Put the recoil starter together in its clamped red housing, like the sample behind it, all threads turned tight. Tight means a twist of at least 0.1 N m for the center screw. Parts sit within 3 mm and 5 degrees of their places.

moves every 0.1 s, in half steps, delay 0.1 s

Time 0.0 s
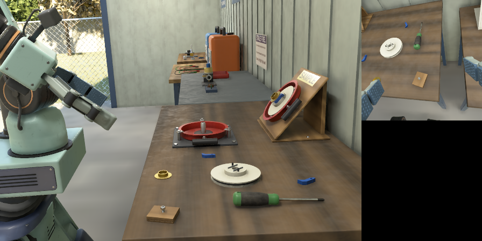C515 R466537411571566524527506404138e382447463

hold
B499502500
B497508500
B494516500
B492523500
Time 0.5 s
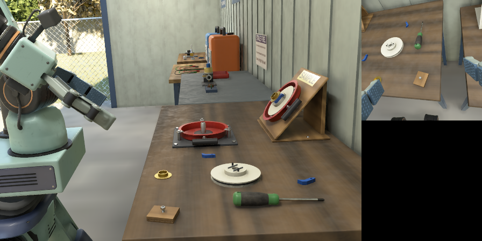C515 R465537414571566524527507404138e381447466

B490527500
B489530500
B488531500
B489530500
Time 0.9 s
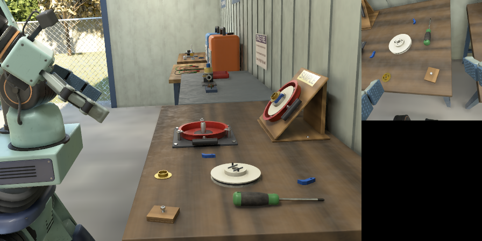C515 R460537427571566524527506404138e375447479

B490527500
B492521500
B495514500
B498507500
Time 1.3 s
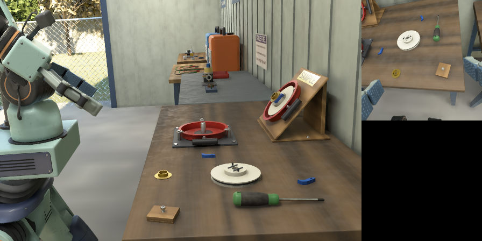C515 R455537437572566524527506404138e371447488

hold
hold
hold
hold
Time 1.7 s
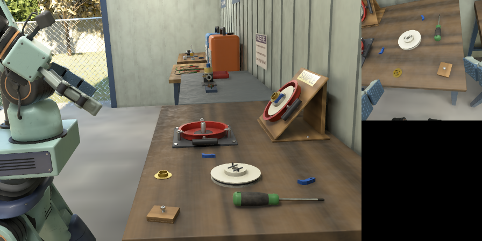C515 R455537437571566524527506404138e371447489

R518502501
R539506503499498502500
R561510512499496504500
R578512519497496503496
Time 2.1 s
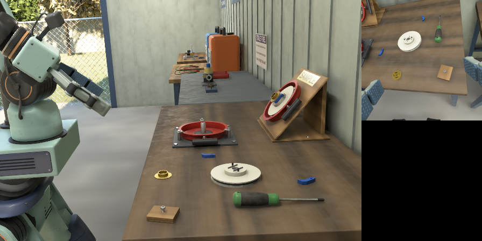C515 R463538438570567525528506404138e376445486

R588516528497494503500
R592518535496492505490
R593520544496492505500
R588522549494492505485
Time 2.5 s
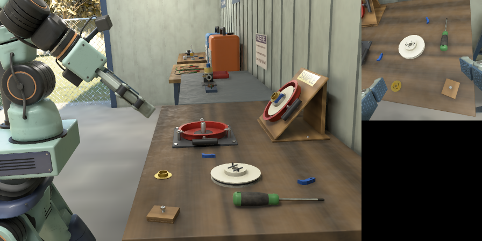C515 R483542445566570527533505406126e392443483

R587524550494490505500
R585526552494490507482
R582528553494490507500
R579530556494490505484
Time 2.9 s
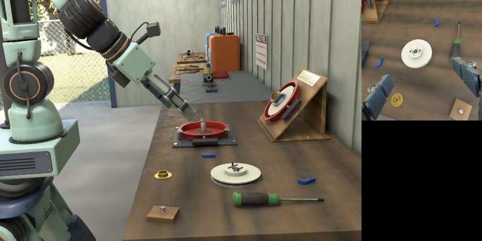C515 R502548456559575529540503409102e409442485

R579536556494490505500
R579542556494490505491
R576548553494492505500
R571554550494492505500e589530536
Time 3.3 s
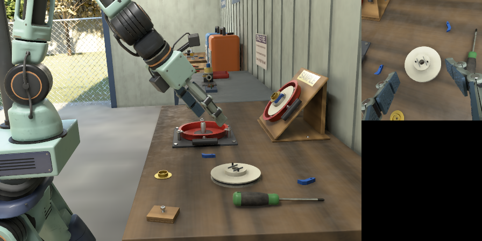C515 R519557468553579530547502412088e429446491

R564564546494492505500
R557574541494492505500
R540576528497494503500
R524574517498496501500
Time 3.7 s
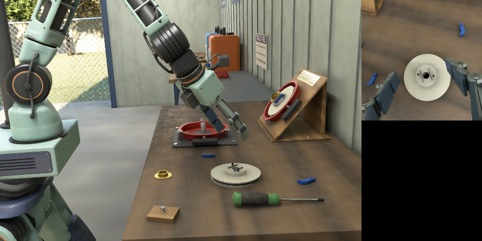C515 R531572477548582530552501415088e447455497

R512558508
R503538503
R499518502
hold
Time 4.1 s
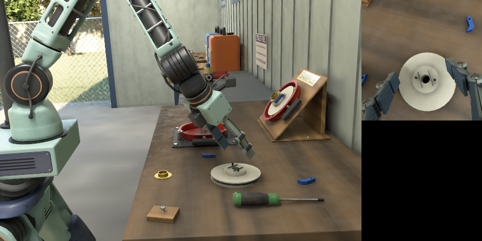C515 R533581478548583530553500415088e454459497

hold
R499514498500498500493
R497528497500498500490
R498536499
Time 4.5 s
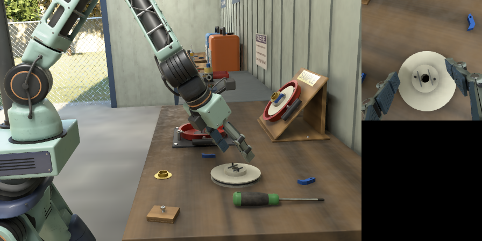C515 R532584478547583530554500416079e456461497

R496538499
R498532499
R500524500
R500512500
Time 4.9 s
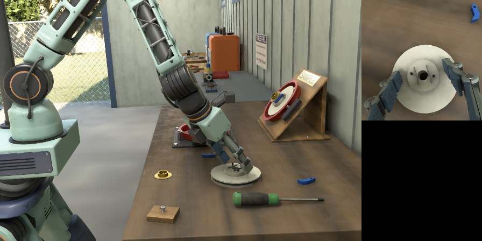C515 R532591478548583530554500416078e461464496

hold
hold
R500500500
R500500500500500500472
hold
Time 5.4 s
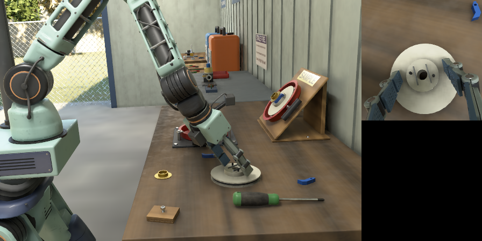C515 R532592478548583530554500416076e461465496

hold
hold
hold
hold
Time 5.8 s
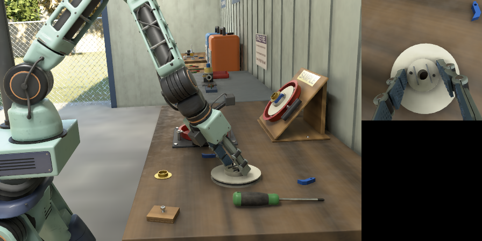C515 R532592478547583530554500416058e461465496

hold
hold
R500482500
R499462504
R495444524500504500500
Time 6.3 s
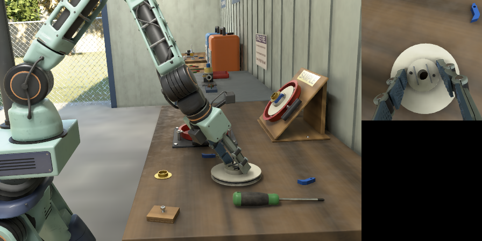C515 R532588478548583530554500416058e458462496

R493436546501510498500e433454529
R488440569501514498500
R485452587501516496500
R485466596503518497500
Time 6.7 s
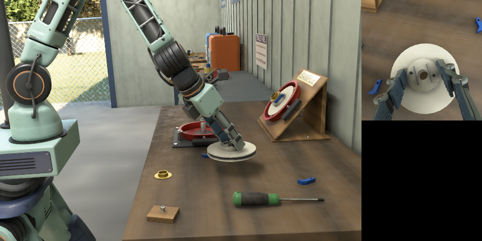C515 R530576492552582525545499411058e442452502

R484472599503520497500
R485478600503520497500
R483484601502522499500
R484488599502522499500
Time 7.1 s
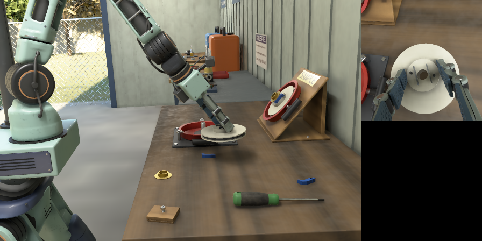C515 R527571514557580518530500404058e429447506

R484490599500522500500
R481494603499522502500
R481496603501522502500
R485496602501520502500
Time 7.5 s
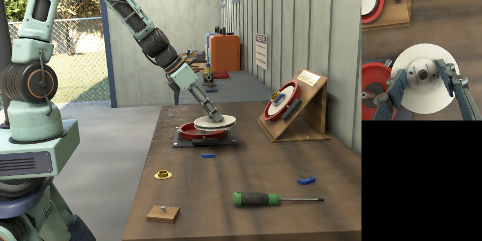C515 R523569537559580507512500401058e423448516

R485500600501520502500
R482504603501518504500
R481508601501516504500e502524557
R485512587501512502500e502526557
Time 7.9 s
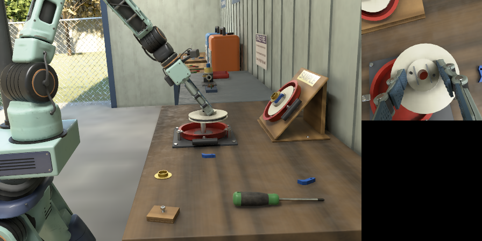C515 R519570559557582499497500400058e424452527

R487516573501508502500
R492520548502506501500
R498522522
R500514506500500500500
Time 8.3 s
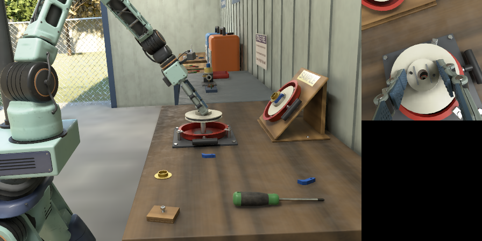C515 R517575570556583496493500400058e425457536

R500502500
hold
hold
hold
R498504499
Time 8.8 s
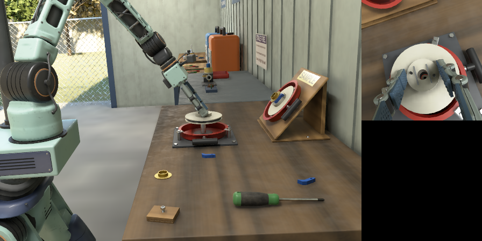C515 R518575570556583496493500400058e425457536

R496508501
R496510501501502498500
R496510499
R499510498
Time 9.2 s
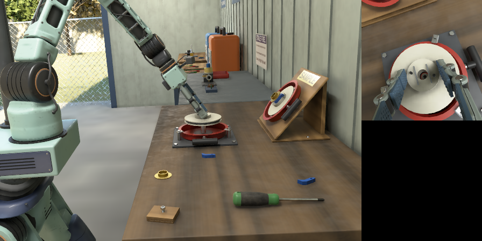C515 R517577570557582496492500400058e424458538

R500510500
R500510500
R500510500
R500510500
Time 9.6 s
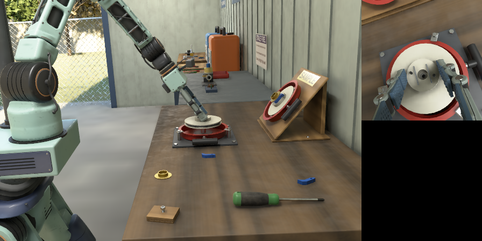C515 R517579570557582496492501400058e425459539

R500510500
R500510500
R500510500
R500510500
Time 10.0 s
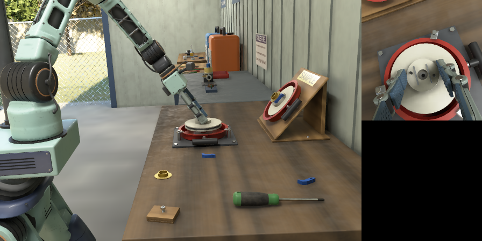C515 R517582570557582496492500400058e425461541

R500510500
R498512499
R498512499
R500510500
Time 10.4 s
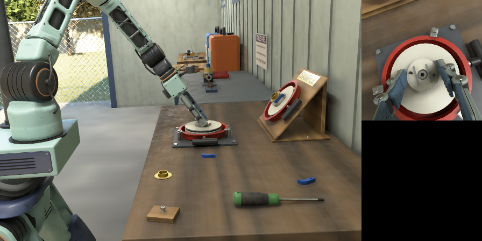C515 R517584570557582496492501400058e425462543

R498510499
R498510499
R498510499
R501508498
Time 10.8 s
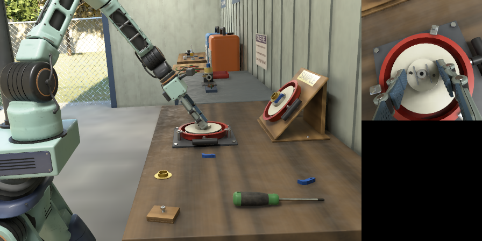C515 R517587570557582496492501400058e425464545

R500506500
hold
hold
R500500500
hold
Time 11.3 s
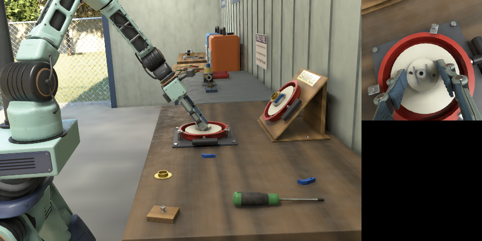C515 R517587570557582496492500400058e425464545

hold
hold
R500500500500500500514
hold
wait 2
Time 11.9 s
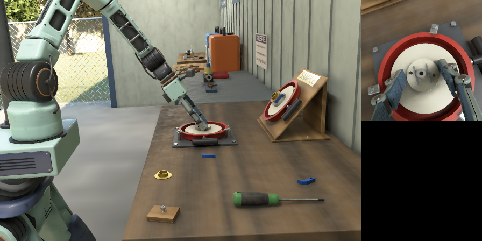C515 R517587570557582495492500400073e425464545

hold
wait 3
R500486500
R501470498
R501462490500494500500
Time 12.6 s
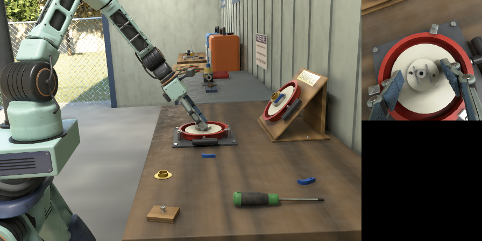C515 R517585570557582496492500400072e425462543

R501466482500486500500
R504470457500470500500
R506478435500452500497
R506486421500438500500
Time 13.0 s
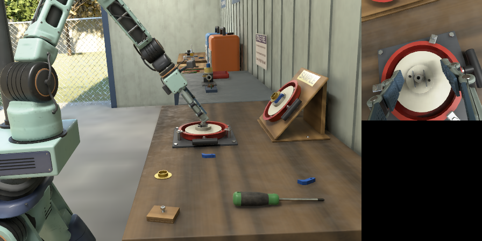C515 R517578564557582505509500400072e425454530

R505492420500430500495e528470410
R504498422500424500500
R499504425500422500500
R499508425500422500500
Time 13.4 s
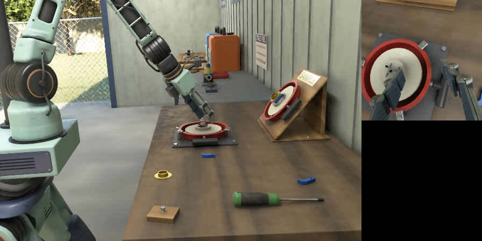C515 R518576546546582534559500420067e433450514

R501510423499422502497
R503516420499422502500
R503524418500424500500
R501534425500434500500
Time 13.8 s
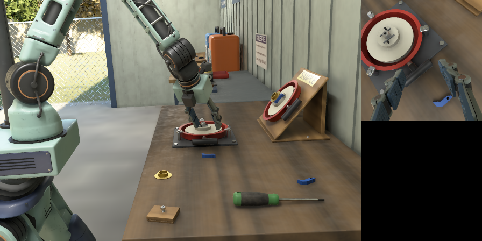C515 R518579529519582554594500467064e451458508

R501542438500448500500
R500538465500468500500
R500530487500484500500
R501518498
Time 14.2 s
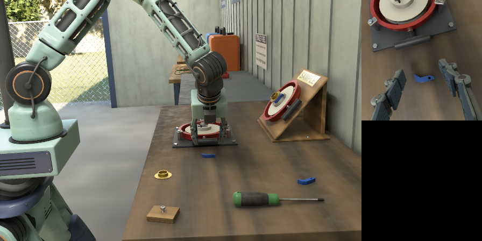C515 R518587517499582557600500501064e463468505

hold
R500500500498500499500
hold
R500502500500500500490
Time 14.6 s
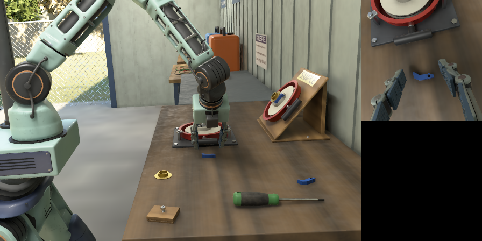C515 R518589517499582557600500502064e464468505

R499514502
R499526504500502500500
R499530504
R499526502
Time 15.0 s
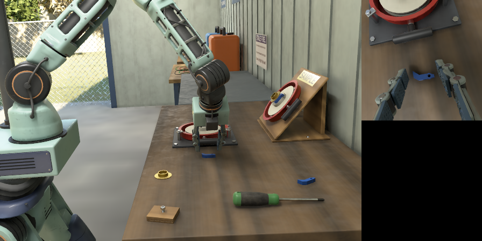C515 R518593518499582557600500502054e466470505

R499516498
R501504498
hold
hold
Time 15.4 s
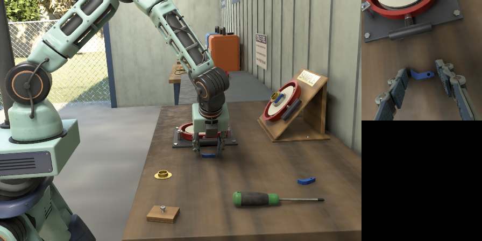C515 R518595518499582557600500501054e467472505

R500500500500500500481
hold
hold
hold
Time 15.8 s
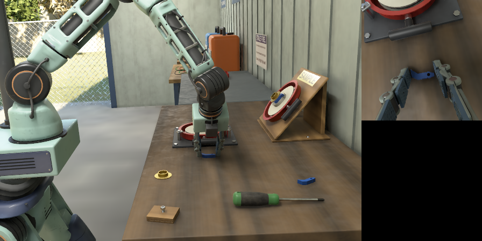C515 R518595518499582557600500501040e467471505

hold
hold
R500500500500500500494
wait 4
R499482502e490492507
R499462504e478480510
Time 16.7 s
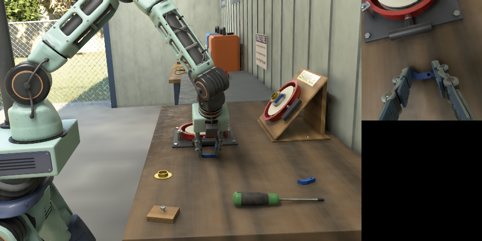C515 R518594518499582557600500501040e466471505

R499444518
R498434537500498500500
R497438560
R497448582
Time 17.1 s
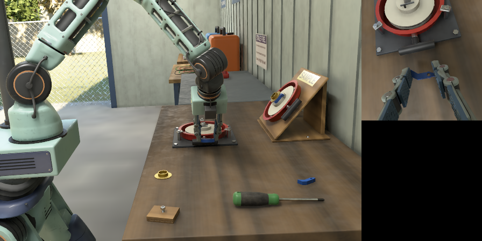C515 R518581525499583556600500502040e457463508

R497464595
R498474599
R499482598
R498488599e482502539
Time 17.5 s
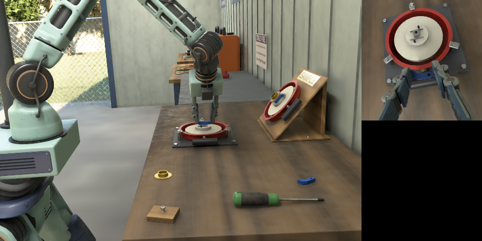C515 R518574547499583556600500502040e451460515

R499496602
R498504601
R499512589
R499518575
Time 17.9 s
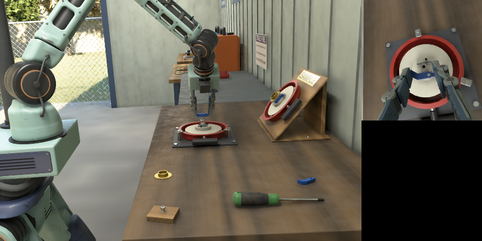C515 R517575568499583556600500502040e449463523

R499522546
R499524518
R499514504
R500506500500498500500
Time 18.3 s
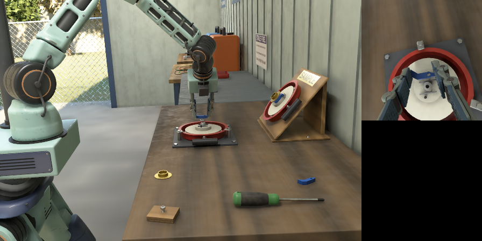C515 R517580575499582557600500502040e451465526

hold
hold
hold
R501504498
R501508498
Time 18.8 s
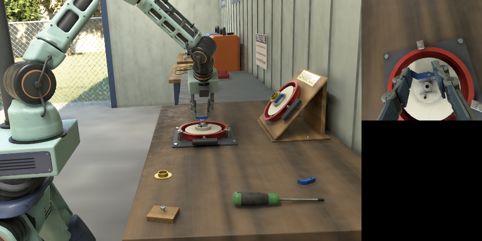C515 R517580575498582557600500503040e451466526

R500510500
R500512500
R500512500
R500512500
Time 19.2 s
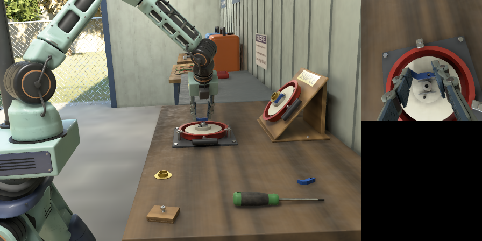C515 R517582575498583556600500503040e452467527

R500510500499500502500
R500510500
R500508500
R500506500
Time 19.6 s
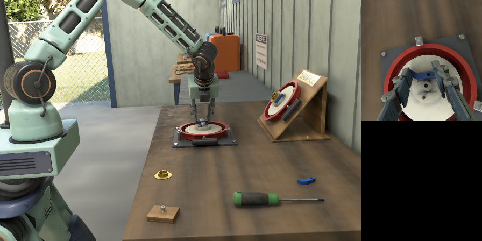C515 R517584575497583556600501503040e453468527

hold
hold
R500502500500500500514
hold
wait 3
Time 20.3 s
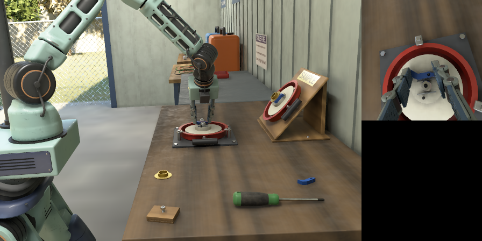C515 R517585575498582556600500503040e454468527

hold
hold
hold
hold
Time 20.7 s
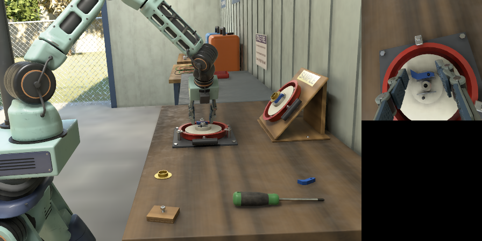C515 R517585575498583556600501503054e454468527

hold
R500484500
R501470496500502500500
R510468480500508500500
R521478462500516500500
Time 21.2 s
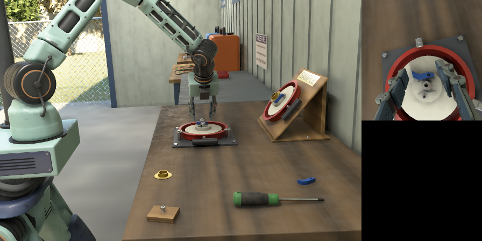C515 R518580573499583556600501500054e452466526

R536484440502530499500e494484479
R546486422504540499500e493482475
R552488409504550499500
R555492404504560499503
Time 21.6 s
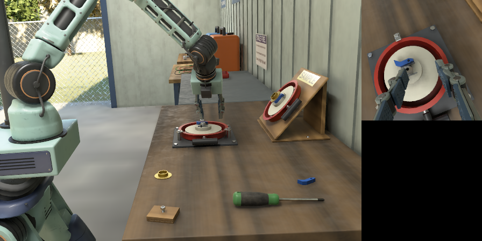C515 R527577557516581556596500472054e450462520

R557496404505568497500
R555498404505572497504
R555498404503574497500
R556500402501578498500e487492502
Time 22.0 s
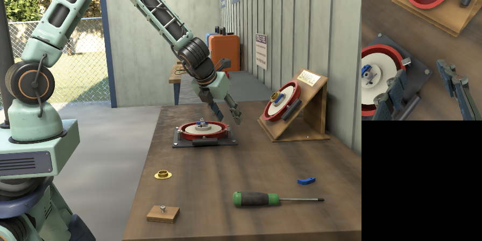C515 R540576535545578543568501426059e447458515

R556502400501582498500e490500514
R556504402501582498504e498506520
R554504401499580498500e509512519
R556504402498580499500e523514498
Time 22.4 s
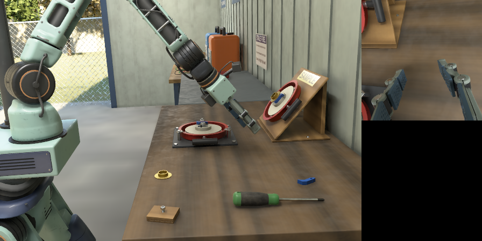C515 R551577512563577509512501401063e447459517

R553504409498576499500e538514463
R553502411498570499500
R549506410500568500500
R553510405500568500500
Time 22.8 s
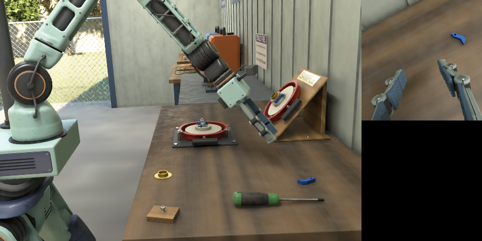C515 R562578492557578474458501409063e457463508

R552514407499562502500
R551518402501558502500
R545524411502550501500
R538530428500538500500
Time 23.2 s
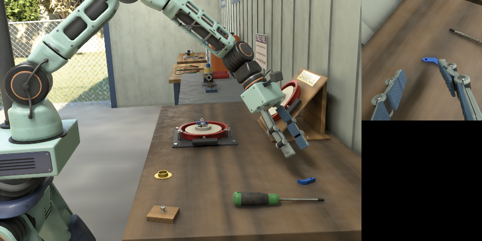C515 R573582471539579453423500436063e472477503

R526530453498524499500
R513530477498512499500
R505520491
R501508498
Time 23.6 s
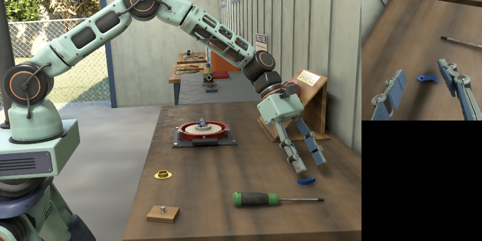C515 R576589465533579448416499446063e478486501

R500500500501500498500
hold
R500500500500500500492
R498510501
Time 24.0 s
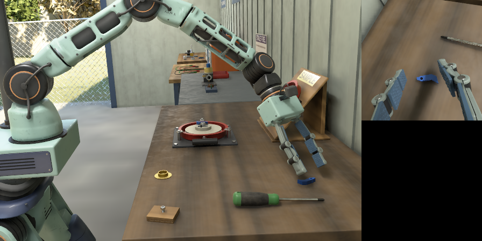C515 R576589465533579448416500446062e478486502

R493524502
R493532502
R498530501
R500520500
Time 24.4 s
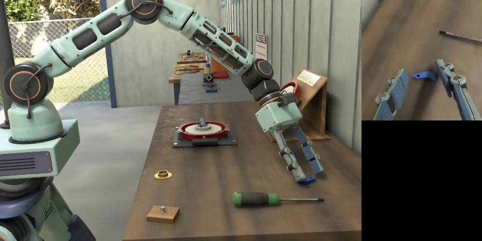C515 R575595465533579448416500446055e479488503

hold
hold
R500500500500500500481
hold
hold
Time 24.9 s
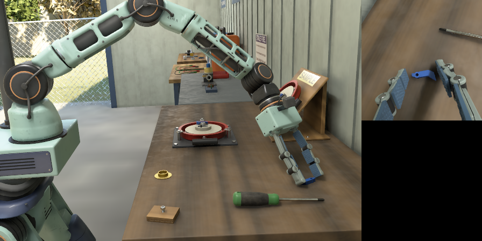C515 R575596465533579448416500446052e480489503

hold
hold
hold
R500500500500500500494
hold
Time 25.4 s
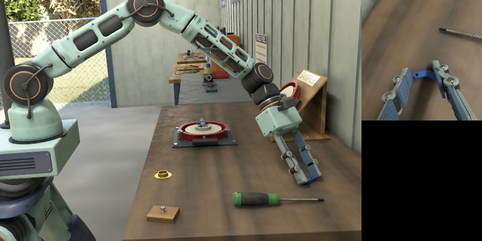C515 R575596465533579448416500446040e480489503

hold
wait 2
R500482500500498500500
R498462506500494500500
R487446523500484500500
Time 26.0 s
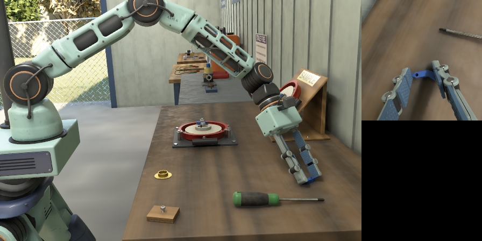C515 R575593465534579449417500445040e478486502

R475444543500470500500e450430513
R461446568500454500500e435418516
R450456585498442499500e426418510
R445468595499434502500e426428503
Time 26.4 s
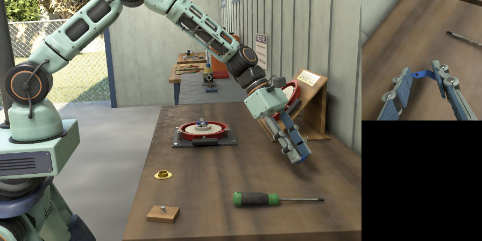C515 R569581476547578460435500424040e464469505

R444478598499428502500e430438496
R444482598499422502500e437448486
R442486598499418502500
R445490595500418500500e463468448
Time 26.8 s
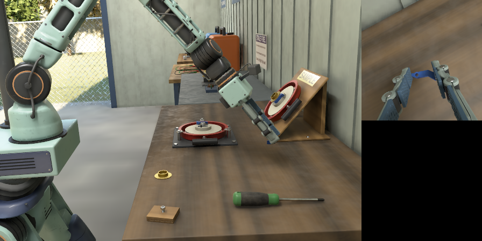C515 R557576498561579490485499401040e450457504

R448494591502420501500e479478429
R448496591502420501500e490488441
R444498592500416500500e499496468
R443498594499416502500
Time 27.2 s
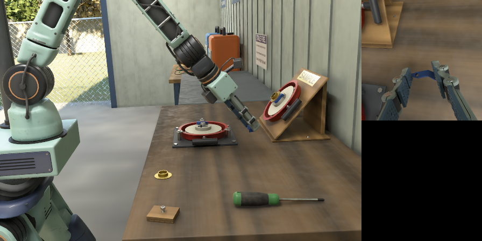C515 R545574519556579527545499411040e447454494

R443500594499418502500
R443502594500420500500
R443502596502424501500
R443506596500430500500
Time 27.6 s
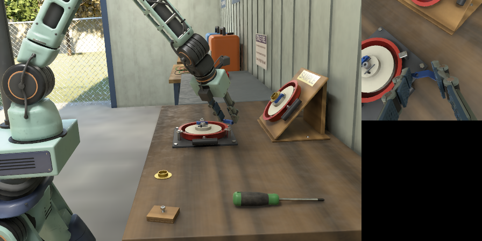C515 R532574540529579554588499453040e451456495

R445510595500436500500
R451512582500452500500
R460514567502466501500
R475518543502478501500
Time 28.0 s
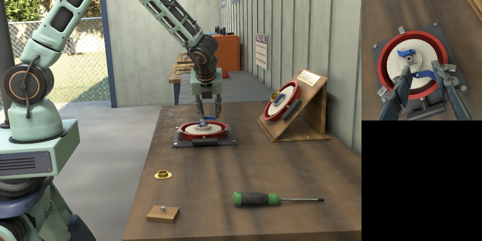C515 R520576559504579561600500494040e456461500

R488522521500488500500
R496514507
R499504502
hold
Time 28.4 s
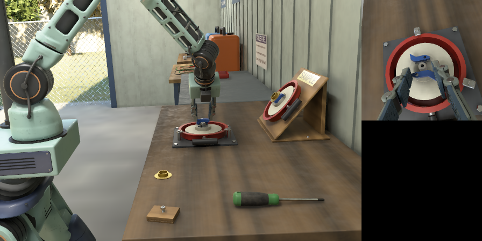C515 R517580564499579561600500503040e458463501

hold
R502502501
R504506501
R504508501
R503510503
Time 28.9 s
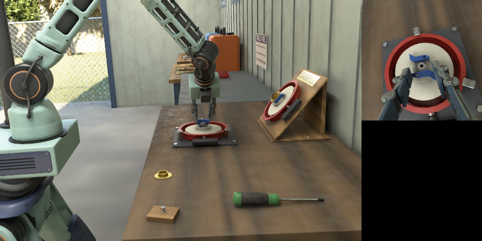C515 R518581564499579561600500503040e459463501

R502510501499502502500
R500510500
R500510500500500500500
R500510500
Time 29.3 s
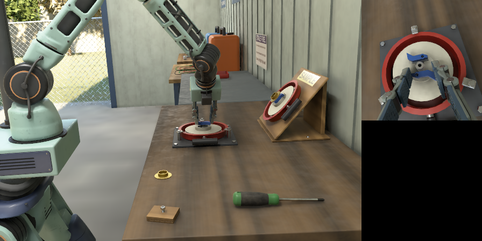C515 R518583564499579561600500502040e461465502

R500510500
R500508500
R500506500
hold
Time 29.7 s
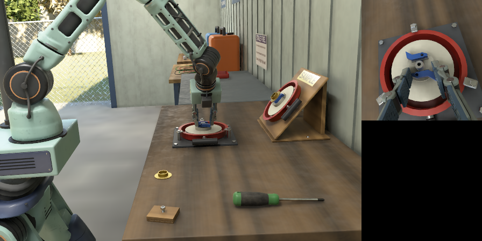C515 R518585564499579561600500502040e461465502

hold
R500500500500500500514
hold
hold
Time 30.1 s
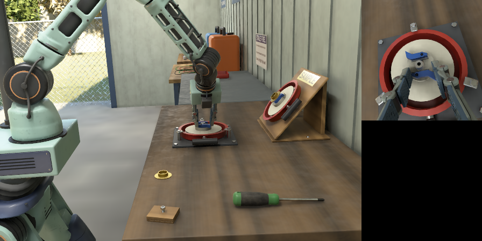C515 R518585564499579561600500502046e462465502

hold
hold
hold
R500486500
R499470498
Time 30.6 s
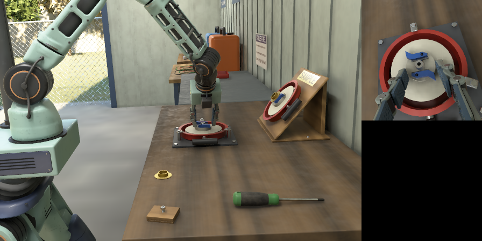C515 R518585564498579561600500502054e461465502

R490468483498506499500
R483476464496514501500
R476480439492524500500
R469486420489534501500
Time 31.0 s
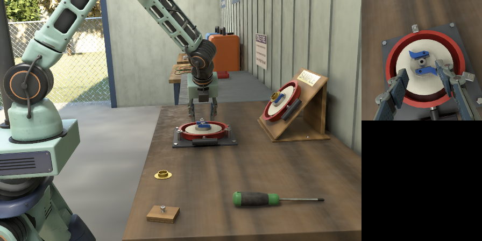C515 R516579559503581559600500494054e452458499

R462490408486544504500
R460496403484550506503
R460498401481556507500
R459502398481560509500
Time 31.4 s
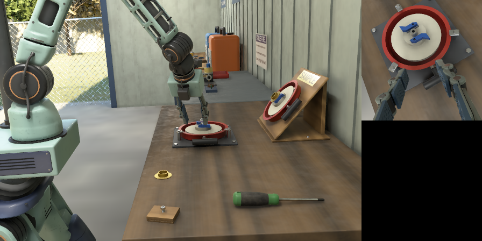C515 R507577538520586546592500460056e434448496

R459504398482562511500
R459508398483562516500
R458510400485562516500
R461514399487560517500
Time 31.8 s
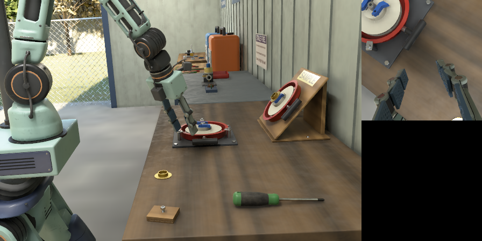C515 R498577516528593524564500423057e421444495

R461520399489554516500
R461526403491548516500
R466532417494540515500
R473536434495530511500
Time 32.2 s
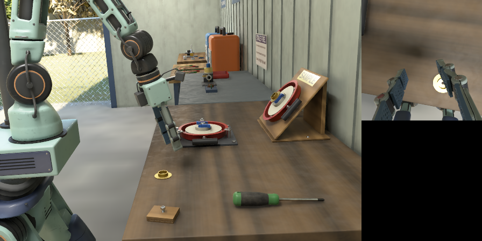C515 R489581495523597508529501404057e420443494

R485538460496518507500
R495532482497508503500
R499518496
R500506500500500500500
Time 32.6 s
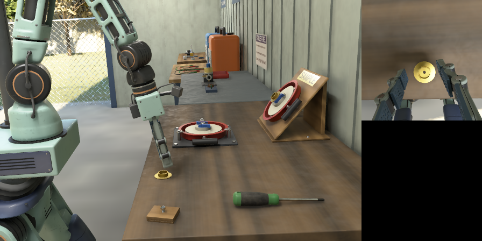C515 R486588487520598503518500402057e426445495

hold
R500500500
hold
R500502500500500500485
R500512500
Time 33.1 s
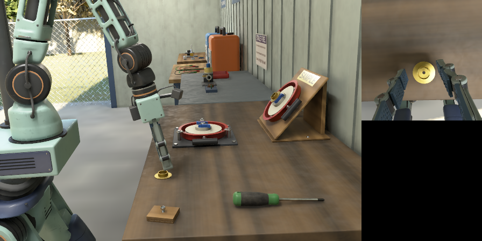C515 R486589488520598504518500402057e426445495

R498524499500502500500
R498528499
R498522499
R498512499
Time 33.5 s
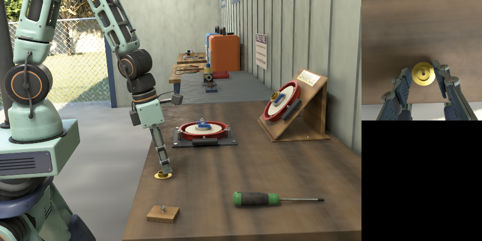C515 R485594487520598503517500401042e432447494

hold
R500500500
hold
R500500500500500500483
R500500500
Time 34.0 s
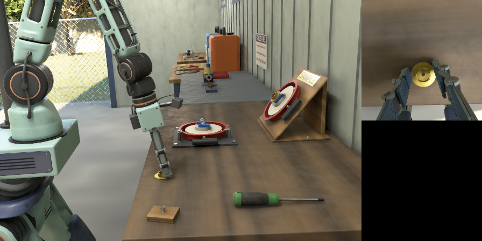C515 R485595487520598503517500401042e432447494

hold
hold
hold
hold
R500484500500500500496
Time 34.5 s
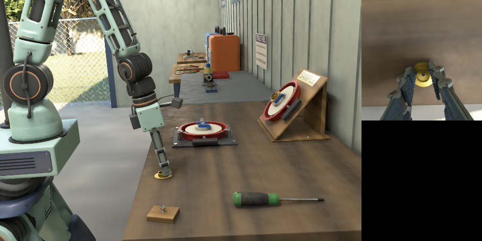C515 R485595487520598503517500401027e432447494

R501464504500498500500
R508446521500494500500
R515440540500492500500
R524448561498488501500
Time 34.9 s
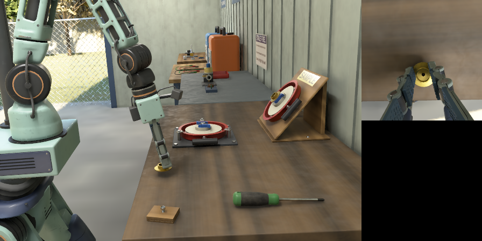C515 R487586491520598504520500402027e422444496

R529458579499484502500
R534468589500482500500
R536474592501482498500
R535480594502480499500
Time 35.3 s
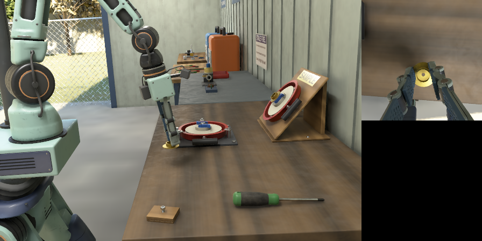C515 R493577508519598505531499405027e420444500

R535484594502478501500
R535488594502478501500
R535492594502478501500
R535494594502478499500
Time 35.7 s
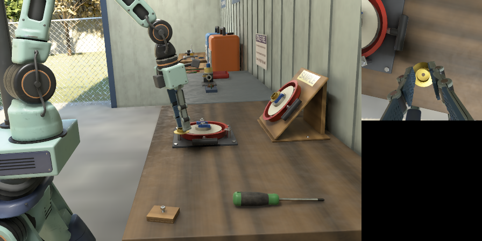C515 R501574528517598508546499411027e426447508

R537496594502478499500
R535498594501478498500
R537502594501480498500
R535504594502482501500
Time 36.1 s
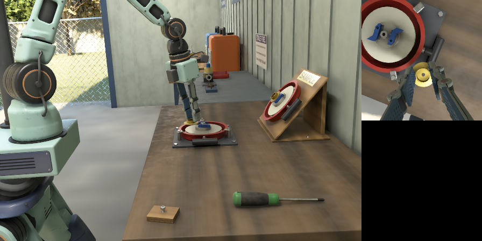C515 R510573549516598511561499420027e434452517

R536508592502484501500
R531512580502488499500
R525516566502490499500
R515520540
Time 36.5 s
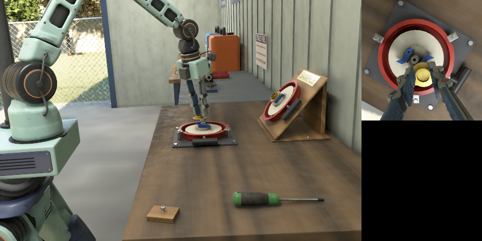C515 R517576568514598513569500428027e442459527

R508520517501498498500
R503512505
hold
hold
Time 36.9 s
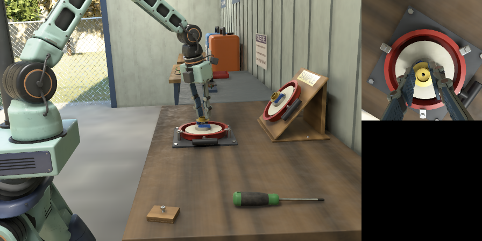C515 R519579572514598514570500429027e443461528

hold
hold
R501502498502500501500
R501506498
R501508498
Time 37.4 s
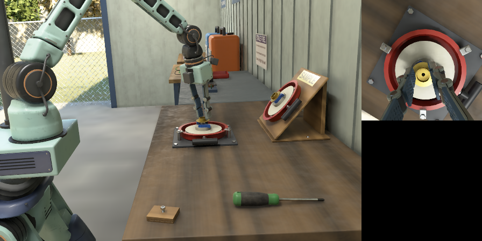C515 R519580572514598515570500429027e444461528

R501508498
R500506500
R500506500
hold
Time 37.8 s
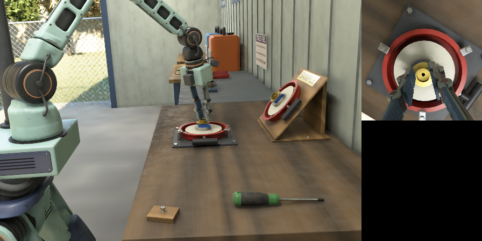C515 R519581571514598515570500429027e444462528

R500500500
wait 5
R500500500500500500513
hold
hold
hold
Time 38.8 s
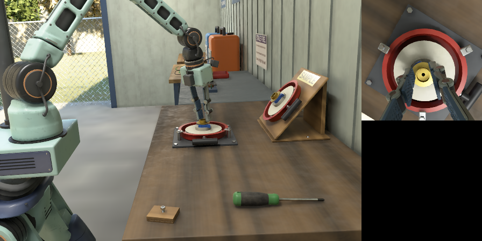C515 R519581571514598515570500429039e444462528

hold
hold
R499486498
R498472491500502500500
R492472471502506499500
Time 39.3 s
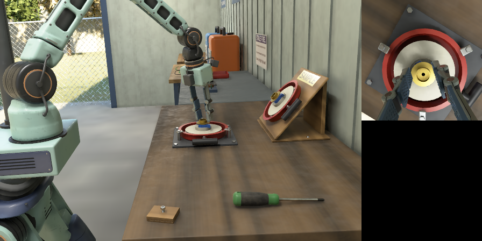C515 R519579571514598515570501429040e443460527

R488480447502508499500
R486484421503512497500
R482488405506516493500
R480492398507518492500
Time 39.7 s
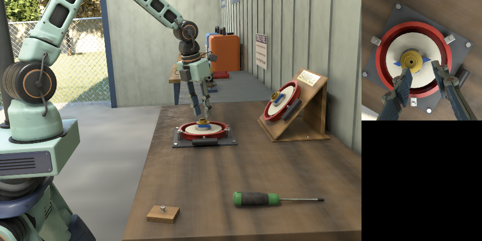C515 R516575558518597516564501424040e436453517

R482494397507522492500
R484496397505524491500
R487498394505524491503
R490498393505526491500
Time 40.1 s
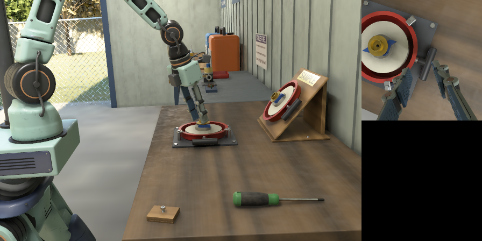C515 R512573535528594517551501414041e428447505

R493500396505528491500
R493502396502528492500
R495502394500528492503
R498502393500528492500
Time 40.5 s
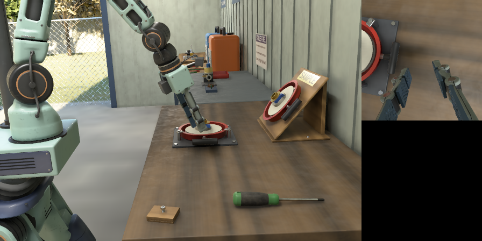C515 R510573511538592514532501405045e422444497

R498504393502528494500
R497506395499528496500
R496506393499530496503
R491508395499528496500
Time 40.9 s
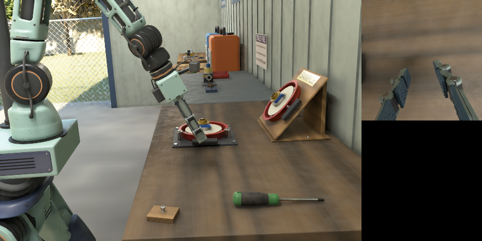C515 R509574488544590506511501401048e421444492

R486508392499528498500
R478510396498528499500
R471512400498526499500
R461512403498524499500
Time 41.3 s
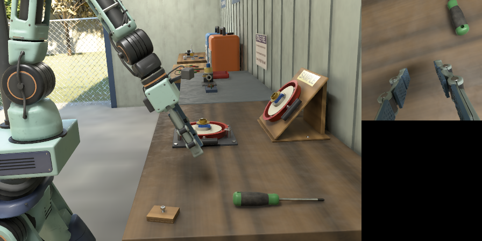C515 R505575465546589496490501401049e421444487

R455514404499524502500
R450516408499522502500
R447522412499518502500
R450526421498516499500
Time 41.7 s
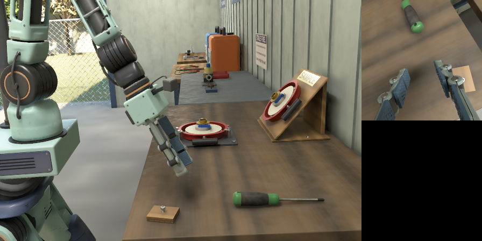C515 R494578444544589489473501404049e422444481

R459530432498512499500
R475530457498508501500e522510469
R489528480
R495518494
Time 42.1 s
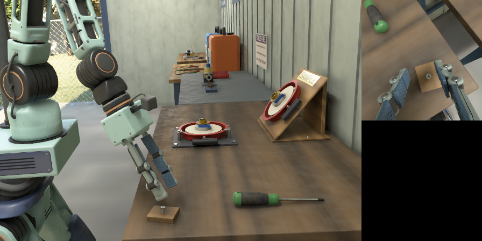C515 R486585432543589484465500406049e426446475

R500506500500500500500
hold
R500498500
hold
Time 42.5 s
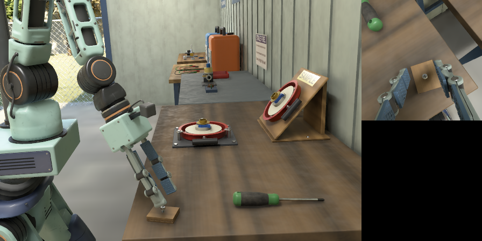C515 R486586432543589484465500406049e427447474

R500502500500500500475
R500514500
R498524499
R500526500
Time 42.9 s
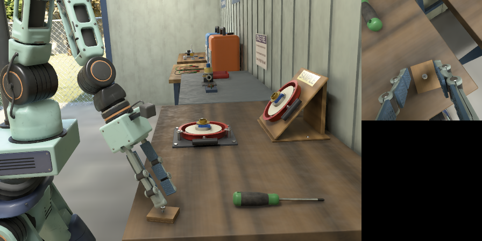C515 R486588432543589484465500406037e430448473

R500520500498502499500
R500512500
hold
hold
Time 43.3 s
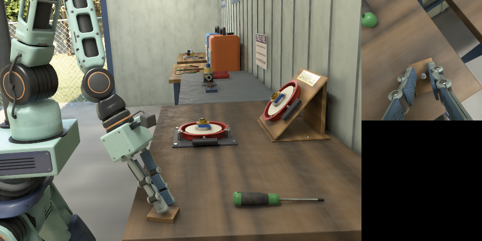C515 R486592432543589483465500406024e434450473

hold
R500498500500500500476
hold
R500500500
hold
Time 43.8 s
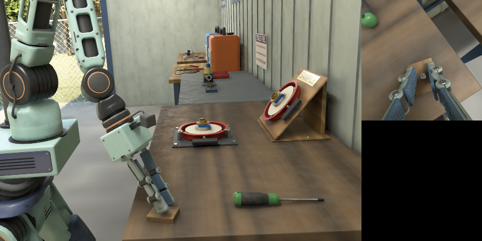C515 R486592431543589483465500407013e434449473

hold
hold
hold
hold
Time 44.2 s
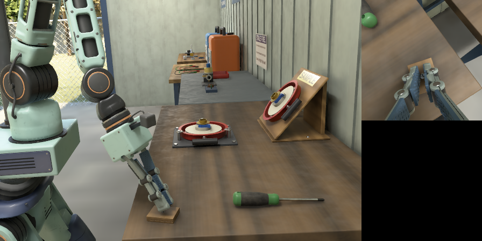C515 R486592431543589483465500406010e434449473

R500484500
R501464502
R514454510500496500500
R529452523501492498500
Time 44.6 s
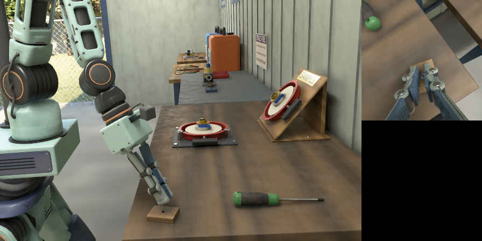C515 R487585433544589484466500406010e426446475

R543456546501490498500
R551460569501486498500
R555466585499482498500
R552472592499480498500
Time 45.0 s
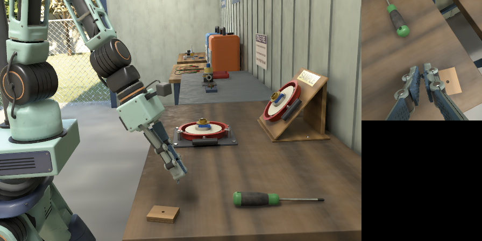C515 R498577446546588488476499403010e421444482

R547476597501478496500
R542480600501476496500
R537482602501474496500
R530484605501472498500
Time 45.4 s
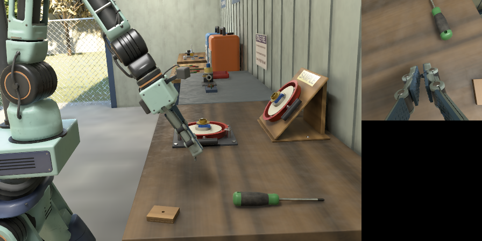C515 R508572468550587496493499400010e419443487

R524486605501472498500
R521488608502470499500
R516490609502470499500
R510492607502470499500
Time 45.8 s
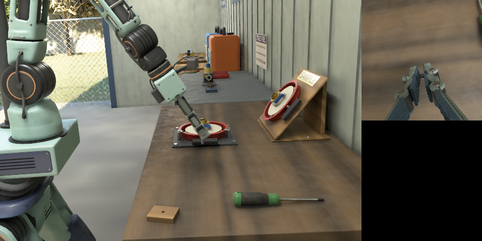C515 R512570491550586507516499401010e419443491

R508492609501470498500
R505492610500470500500
R503494611499470502500
R504496609501470502500
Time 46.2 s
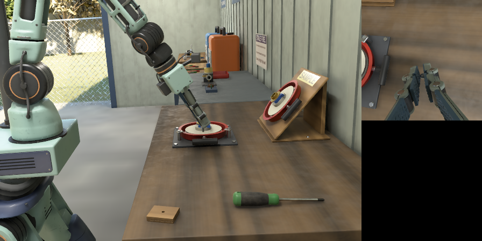C515 R514569516547586518538499407010e422444495

R502498609501472502500
R501498611499474502500
R501498611499474502500
R503500611499476502500
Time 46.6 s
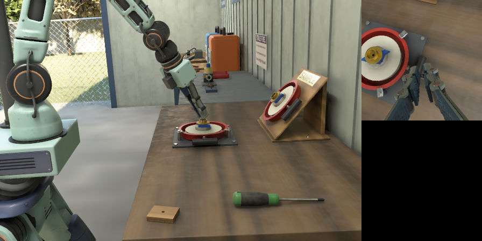C515 R515569540541587526556499417010e427446501

R505504610499478502500
R507508606499480502500
R507510596499484502500
R508512581502488501500
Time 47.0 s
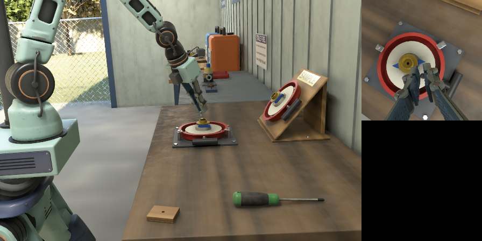C515 R516571563535589531568499426010e433450512

R507518554502492501500
R504520528
R502512509501498498500
hold
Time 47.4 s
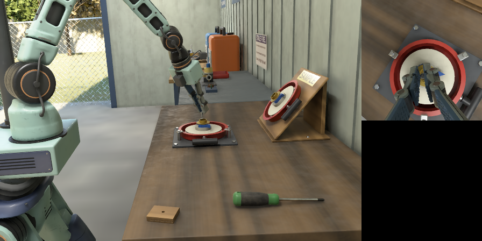C515 R517575571533589532570499429010e437453516

hold
R500500500
R500502500
R502504501
R502508499
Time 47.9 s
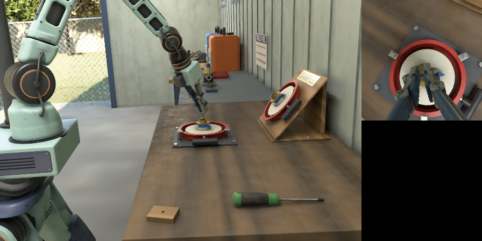C515 R517575571534588533571499429010e437453516

R502510499501500502500
R502512499
R502512501
R500512500
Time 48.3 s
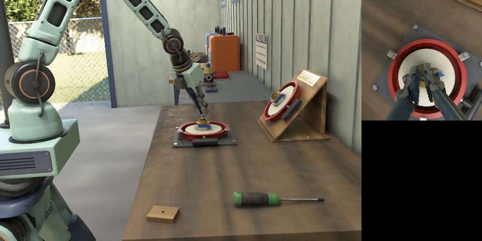C515 R518577570533589533570500429010e440454516

R500510500
R500510500
R500508500
R500506500
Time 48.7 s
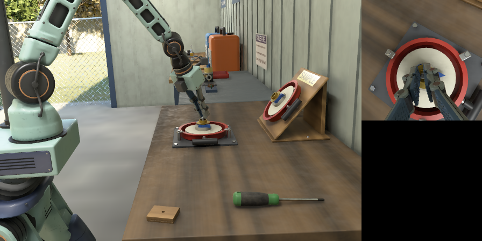C515 R518579570533589533571500429010e441455516

R500504500
hold
hold
hold
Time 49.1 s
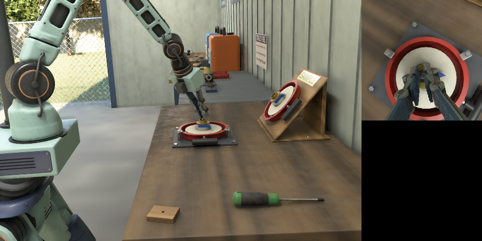C515 R518580571533589533571500429010e442455516

R500500500500500500512
hold
hold
hold
hold
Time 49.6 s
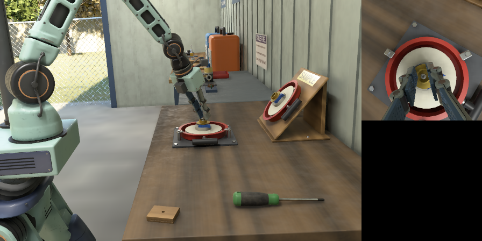C515 R518580571533589533571500429022e442455516

hold
R501488496
R501476490501502498500
R503472468501504496500
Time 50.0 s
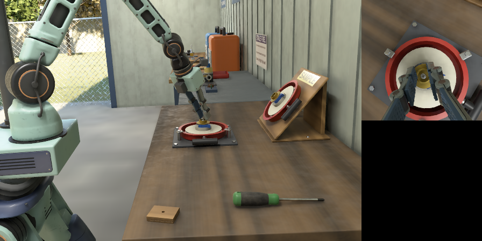C515 R518578570533588533570500429022e440454515

R507478442503508497500
R511486418506510495500
R512488408507512492503
R511490414507512492500
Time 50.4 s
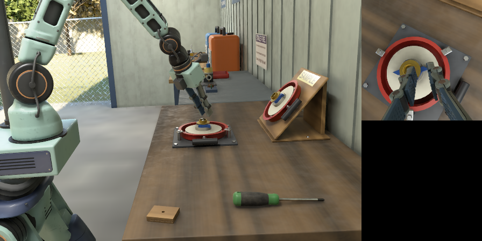C515 R520574556538586533566500425022e437450503

R511494428506512493500
R513500435504510495505
R512500437504510493500
R510500436504512493500
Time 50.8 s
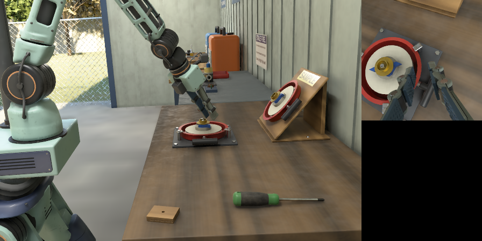C515 R522573540546582533559500419030e438449487

R511498434506512493500
R513498433507512492507e502516409
R520498418507516490500e496524401
R521498408508518488509
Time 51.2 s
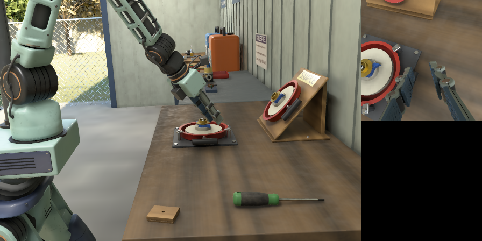C515 R524573526554578532551500414037e438453467

R523498398506520485500
R524498397507522483509
R524500397507522483500
R524502395507522483508
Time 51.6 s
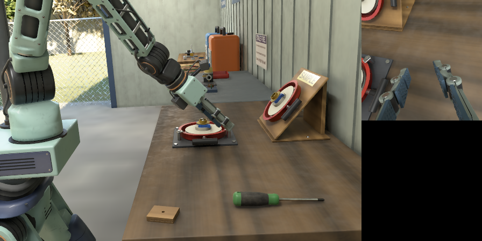C515 R529572504567569526537500407052e433462443

R520504395507522483500
R518506397505522483505
R514506396503522482500
R508508394503522484500e455560433
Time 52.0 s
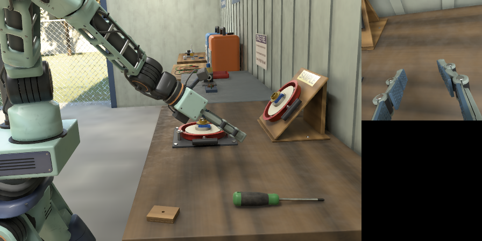C515 R533573481579559517521500402062e425477423

R502510394503520484500e451560440
R499512396501520484500
R493516394500518485500
R491522402501516488500
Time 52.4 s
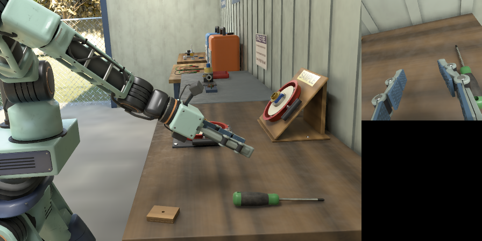C515 R533576458587549506507500400062e413490411

R491528410501514490500
R493534429498512491500
R495534459
R498528485501504498500
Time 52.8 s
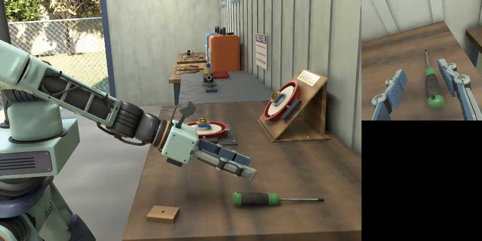C515 R531582440590543497497499400062e404505405

R501514496501502498500
R500506500
hold
R499500502500500500503
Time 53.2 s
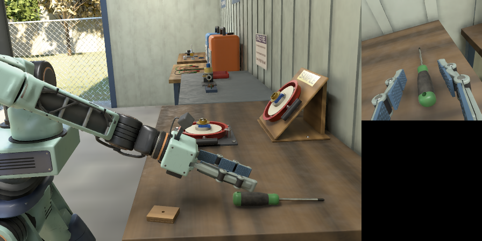C515 R531585439591542496496500400062e404508404

R499504502500500500494
R499516504499500502500
R498530506501500502490
R499538504
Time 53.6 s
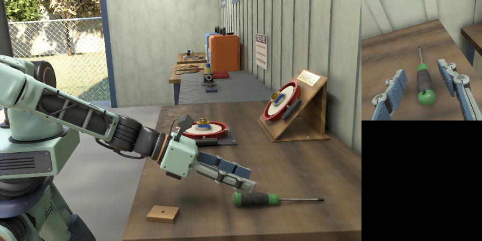C515 R531587440590542496496499400055e405511403

R498538501
R498532499
R500524500
R500514500
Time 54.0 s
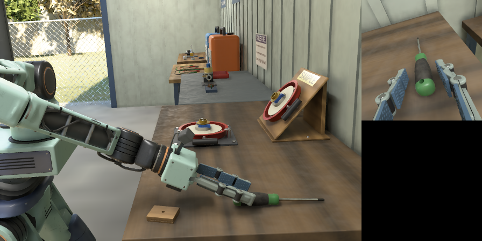C515 R530595440590543497496500400055e405518402

R500504500
hold
hold
hold
R500500500500500500460
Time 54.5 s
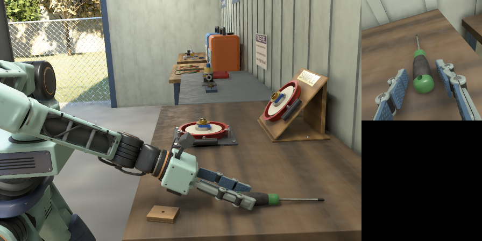C515 R530596440590543497496500400055e405518401

R500500500500500500460
R500500500500500500460
R500500500500500500460
R500500500500500500490
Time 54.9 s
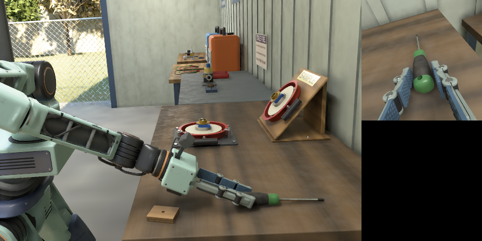C515 R530596440590543497496500400033e405518401

R500500500500500500490
R500500500500500500490
hold
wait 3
R500482500
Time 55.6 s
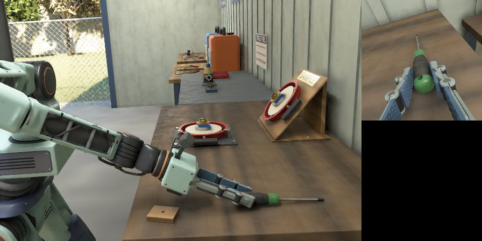C515 R530596440590543497496500400032e405518401

R500462500e500452508
R504444507499498502500e506424516
R507434519500496506500e511408526
R505430541499492510500e521388542
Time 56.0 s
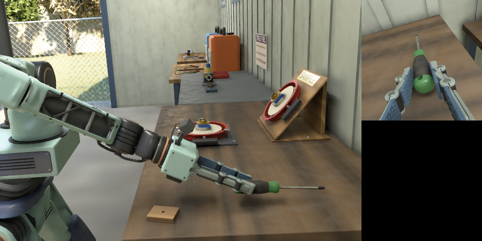C515 R531585442589545498498500400032e407503405

R501428563498490514500e529374558
R496432578499488518500e530368577
R491438587498486520500e526366597
R487444588498486520500e518372616
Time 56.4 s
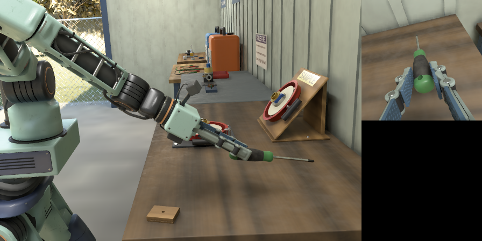C515 R530570457582557505506500400032e413474422

R484448589498486522500e511380634
R483450587497486524500
R483452587497484526500
R480452590495482526500
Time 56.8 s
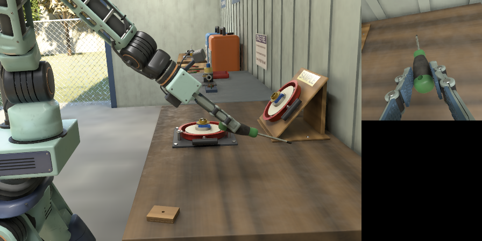C515 R527559477569571512518500402032e414450456

R479454592493482525500
R479456592493482525500
R478454591492484527500
R476458589492484527500
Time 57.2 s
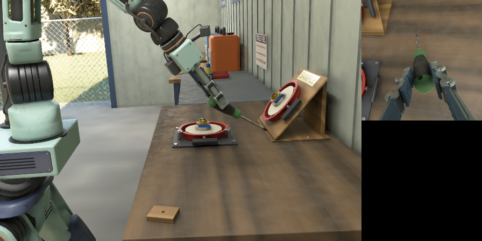C515 R522548497552584516531500405032e412442487

R476462589490482526500
R478468591488482526500
R478470591489482524500
R482478570492486519500
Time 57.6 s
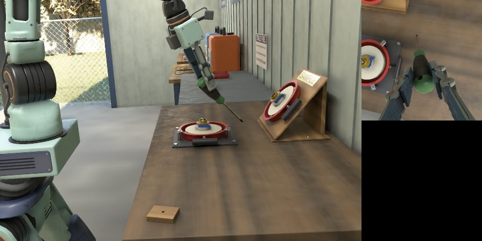C515 R517540517532594514543499410032e415443487

R487486552496490513500e531506492
R489490545497492512500e523504513
R489488545495494511500e519502528
R489488547495494509500e516502532
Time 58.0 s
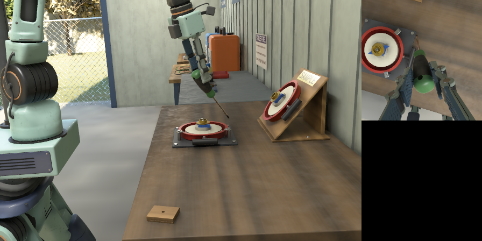C515 R514538528521597512549500413032e421444489

R489492547496492507500e513504533
R487492544496492507500e513504535
R487492544495494509500e515506536
R489494547493494508500e518508539
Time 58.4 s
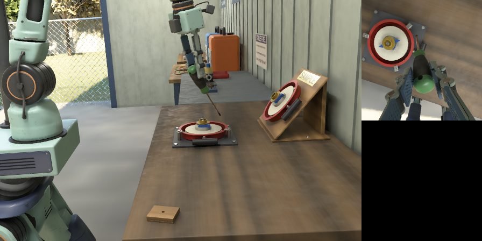C515 R512536538514599509553500415032e424445496

R486498556493492510500e520510547
R482498568493490510500e521512556
R483500572493490510500e522516561
R484506570493492510500e521520564
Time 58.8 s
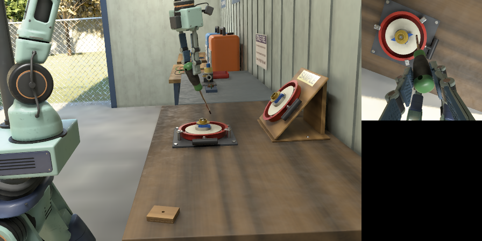C515 R509536552505600503559499419032e429447508

R485512564495494509500e518522559
R490518543496496505500e512516539
R495518517
R499512504
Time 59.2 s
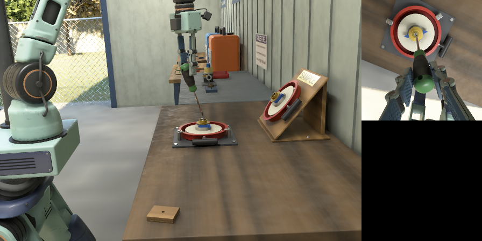C515 R506539561501600500561499421032e432451517

R499504502
hold
R500498500499498502500
hold
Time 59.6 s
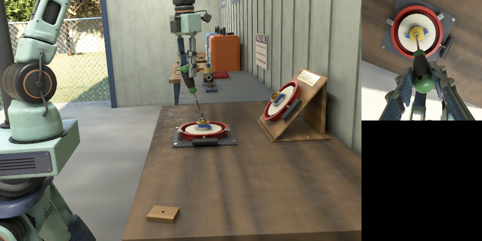C515 R506539561500600500562500421032e432451517

R500500500500500500500
hold
R500504500
R502508499
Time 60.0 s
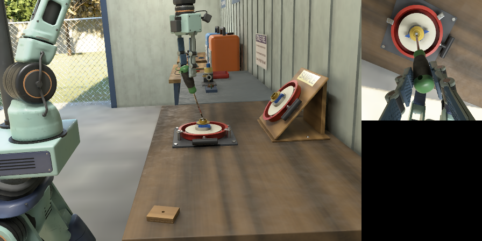C515 R506540561500600500562500421032e432451517

R500508500
R498508499
R498508499
R500508500
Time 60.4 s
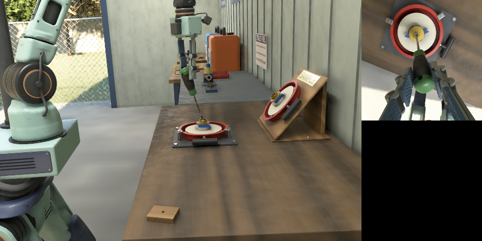C515 R506542561500600500562500421032e433451517

R500506500
R500504500
R500504500
R500506500
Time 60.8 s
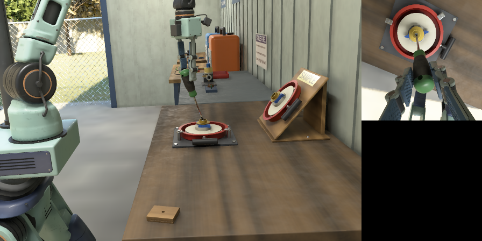C515 R506543561501600500562500421032e433451517

R498508499
R500500500
hold
hold
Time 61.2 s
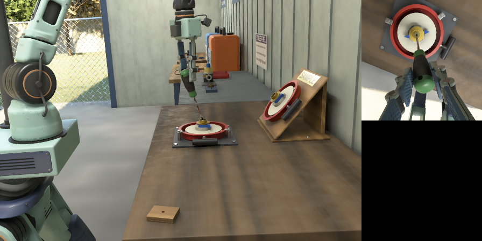C515 R506543561500600500562500421032e433451517

hold
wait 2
R500502500500500500505
hold
R508500507
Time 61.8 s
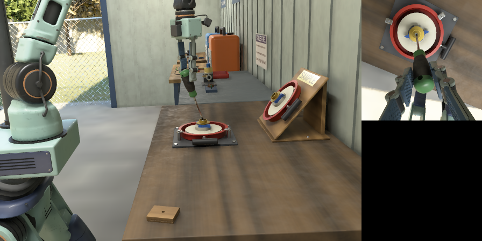C515 R506543561500600500562500421033e433451517

R516498515
R523496521
R526496524
R528498525
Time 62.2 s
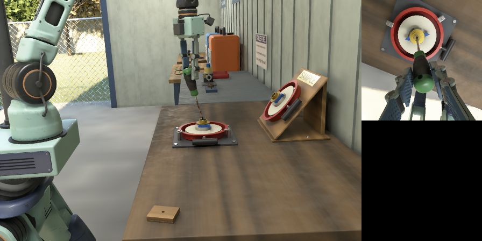C515 R510542564500600499562499421033e437454521

R528500525
R528502525
R528504525502500501500
R523506521
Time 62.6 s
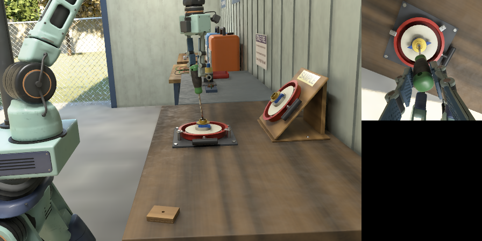C515 R516540569500600499562499421033e442459525

R514508517504500501490
R504508507
R496506501
R494506500
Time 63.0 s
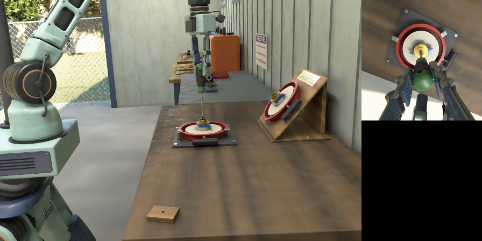C515 R518540571500600499562499421032e443460526

R496506501502500501500
hold
hold
R498498501501496502500
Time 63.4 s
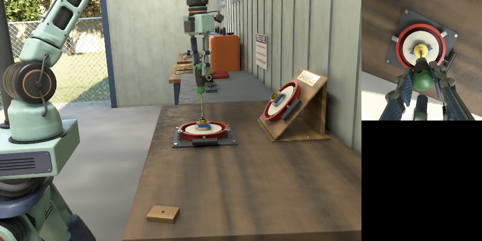C515 R518540570501600499561499421032e443459525

R499490502501484502500
R499490502501446502500
R502494499502408501500
R504500501500390500500
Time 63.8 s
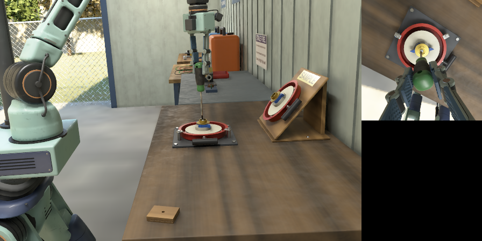C515 R518539571500600500581500442032e444459523

R503500503500386500500
R501500502500388500500
R498498501501386498500
R497498503501386498500
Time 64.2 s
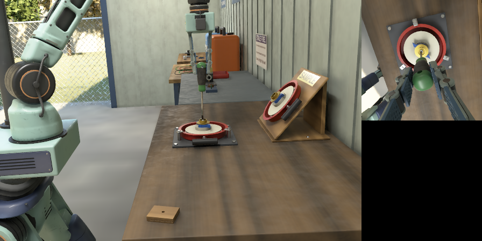C515 R518539571500600500597500524032e446459521

R499498504500388500500
R499500502500388500500
R499500502500386500500
R500498500500386500500
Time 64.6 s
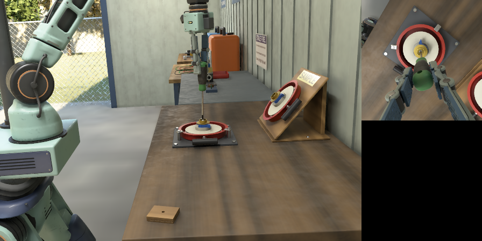C515 R518539572500600500546500589032e448460518

R498500499500386500500
R498500499500386500500
R497500503498386499500
R495500503498388499500
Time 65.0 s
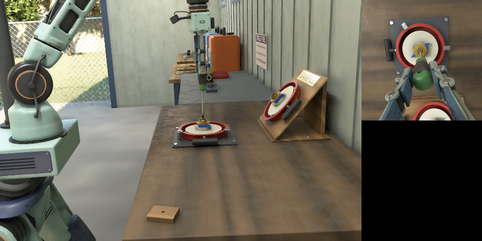C515 R517539572500600500461500592032e451460515

R496500499500388500500
R497498497500388500500
R499500496500386500500
R499500498500384500500e517506478
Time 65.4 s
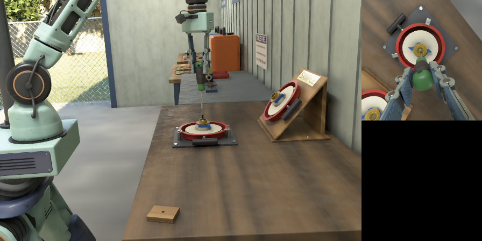C515 R517539572500600500405500531032e453461511

R501500498500386500500
R501498496500388500500
R501498498500394500500
R501500498500436500500
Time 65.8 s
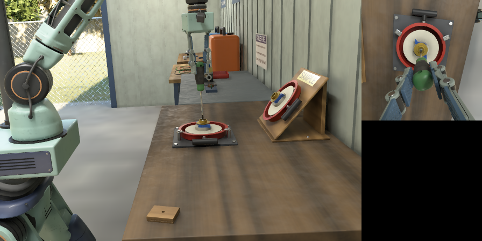C515 R517539571500600500415500448032e457462507

R502500501500478500500
R500500500
hold
hold
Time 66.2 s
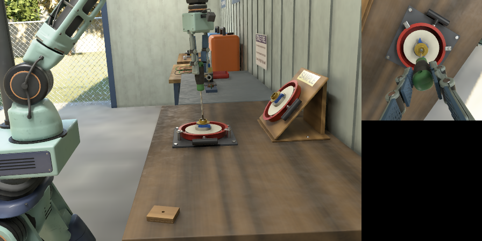C515 R517539571499600500426500433032e457463506

R501500498
R502500494
hold
R501500498
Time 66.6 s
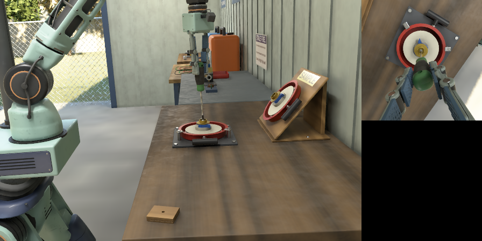C515 R517539570499600500426500433032e457462506

R500506500
R500512500500506500500
R498510501500542500500
R496504501501580498500
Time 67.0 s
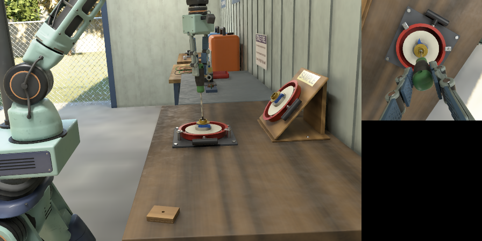C515 R517541570499600500417500444032e457462506

R498502506498598499500
R499502504500602500500
R499502504500600500500
R501502504500602500500
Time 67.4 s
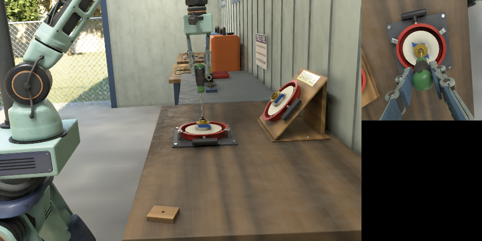C515 R516541571500600500401500515032e453460510

R503502505499604502500
R501502502502604501500
R498502499502602499500
R502502501502602501500
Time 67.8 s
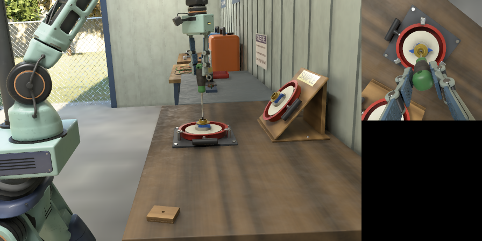C515 R517541571501600500440500580032e450460514

R505504506499602502500
R505504506499602502500
R504504499502602501500
R501504498502602499500e493496504
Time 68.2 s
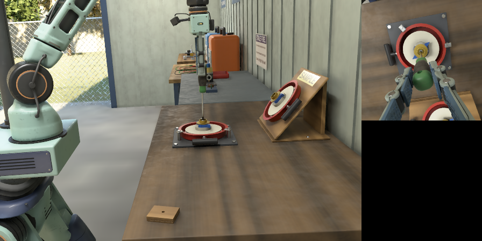C515 R518541572500600499514501599032e449460518

R504504499502602501500
R504504501500600500500
R504504501500604500500
R500504500501604498500
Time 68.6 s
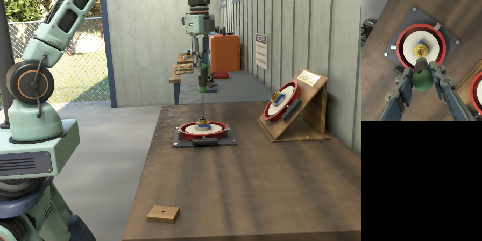C515 R518541571500600499579501561032e448460520

R499504496502602499500
R504504495502600501500
R501504498500602500500
R500504500498594499500
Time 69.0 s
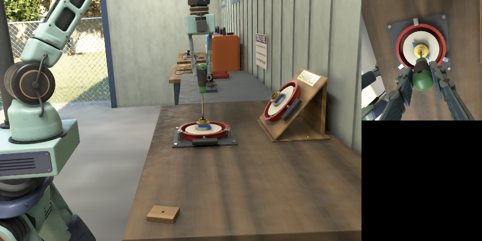C515 R518541571500600500599500488032e445460523

R501504498500558500500
R500504500500522500500
R500504500
hold
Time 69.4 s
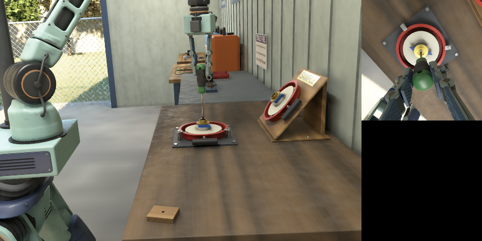C515 R518541571500600500592500461032e444460524

hold
R500496500500494500500
R500490500500482500500
R500490500500446500500
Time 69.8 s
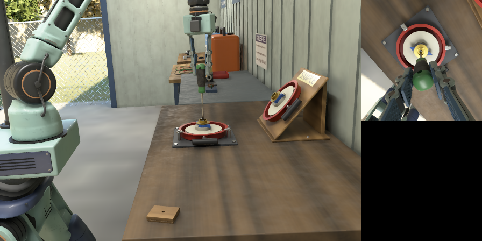C515 R518540571500600500594500467032e444459523

R501496502500408500500
R501500502500390500500
R499500504500386500500
R497498503500388500500
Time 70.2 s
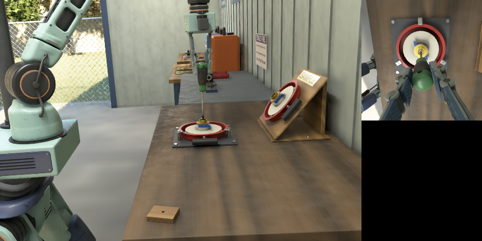C515 R518539571500600500590500543032e446460521

R498498501500388500500
R498500501500386500500
R496500501500388500500
R496500499500386500500
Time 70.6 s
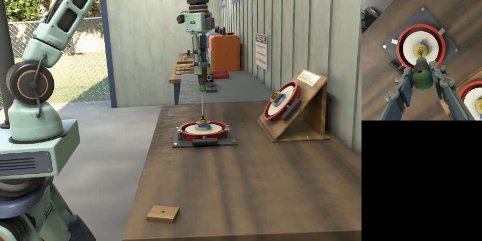C515 R517539572500600500527500596032e448460518

R499500498500386500500
R499500498500388500500
R496500501498386499500
R496498501498386499500e514502479
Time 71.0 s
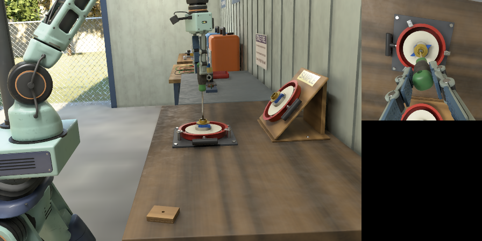C515 R517539571500600500445500583032e450460514

R499498496500386500500
R500498494500386500500
R499500498500386500500
R499500498500384500500
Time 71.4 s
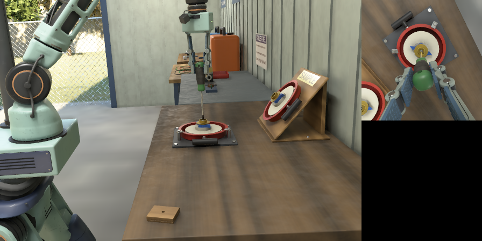C515 R517539571500600500401500512032e453460510

R502500494500386500500
R504500495500386500500
R503500497500386500500
R504500501498386499500
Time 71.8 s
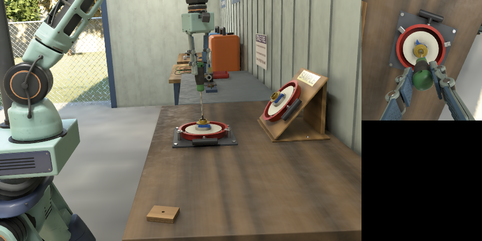C515 R517539570499600500427500432032e457462506

R503500503498394499500
R502498501500434500500
R501498496502476501500
hold
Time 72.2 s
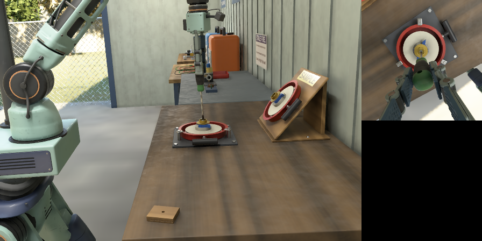C515 R518539570499600500470500405032e459464504

R500500500
hold
hold
R499500502
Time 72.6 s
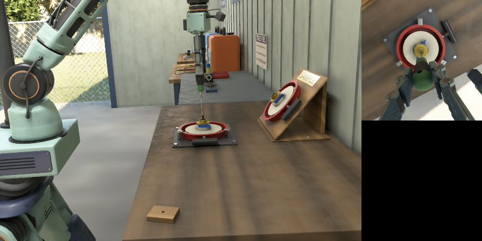C515 R518539570499600500470500405032e459464504

hold
R499500502
R500502500
R500508500
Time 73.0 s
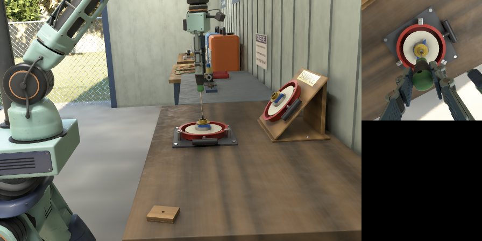C515 R517540570499600500470500405032e459464504

R500512500500506500500
R498508499500544500500
R496502501500584500500
R495504503500602500500
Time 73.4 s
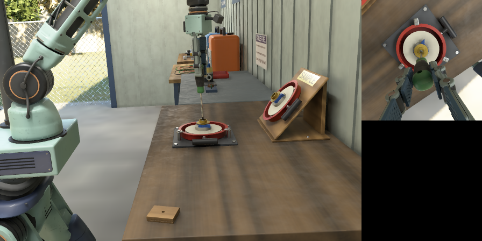C515 R517541570500600500441500420032e458463505

R495504503500604500500
R494504505500604500500
R498504506499606502500
R500504506499604502500e494502515
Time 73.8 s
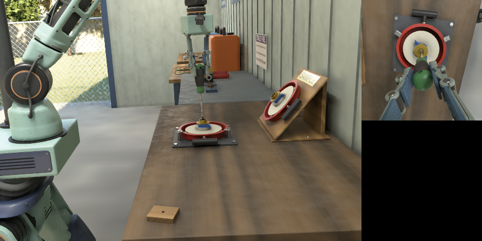C515 R516541571501600500401501487032e454461509

R501504504501604502500
R499504504502604501500
R499504504502604501500
R499504504502604501500
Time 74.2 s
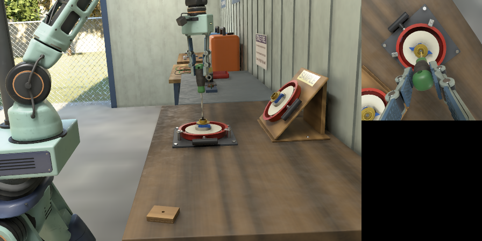C515 R517541571501600500421501561032e451460512

R503504505501606502500
R503504505501604502500
R501504504502606501500
R501504502502604501500
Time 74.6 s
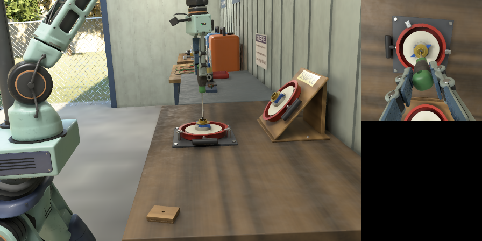C515 R517541572500600499489501599032e449460516

R503504503502604501500
R503504503502604501500
R504504501502606501500
R504504501502606501500
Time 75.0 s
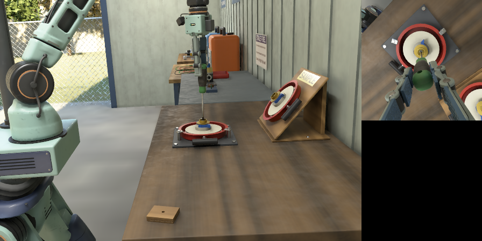C515 R518541572500600499563501577032e448460520

R502504499502606501500
R500504500501604498500
R502504499500604500500
R501504498500604500500
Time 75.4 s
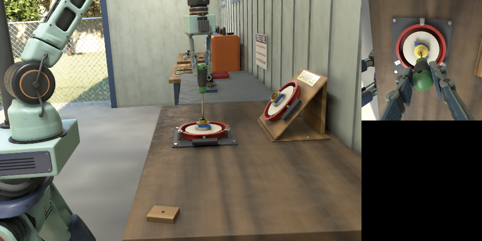C515 R518541571500600500600500509032e446460523

R501506498500600500500
R498504499500562500500
hold
hold
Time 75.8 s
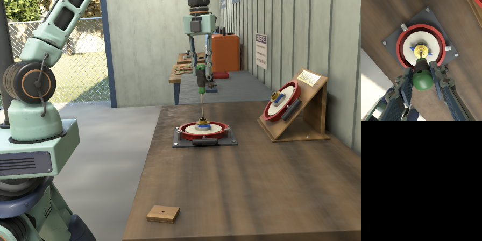C515 R518541571500600500592500462032e444460525

R500504500
hold
R498498501500496500500
R499492502500484500500
R499490502500444500500
R499494502500406500500
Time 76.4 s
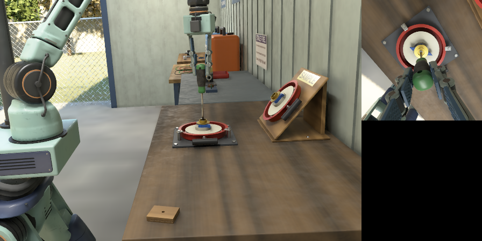C515 R518540571500600500596500472032e444460524

R499500504500390500500
R497500503500386500500
R498500501500386500500
R498498501500388500500
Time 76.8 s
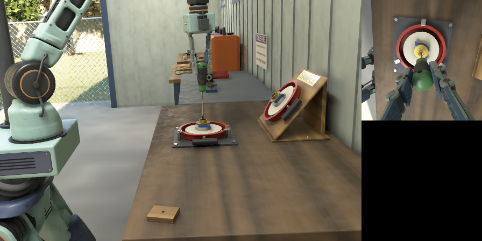C515 R518540572500600500586500552032e446459521

R498498501500386500500e516502480
R498500499500386500500
R496500499500386500500
R496500499500386500500
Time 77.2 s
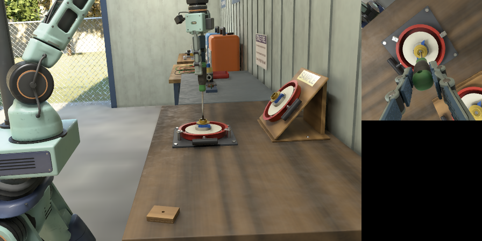C515 R517540572500600500517500599032e449460516

R496500501498386499500
R496500499498386499500
R499500496500386500500
R499498496500386500500
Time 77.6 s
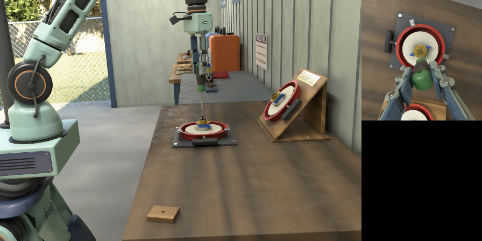C515 R516540572500600500436500577032e451460513

R499498496500386500500
R499500496500388500500
R501500496500388500500
R503500497500386500500
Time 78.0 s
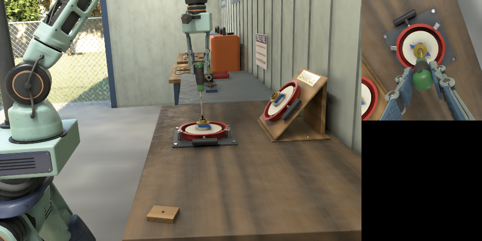C515 R516540571500600500400500501032e454461509

R502500499498386499500
R502500501498386499500
R504498499500386500500e521512477
R502498499500394500500
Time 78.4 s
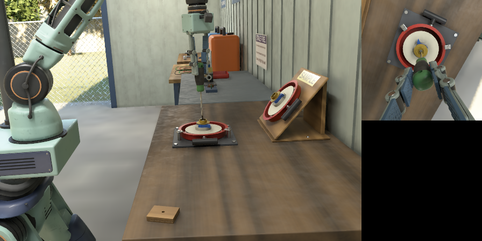C515 R517540571500600499434499424032e458463506

R502498499500434500500
R499500502500478500500
hold
hold
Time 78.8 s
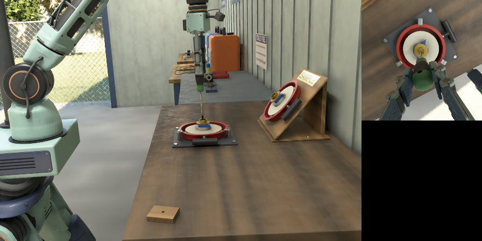C515 R517540570500600499469499405032e459464504

R501500498
R501502498
R500506500
R500510500500506500500
R499508502500542500500
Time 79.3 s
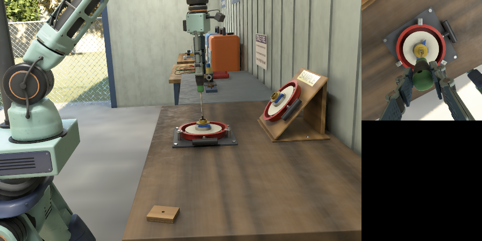C515 R517541570500600500469500405032e459464504

R498504499502584501500
R496502499502602501500
R497502503500604500500
R497502503500604500500
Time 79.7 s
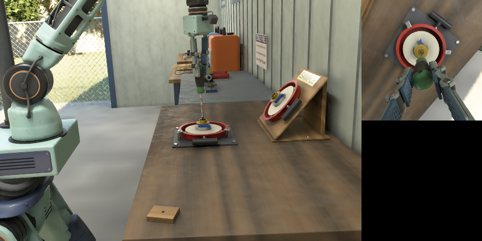C515 R517541570500600501419500441032e456462507

R496502505500602500500
R498502506500606500500
R498502506500604500500
R499502504502604501500
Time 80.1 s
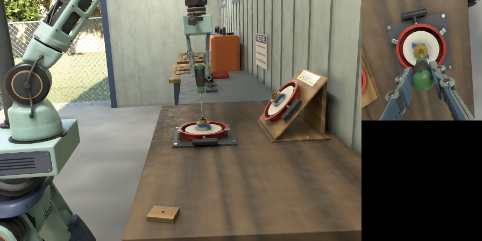C515 R517541571500600499401500516032e453460511

R501502504502606501500
R505502506501606502500
R501502504502604501500
R499504502502604499500
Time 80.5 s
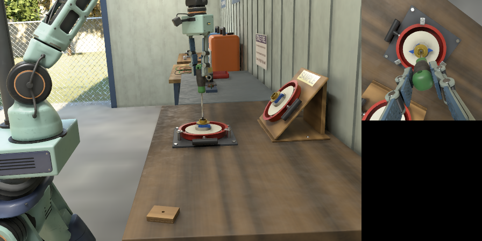C515 R517541572500600499443501582032e450460515

R503504503502606501500
R507504504501606502500
R506504502502604501500
R502504499502606499500
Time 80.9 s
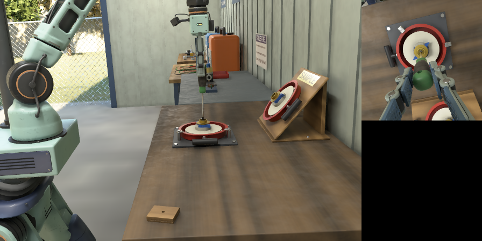C515 R518541572499600499519501598032e449460519

R502504499502606499500
R506504502500604500500
R504504499500606500500
R501504498501606498500
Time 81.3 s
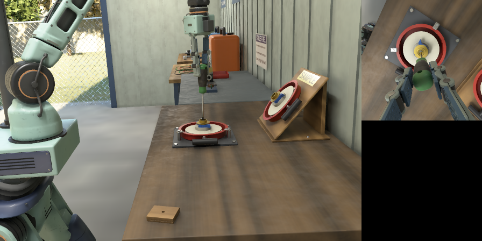C515 R518541572499600499584501555032e447460522

R501504496501604498500
R503504497500606500500e494500507
R501504496500598500500
R501504498500560500500
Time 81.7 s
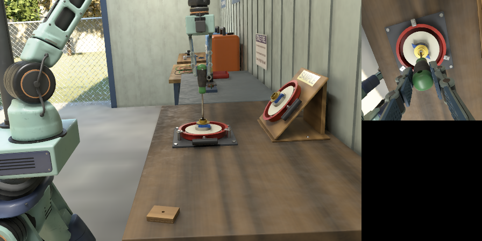C515 R519541571500600500598500479032e445460524

R501504498500522500500
hold
hold
R500496500500494500500
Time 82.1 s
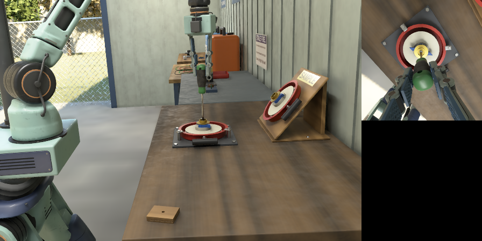C515 R518541571500600500592500462032e444460524

R500490500500484500500
R502490501500446500500
R501496502500408500500
R501500502500390500500
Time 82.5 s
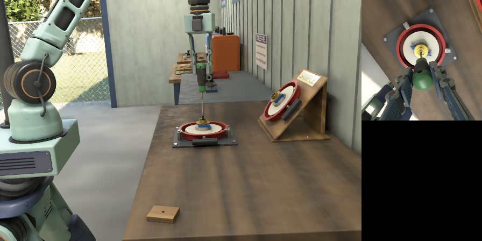C515 R519540571500600500600500490032e446460523

R499498504500386500500
R496498501501388498500
R497498503500388500500
R497498503500386500500
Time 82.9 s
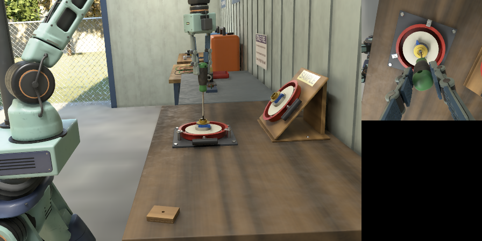C515 R518540572500600500573500568032e447460520

R498500501500384500500
R496500499500386500500
R496500499500386500500
R497500497500386500500
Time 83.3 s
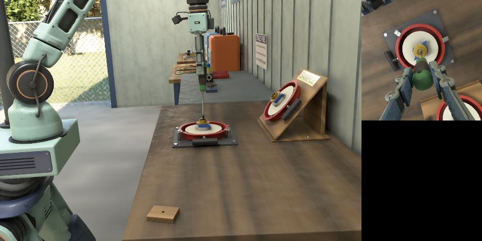C515 R517540572500600500495500600032e449460516

R497500497500386500500
R497498497500388500500
R498500499498386499500
R498500499498386499500
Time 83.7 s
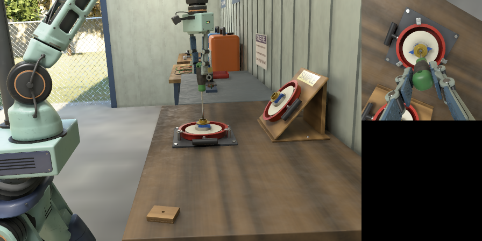C515 R517540571500600500421500561032e452460513

R499500498500386500500e515506477
R499498496500388500500
R502498494500386500500
R501500496500386500500
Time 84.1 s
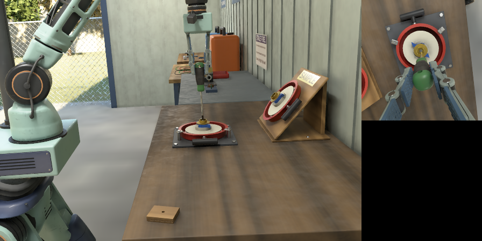C515 R517539571500600500402500479032e455461508

R503500497500386500500
R505500497500388500500
R504500499500396500500
R502500501500436500500
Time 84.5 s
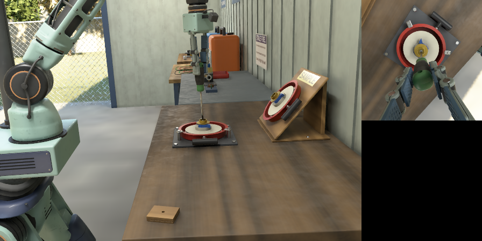C515 R517540570499600500452500412032e458463505

R500498500500476500500
hold
hold
R502502501
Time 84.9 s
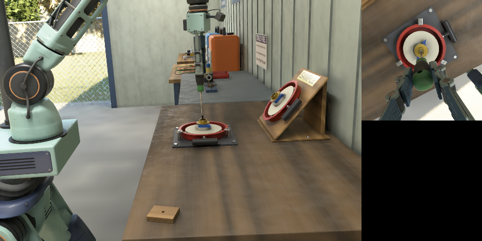C515 R518540570499600500470500405032e459464505

R502504501
R500508500
R496512499501506498500
R494508498501544498500
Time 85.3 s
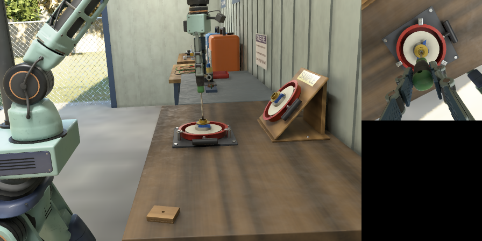C515 R518541570500600500468500405032e459464505

R496504501500584500500
R499504504499602502500
R499504502501604502500
R497504503502604501500
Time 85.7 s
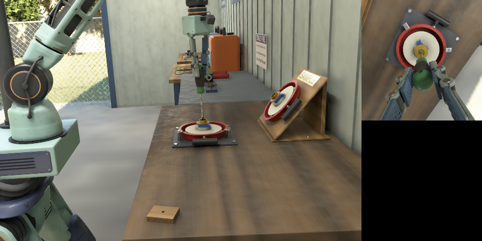C515 R517541570500600500414500449032e455462508

R496504505500604500500
R496504507500606500500
R503504505501606502500
R503504505501606502500
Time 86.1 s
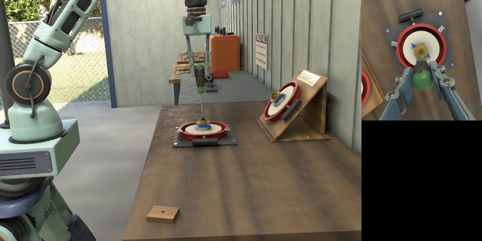C515 R517541571500600500404500526032e452460512

R499504504502604501500
R501504504502604501500e491498510
R501504504502604501500
R501504504502604501500
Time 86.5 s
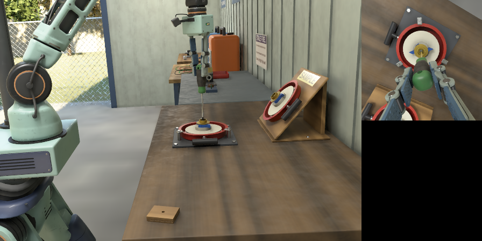C515 R517541571500600499451501587032e450460515

R503504505502604501500
R503504505502604501500
R505504504502606501500
R503504503502604499500
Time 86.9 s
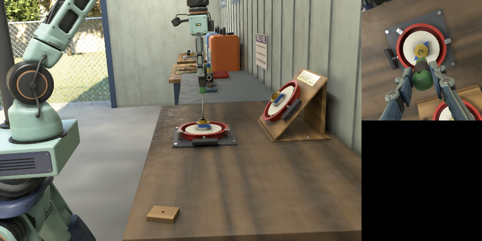C515 R518541572500600499528501596032e449460519

R504504501502604499500
R504504501502604499500
R504504499502606499500
R505504497502606499500
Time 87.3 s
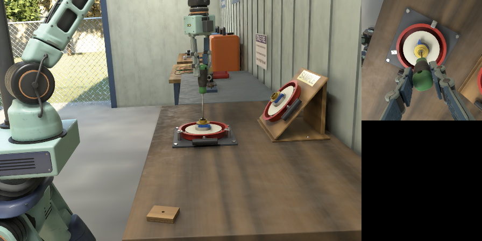C515 R518541571499600499589501546032e447460522

R502504499501604498500
R501504498501604498500
R501506496501598498500
R502506499500560500500
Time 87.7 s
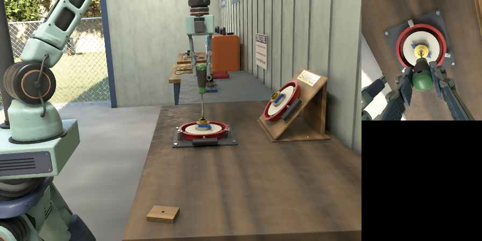C515 R518541571500600501596500471032e444460524

R501504502498522499500
hold
hold
R502498499500494500500
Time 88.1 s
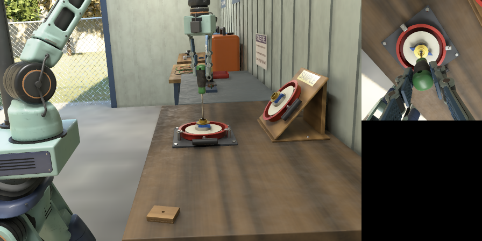C515 R518541571500600500592500462032e444460525

R502490499500484500500
R500490500501446498500
R499494502501406498500
R499498502500390500500
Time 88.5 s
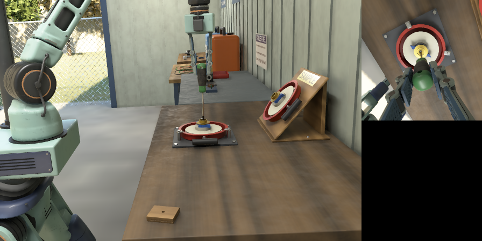C515 R519540571500600500600500501032e445460524

R499500502500388500500
R497500503500388500500
R498498501500388500500
R498500501500386500500e516502480
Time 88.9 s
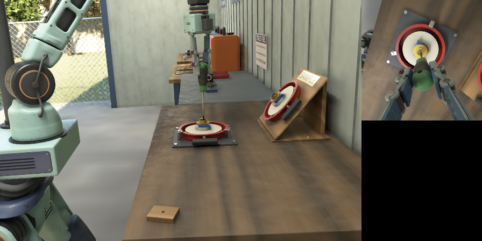C515 R518540572500600500565500576032e447460520

R498500501500386500500
R496500499500386500500
R496500499500386500500
R496500501498386499500
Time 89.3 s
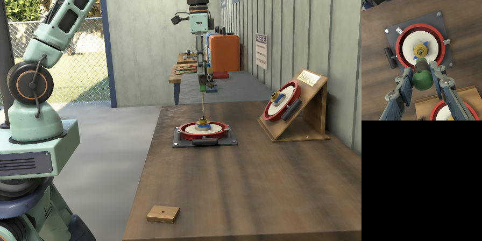C515 R518540572500600500484500599032e449460516

R496500501498388499500
R497498497500386500500
R499498496500386500500
R501498496500386500500
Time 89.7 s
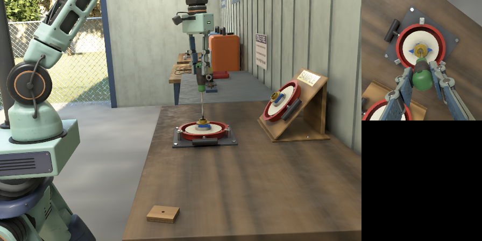C515 R517540571500600500415500552032e451460513

R499500496500386500500
R499500496500388500500
R501500498498386499500
R502500501498388499500
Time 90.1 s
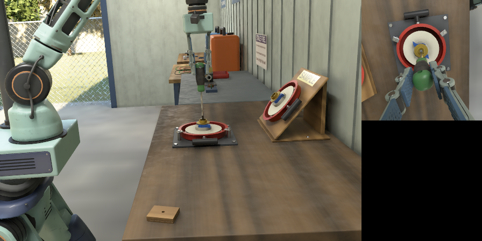C515 R517540570500600500405500469032e454461509

R503500497500386500500
R503498497500386500500e521510477
R502500499500396500500
R502500501500434500500
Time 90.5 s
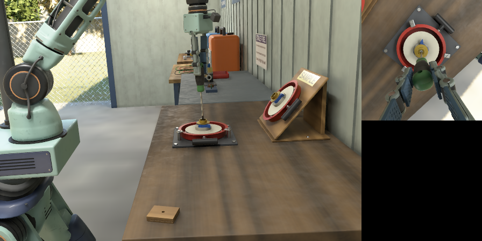C515 R518540570500600500460500408032e459463505

hold
hold
R502500501500500500500
hold
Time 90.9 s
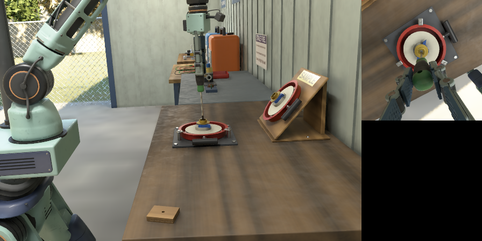C515 R518540570500600500469500405032e459464505

R500500500
R498500499
R499502498
R501508498
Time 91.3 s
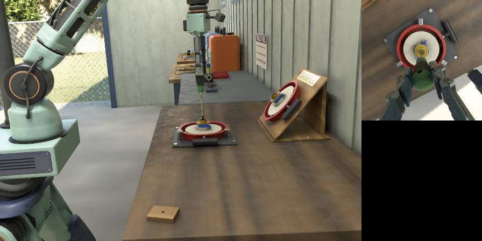C515 R518540570500600500469500405032e459464504

R500512500500506500500
R498510501500544500500
R498504501500584500500
R497504503500602500500
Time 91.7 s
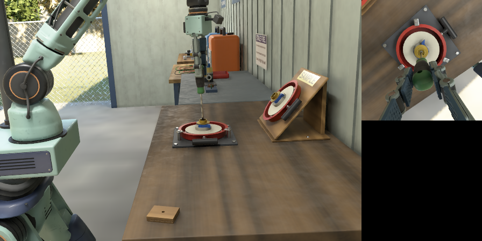C515 R517541570500600500441500420032e458463506

R497504503500604500500
R496504505500608500500
R498504501502606501500
R499504504502606501500
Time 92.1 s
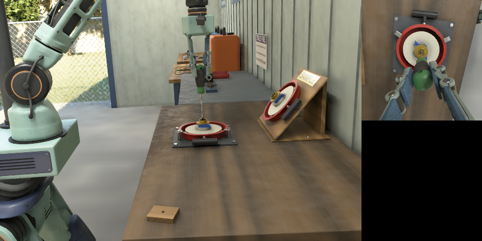C515 R517541570500600500401500486032e454461509

R498504506500606500500
R498504506500606500500
R501504502502606501500
R501504504502608501500
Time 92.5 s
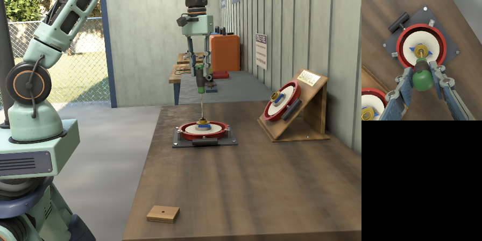C515 R517541571500600500421500561032e451460513

R502504507500606500500
R502504507500606500500
R505504504502606501500
R501504502502608499500
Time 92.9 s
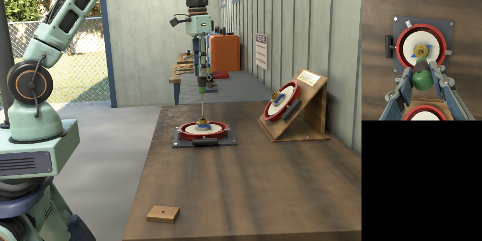C515 R517541572499600499488501599032e450460518

R502504501502606499500
R502504501502606499500
R506504500502606501500
R505504504500606500500
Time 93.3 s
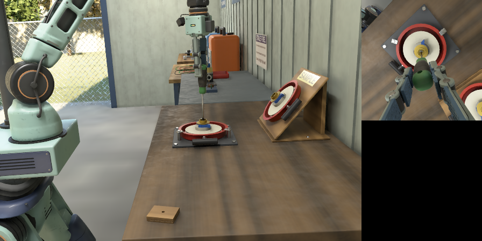C515 R518541571499600500563501577032e447460520

R502504501501606498500
R502504499501606498500
R502506499501606498500
R504506499500606500500
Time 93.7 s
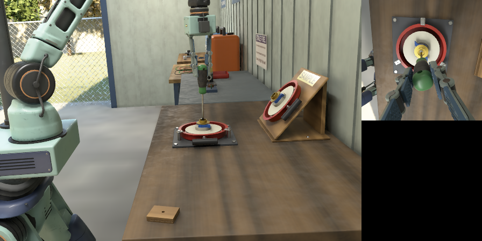C515 R518541571499600500600501509032e445460524

R501506498501598498500
R501506498501564498500
hold
hold
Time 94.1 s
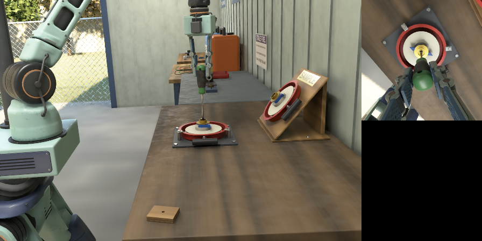C515 R518541571500600500593501463032e444460525

hold
R501496502498498499500
R501490502498486499500
R500490500501446498500
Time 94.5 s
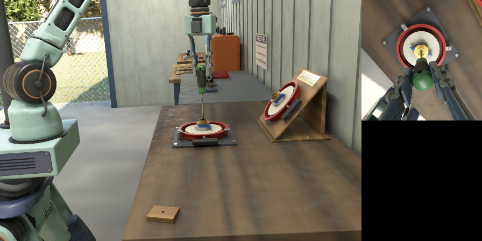C515 R519541571499600499594500467032e444460525

R498494501501408498500
R501498502500392500500
R499500504500386500500
R497500503500386500500e515500477
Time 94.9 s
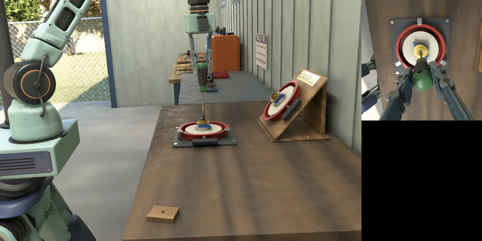C515 R519540571500600500590500543032e446460522

R498498501500388500500
R498498499500388500500
R496500501500388500500
R496498499500386500500
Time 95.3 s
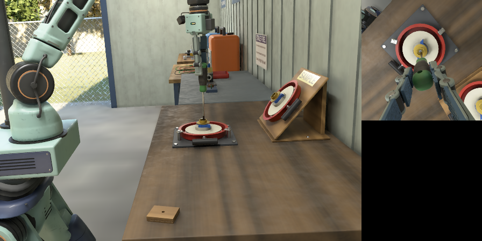C515 R518540572500600500527500596032e448460518

R498500499500388500500
R499500498500386500500
R496500501498384499500
R496500501498386499500
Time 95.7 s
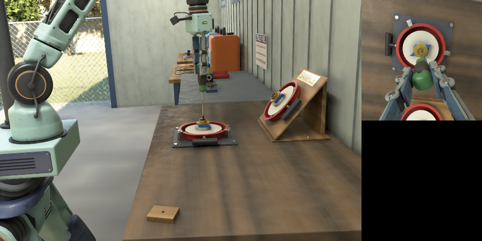C515 R517540572500600500444500583032e450460515

R499500496500388500500
R500498494500386500500
R501498496500386500500
R501500498500386500500
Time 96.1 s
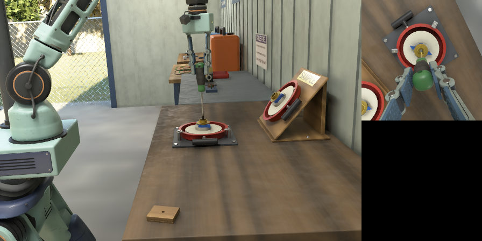C515 R517540571500600500401500511032e453461511

R503500497500386500500
R501500498498388499500
R502500499500388500500
R504498499500388500500
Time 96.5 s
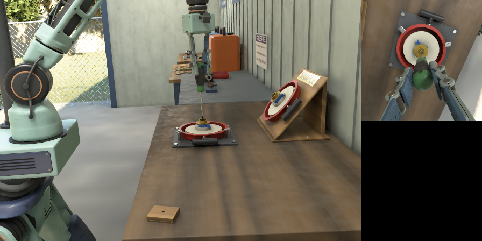C515 R517540570500600500427499431032e456462507

R505498497500396500500
R499500498501434498500
R496500501501476498500
R500498500500496500500
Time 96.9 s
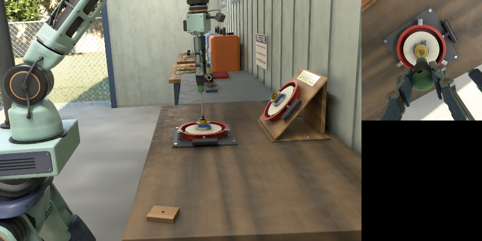C515 R518540570500600500469500405032e458463505

hold
hold
R498500501
R498502501
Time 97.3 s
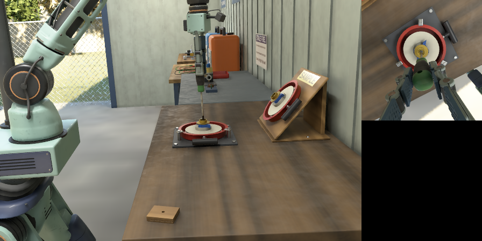C515 R518540570500600500470500405032e458463505

hold
R500504500
R498508499
R498512499500506500500
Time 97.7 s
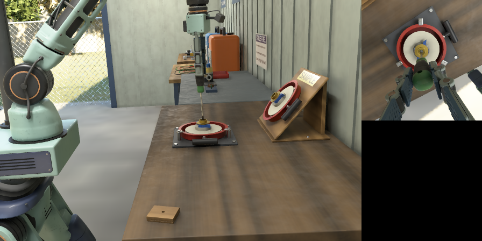C515 R517541570500600500470500405032e458463505

R498508499500544500500
R498504501500584500500
R497504503500600500500e490494512
R499504504499604502500
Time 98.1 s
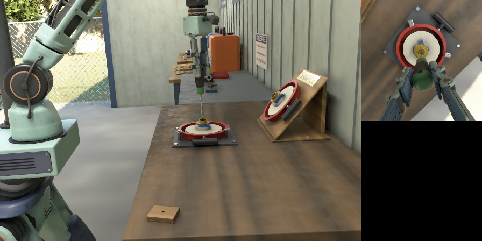C515 R517542570500600500426500433032e456462507

R499504502501606502500
R498504501502608501500
R497504503500606500500
R500504506499606502500
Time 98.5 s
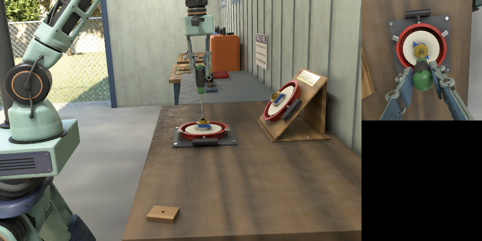C515 R517542571501600500400501505032e453460510

R500504506499606502500
R499504504502604501500
R499504502502606501500
R499504504502608501500
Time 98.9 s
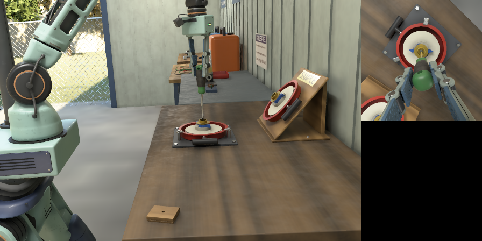C515 R517542571501600500434501575032e450460514

R503504505501608502500
R500500500500500500500
hold
hold
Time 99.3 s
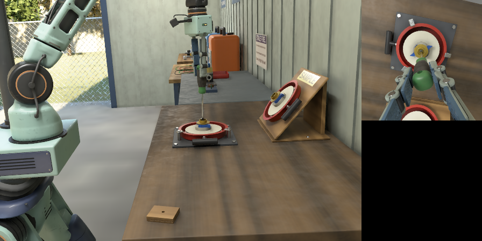C515 R517542571501600499452501587031e450460515

hold
hold
hold
R499502502500508500500
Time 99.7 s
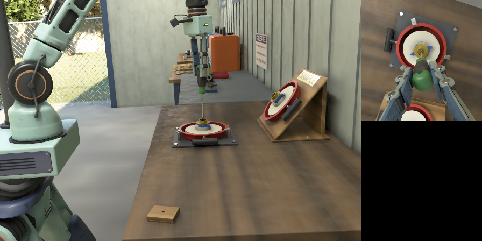C515 R517542571501600499452501587031e450460515

R499504502500520500500
R499504502500528500500
R501504498502530501500
R502504499502530501500
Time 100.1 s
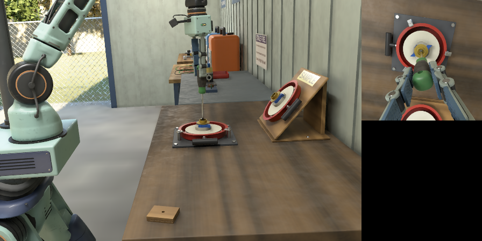C515 R517542572501600499468501595031e449460516

R502504499502528501500
R499504502500520500500
hold
hold
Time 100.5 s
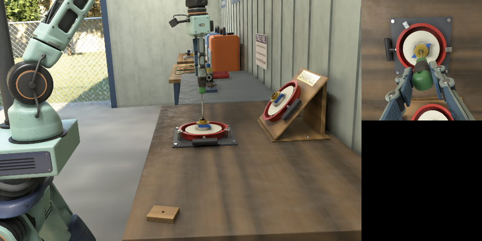C515 R517542572501600499478501598031e449459517

hold
R504504501499496502500
R504500501499488502500
R501486498500492500500
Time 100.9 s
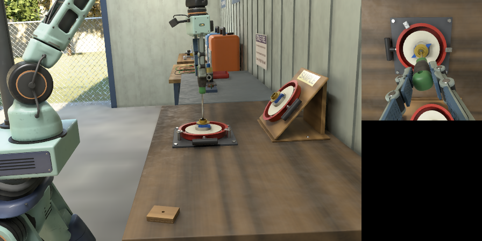C515 R517542572500600498474502597031e449460517

R499474498501506498500
R500474500500534500500
R499484502500560500500
R500488500500576500500
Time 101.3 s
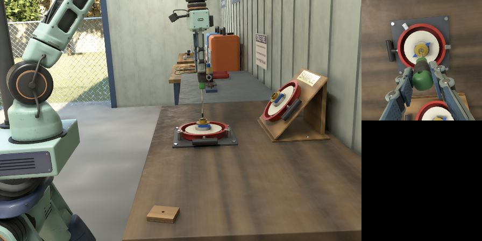C515 R517537572500600498498502600031e448460518

R498484499500582500500
R499484496500574500500
R503486490501562502500
R505484470503562503500
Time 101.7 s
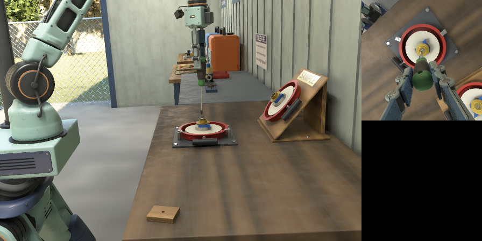C515 R517534571499600499551502586031e447459519

R508484452505572506500
R509486434507586506500
R509492419510598507500
R508494407515604504500
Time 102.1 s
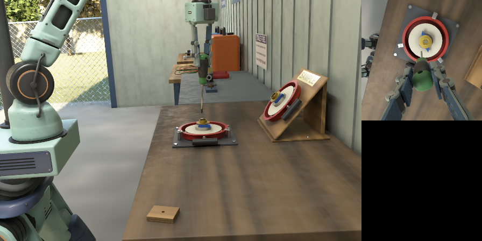C515 R519531557496600506593501538031e443455513

R514496402518604503500
R516502396521602500500
R515506392523598494500
R513510389522594488500
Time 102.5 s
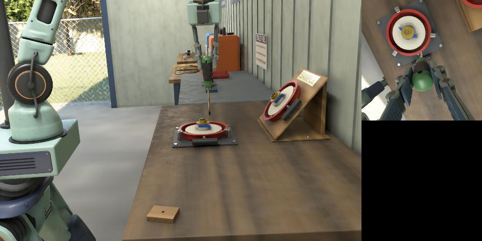C515 R522532534508597522592501462031e431447501

R515512390521586485500
R518518389520576483500
R515524390517570478500
R513528391514560475500
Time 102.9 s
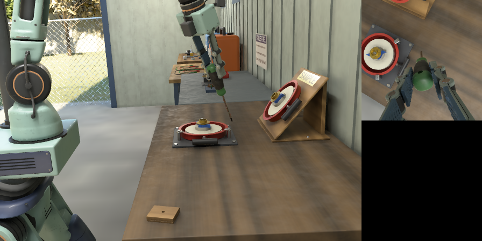C515 R525536509537590524554500416031e416443493

R515530392512552474500
R519534393510546474500
R519536399505540474500
R513532418502528480500
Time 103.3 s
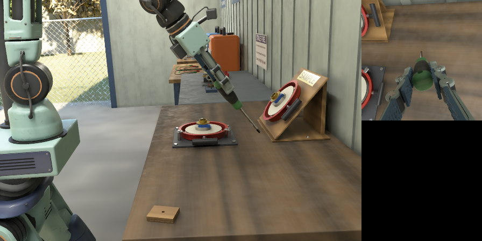C515 R528543486561578513521500402031e411442490

R508526436500518485500
R509522446501514488500
R509522448501512488500
R509526446501512488500
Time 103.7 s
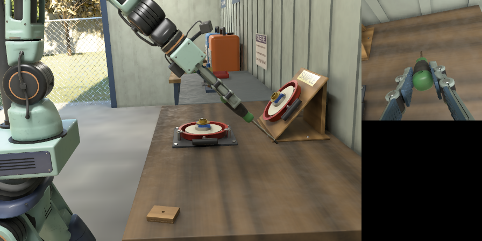C515 R530549473569572506509500400031e416443489

R507528448500512485500
R506530443500510485500
R511534432500510485500
R514546415501510484500
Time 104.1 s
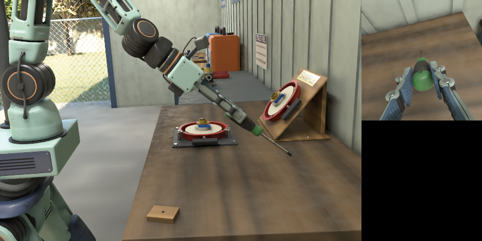C515 R531556460577564500501500400031e426445488

R514560410499510481500
R510570415499508481500
R507574433498504485507
R505572462498502491500
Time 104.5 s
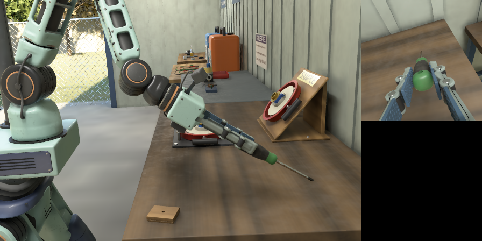C515 R534571442584553496496500400031e450457481

R500560485
R492544498
R485538502
R483542501502500501500
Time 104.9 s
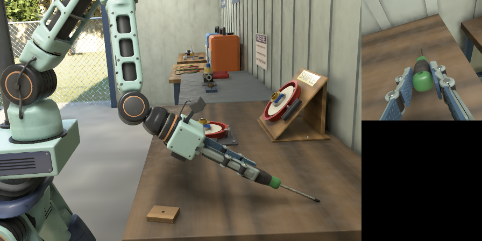C515 R532582440585552496495499400032e461465478

R484544499
R485544500
R489540501
R493536502
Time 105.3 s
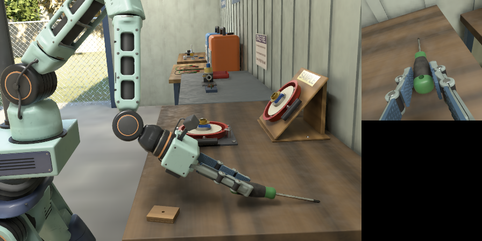C515 R529591440586552496495500400032e467472475

R496526501
R498514501500500500500
hold
hold
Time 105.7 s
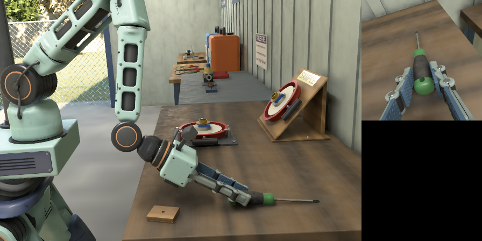C515 R528594440586551496495500400032e470476474

hold
R502502501
R505504504
R500500500500500500500
R500500500
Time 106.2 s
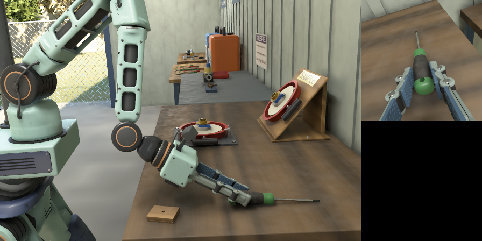C515 R529595440586551495495500400032e470476474

hold
R500500500
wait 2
R502498501499500502524
hold
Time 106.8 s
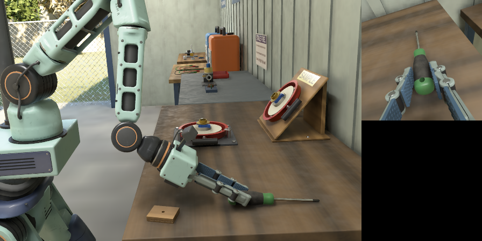C515 R529595440586551496495500400032e470476474

R501498498
hold
R500500500
hold
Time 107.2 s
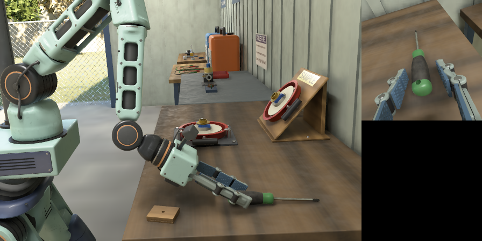C515 R529594440585552495495500400056e470475474

hold
R500492500
R500476500
R500458500501500504500
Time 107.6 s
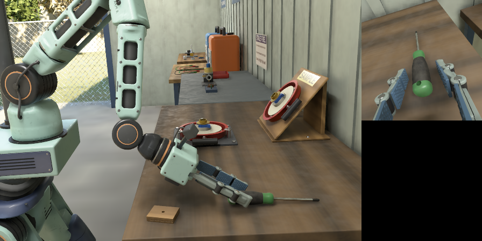C515 R529592440585552495495499400056e468473475

R500442500502500509500
R498434501501502517500
R496438501501504525504
R493442502502504530500
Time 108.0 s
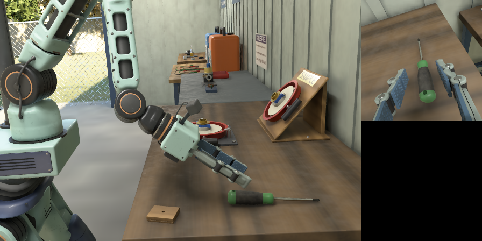C515 R528579440578562495493500400056e452458480

R489448501503504532500
R488450499502506530500
R485456496501506525500
R484464497500504521500
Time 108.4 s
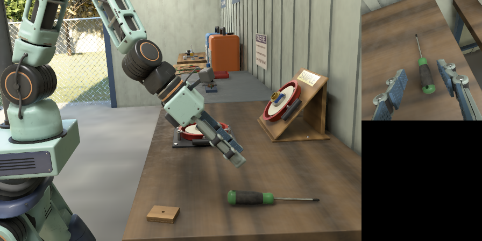C515 R526568441563577494490500401060e435449482

R482474499502502515500
R479484500501502511500
R485492500500502506500
R494498500
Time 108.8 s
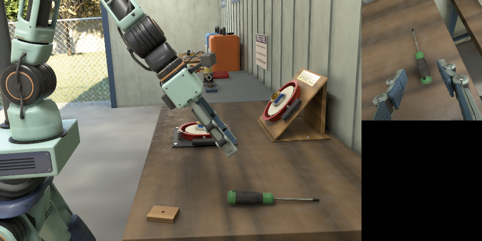C515 R522563440556582493488500401060e430447485

hold
hold
hold
hold
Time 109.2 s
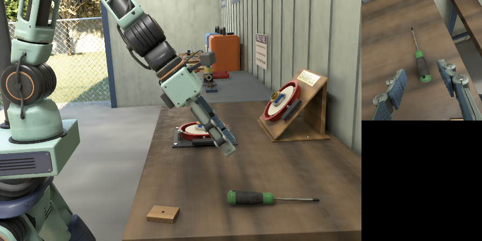C515 R522563440556582493488500401060e430447485

hold
hold
hold
hold
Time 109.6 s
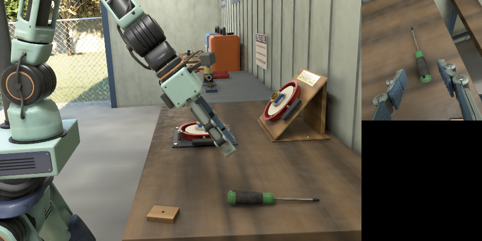C515 R522563440556582493488500401060e430447485

done
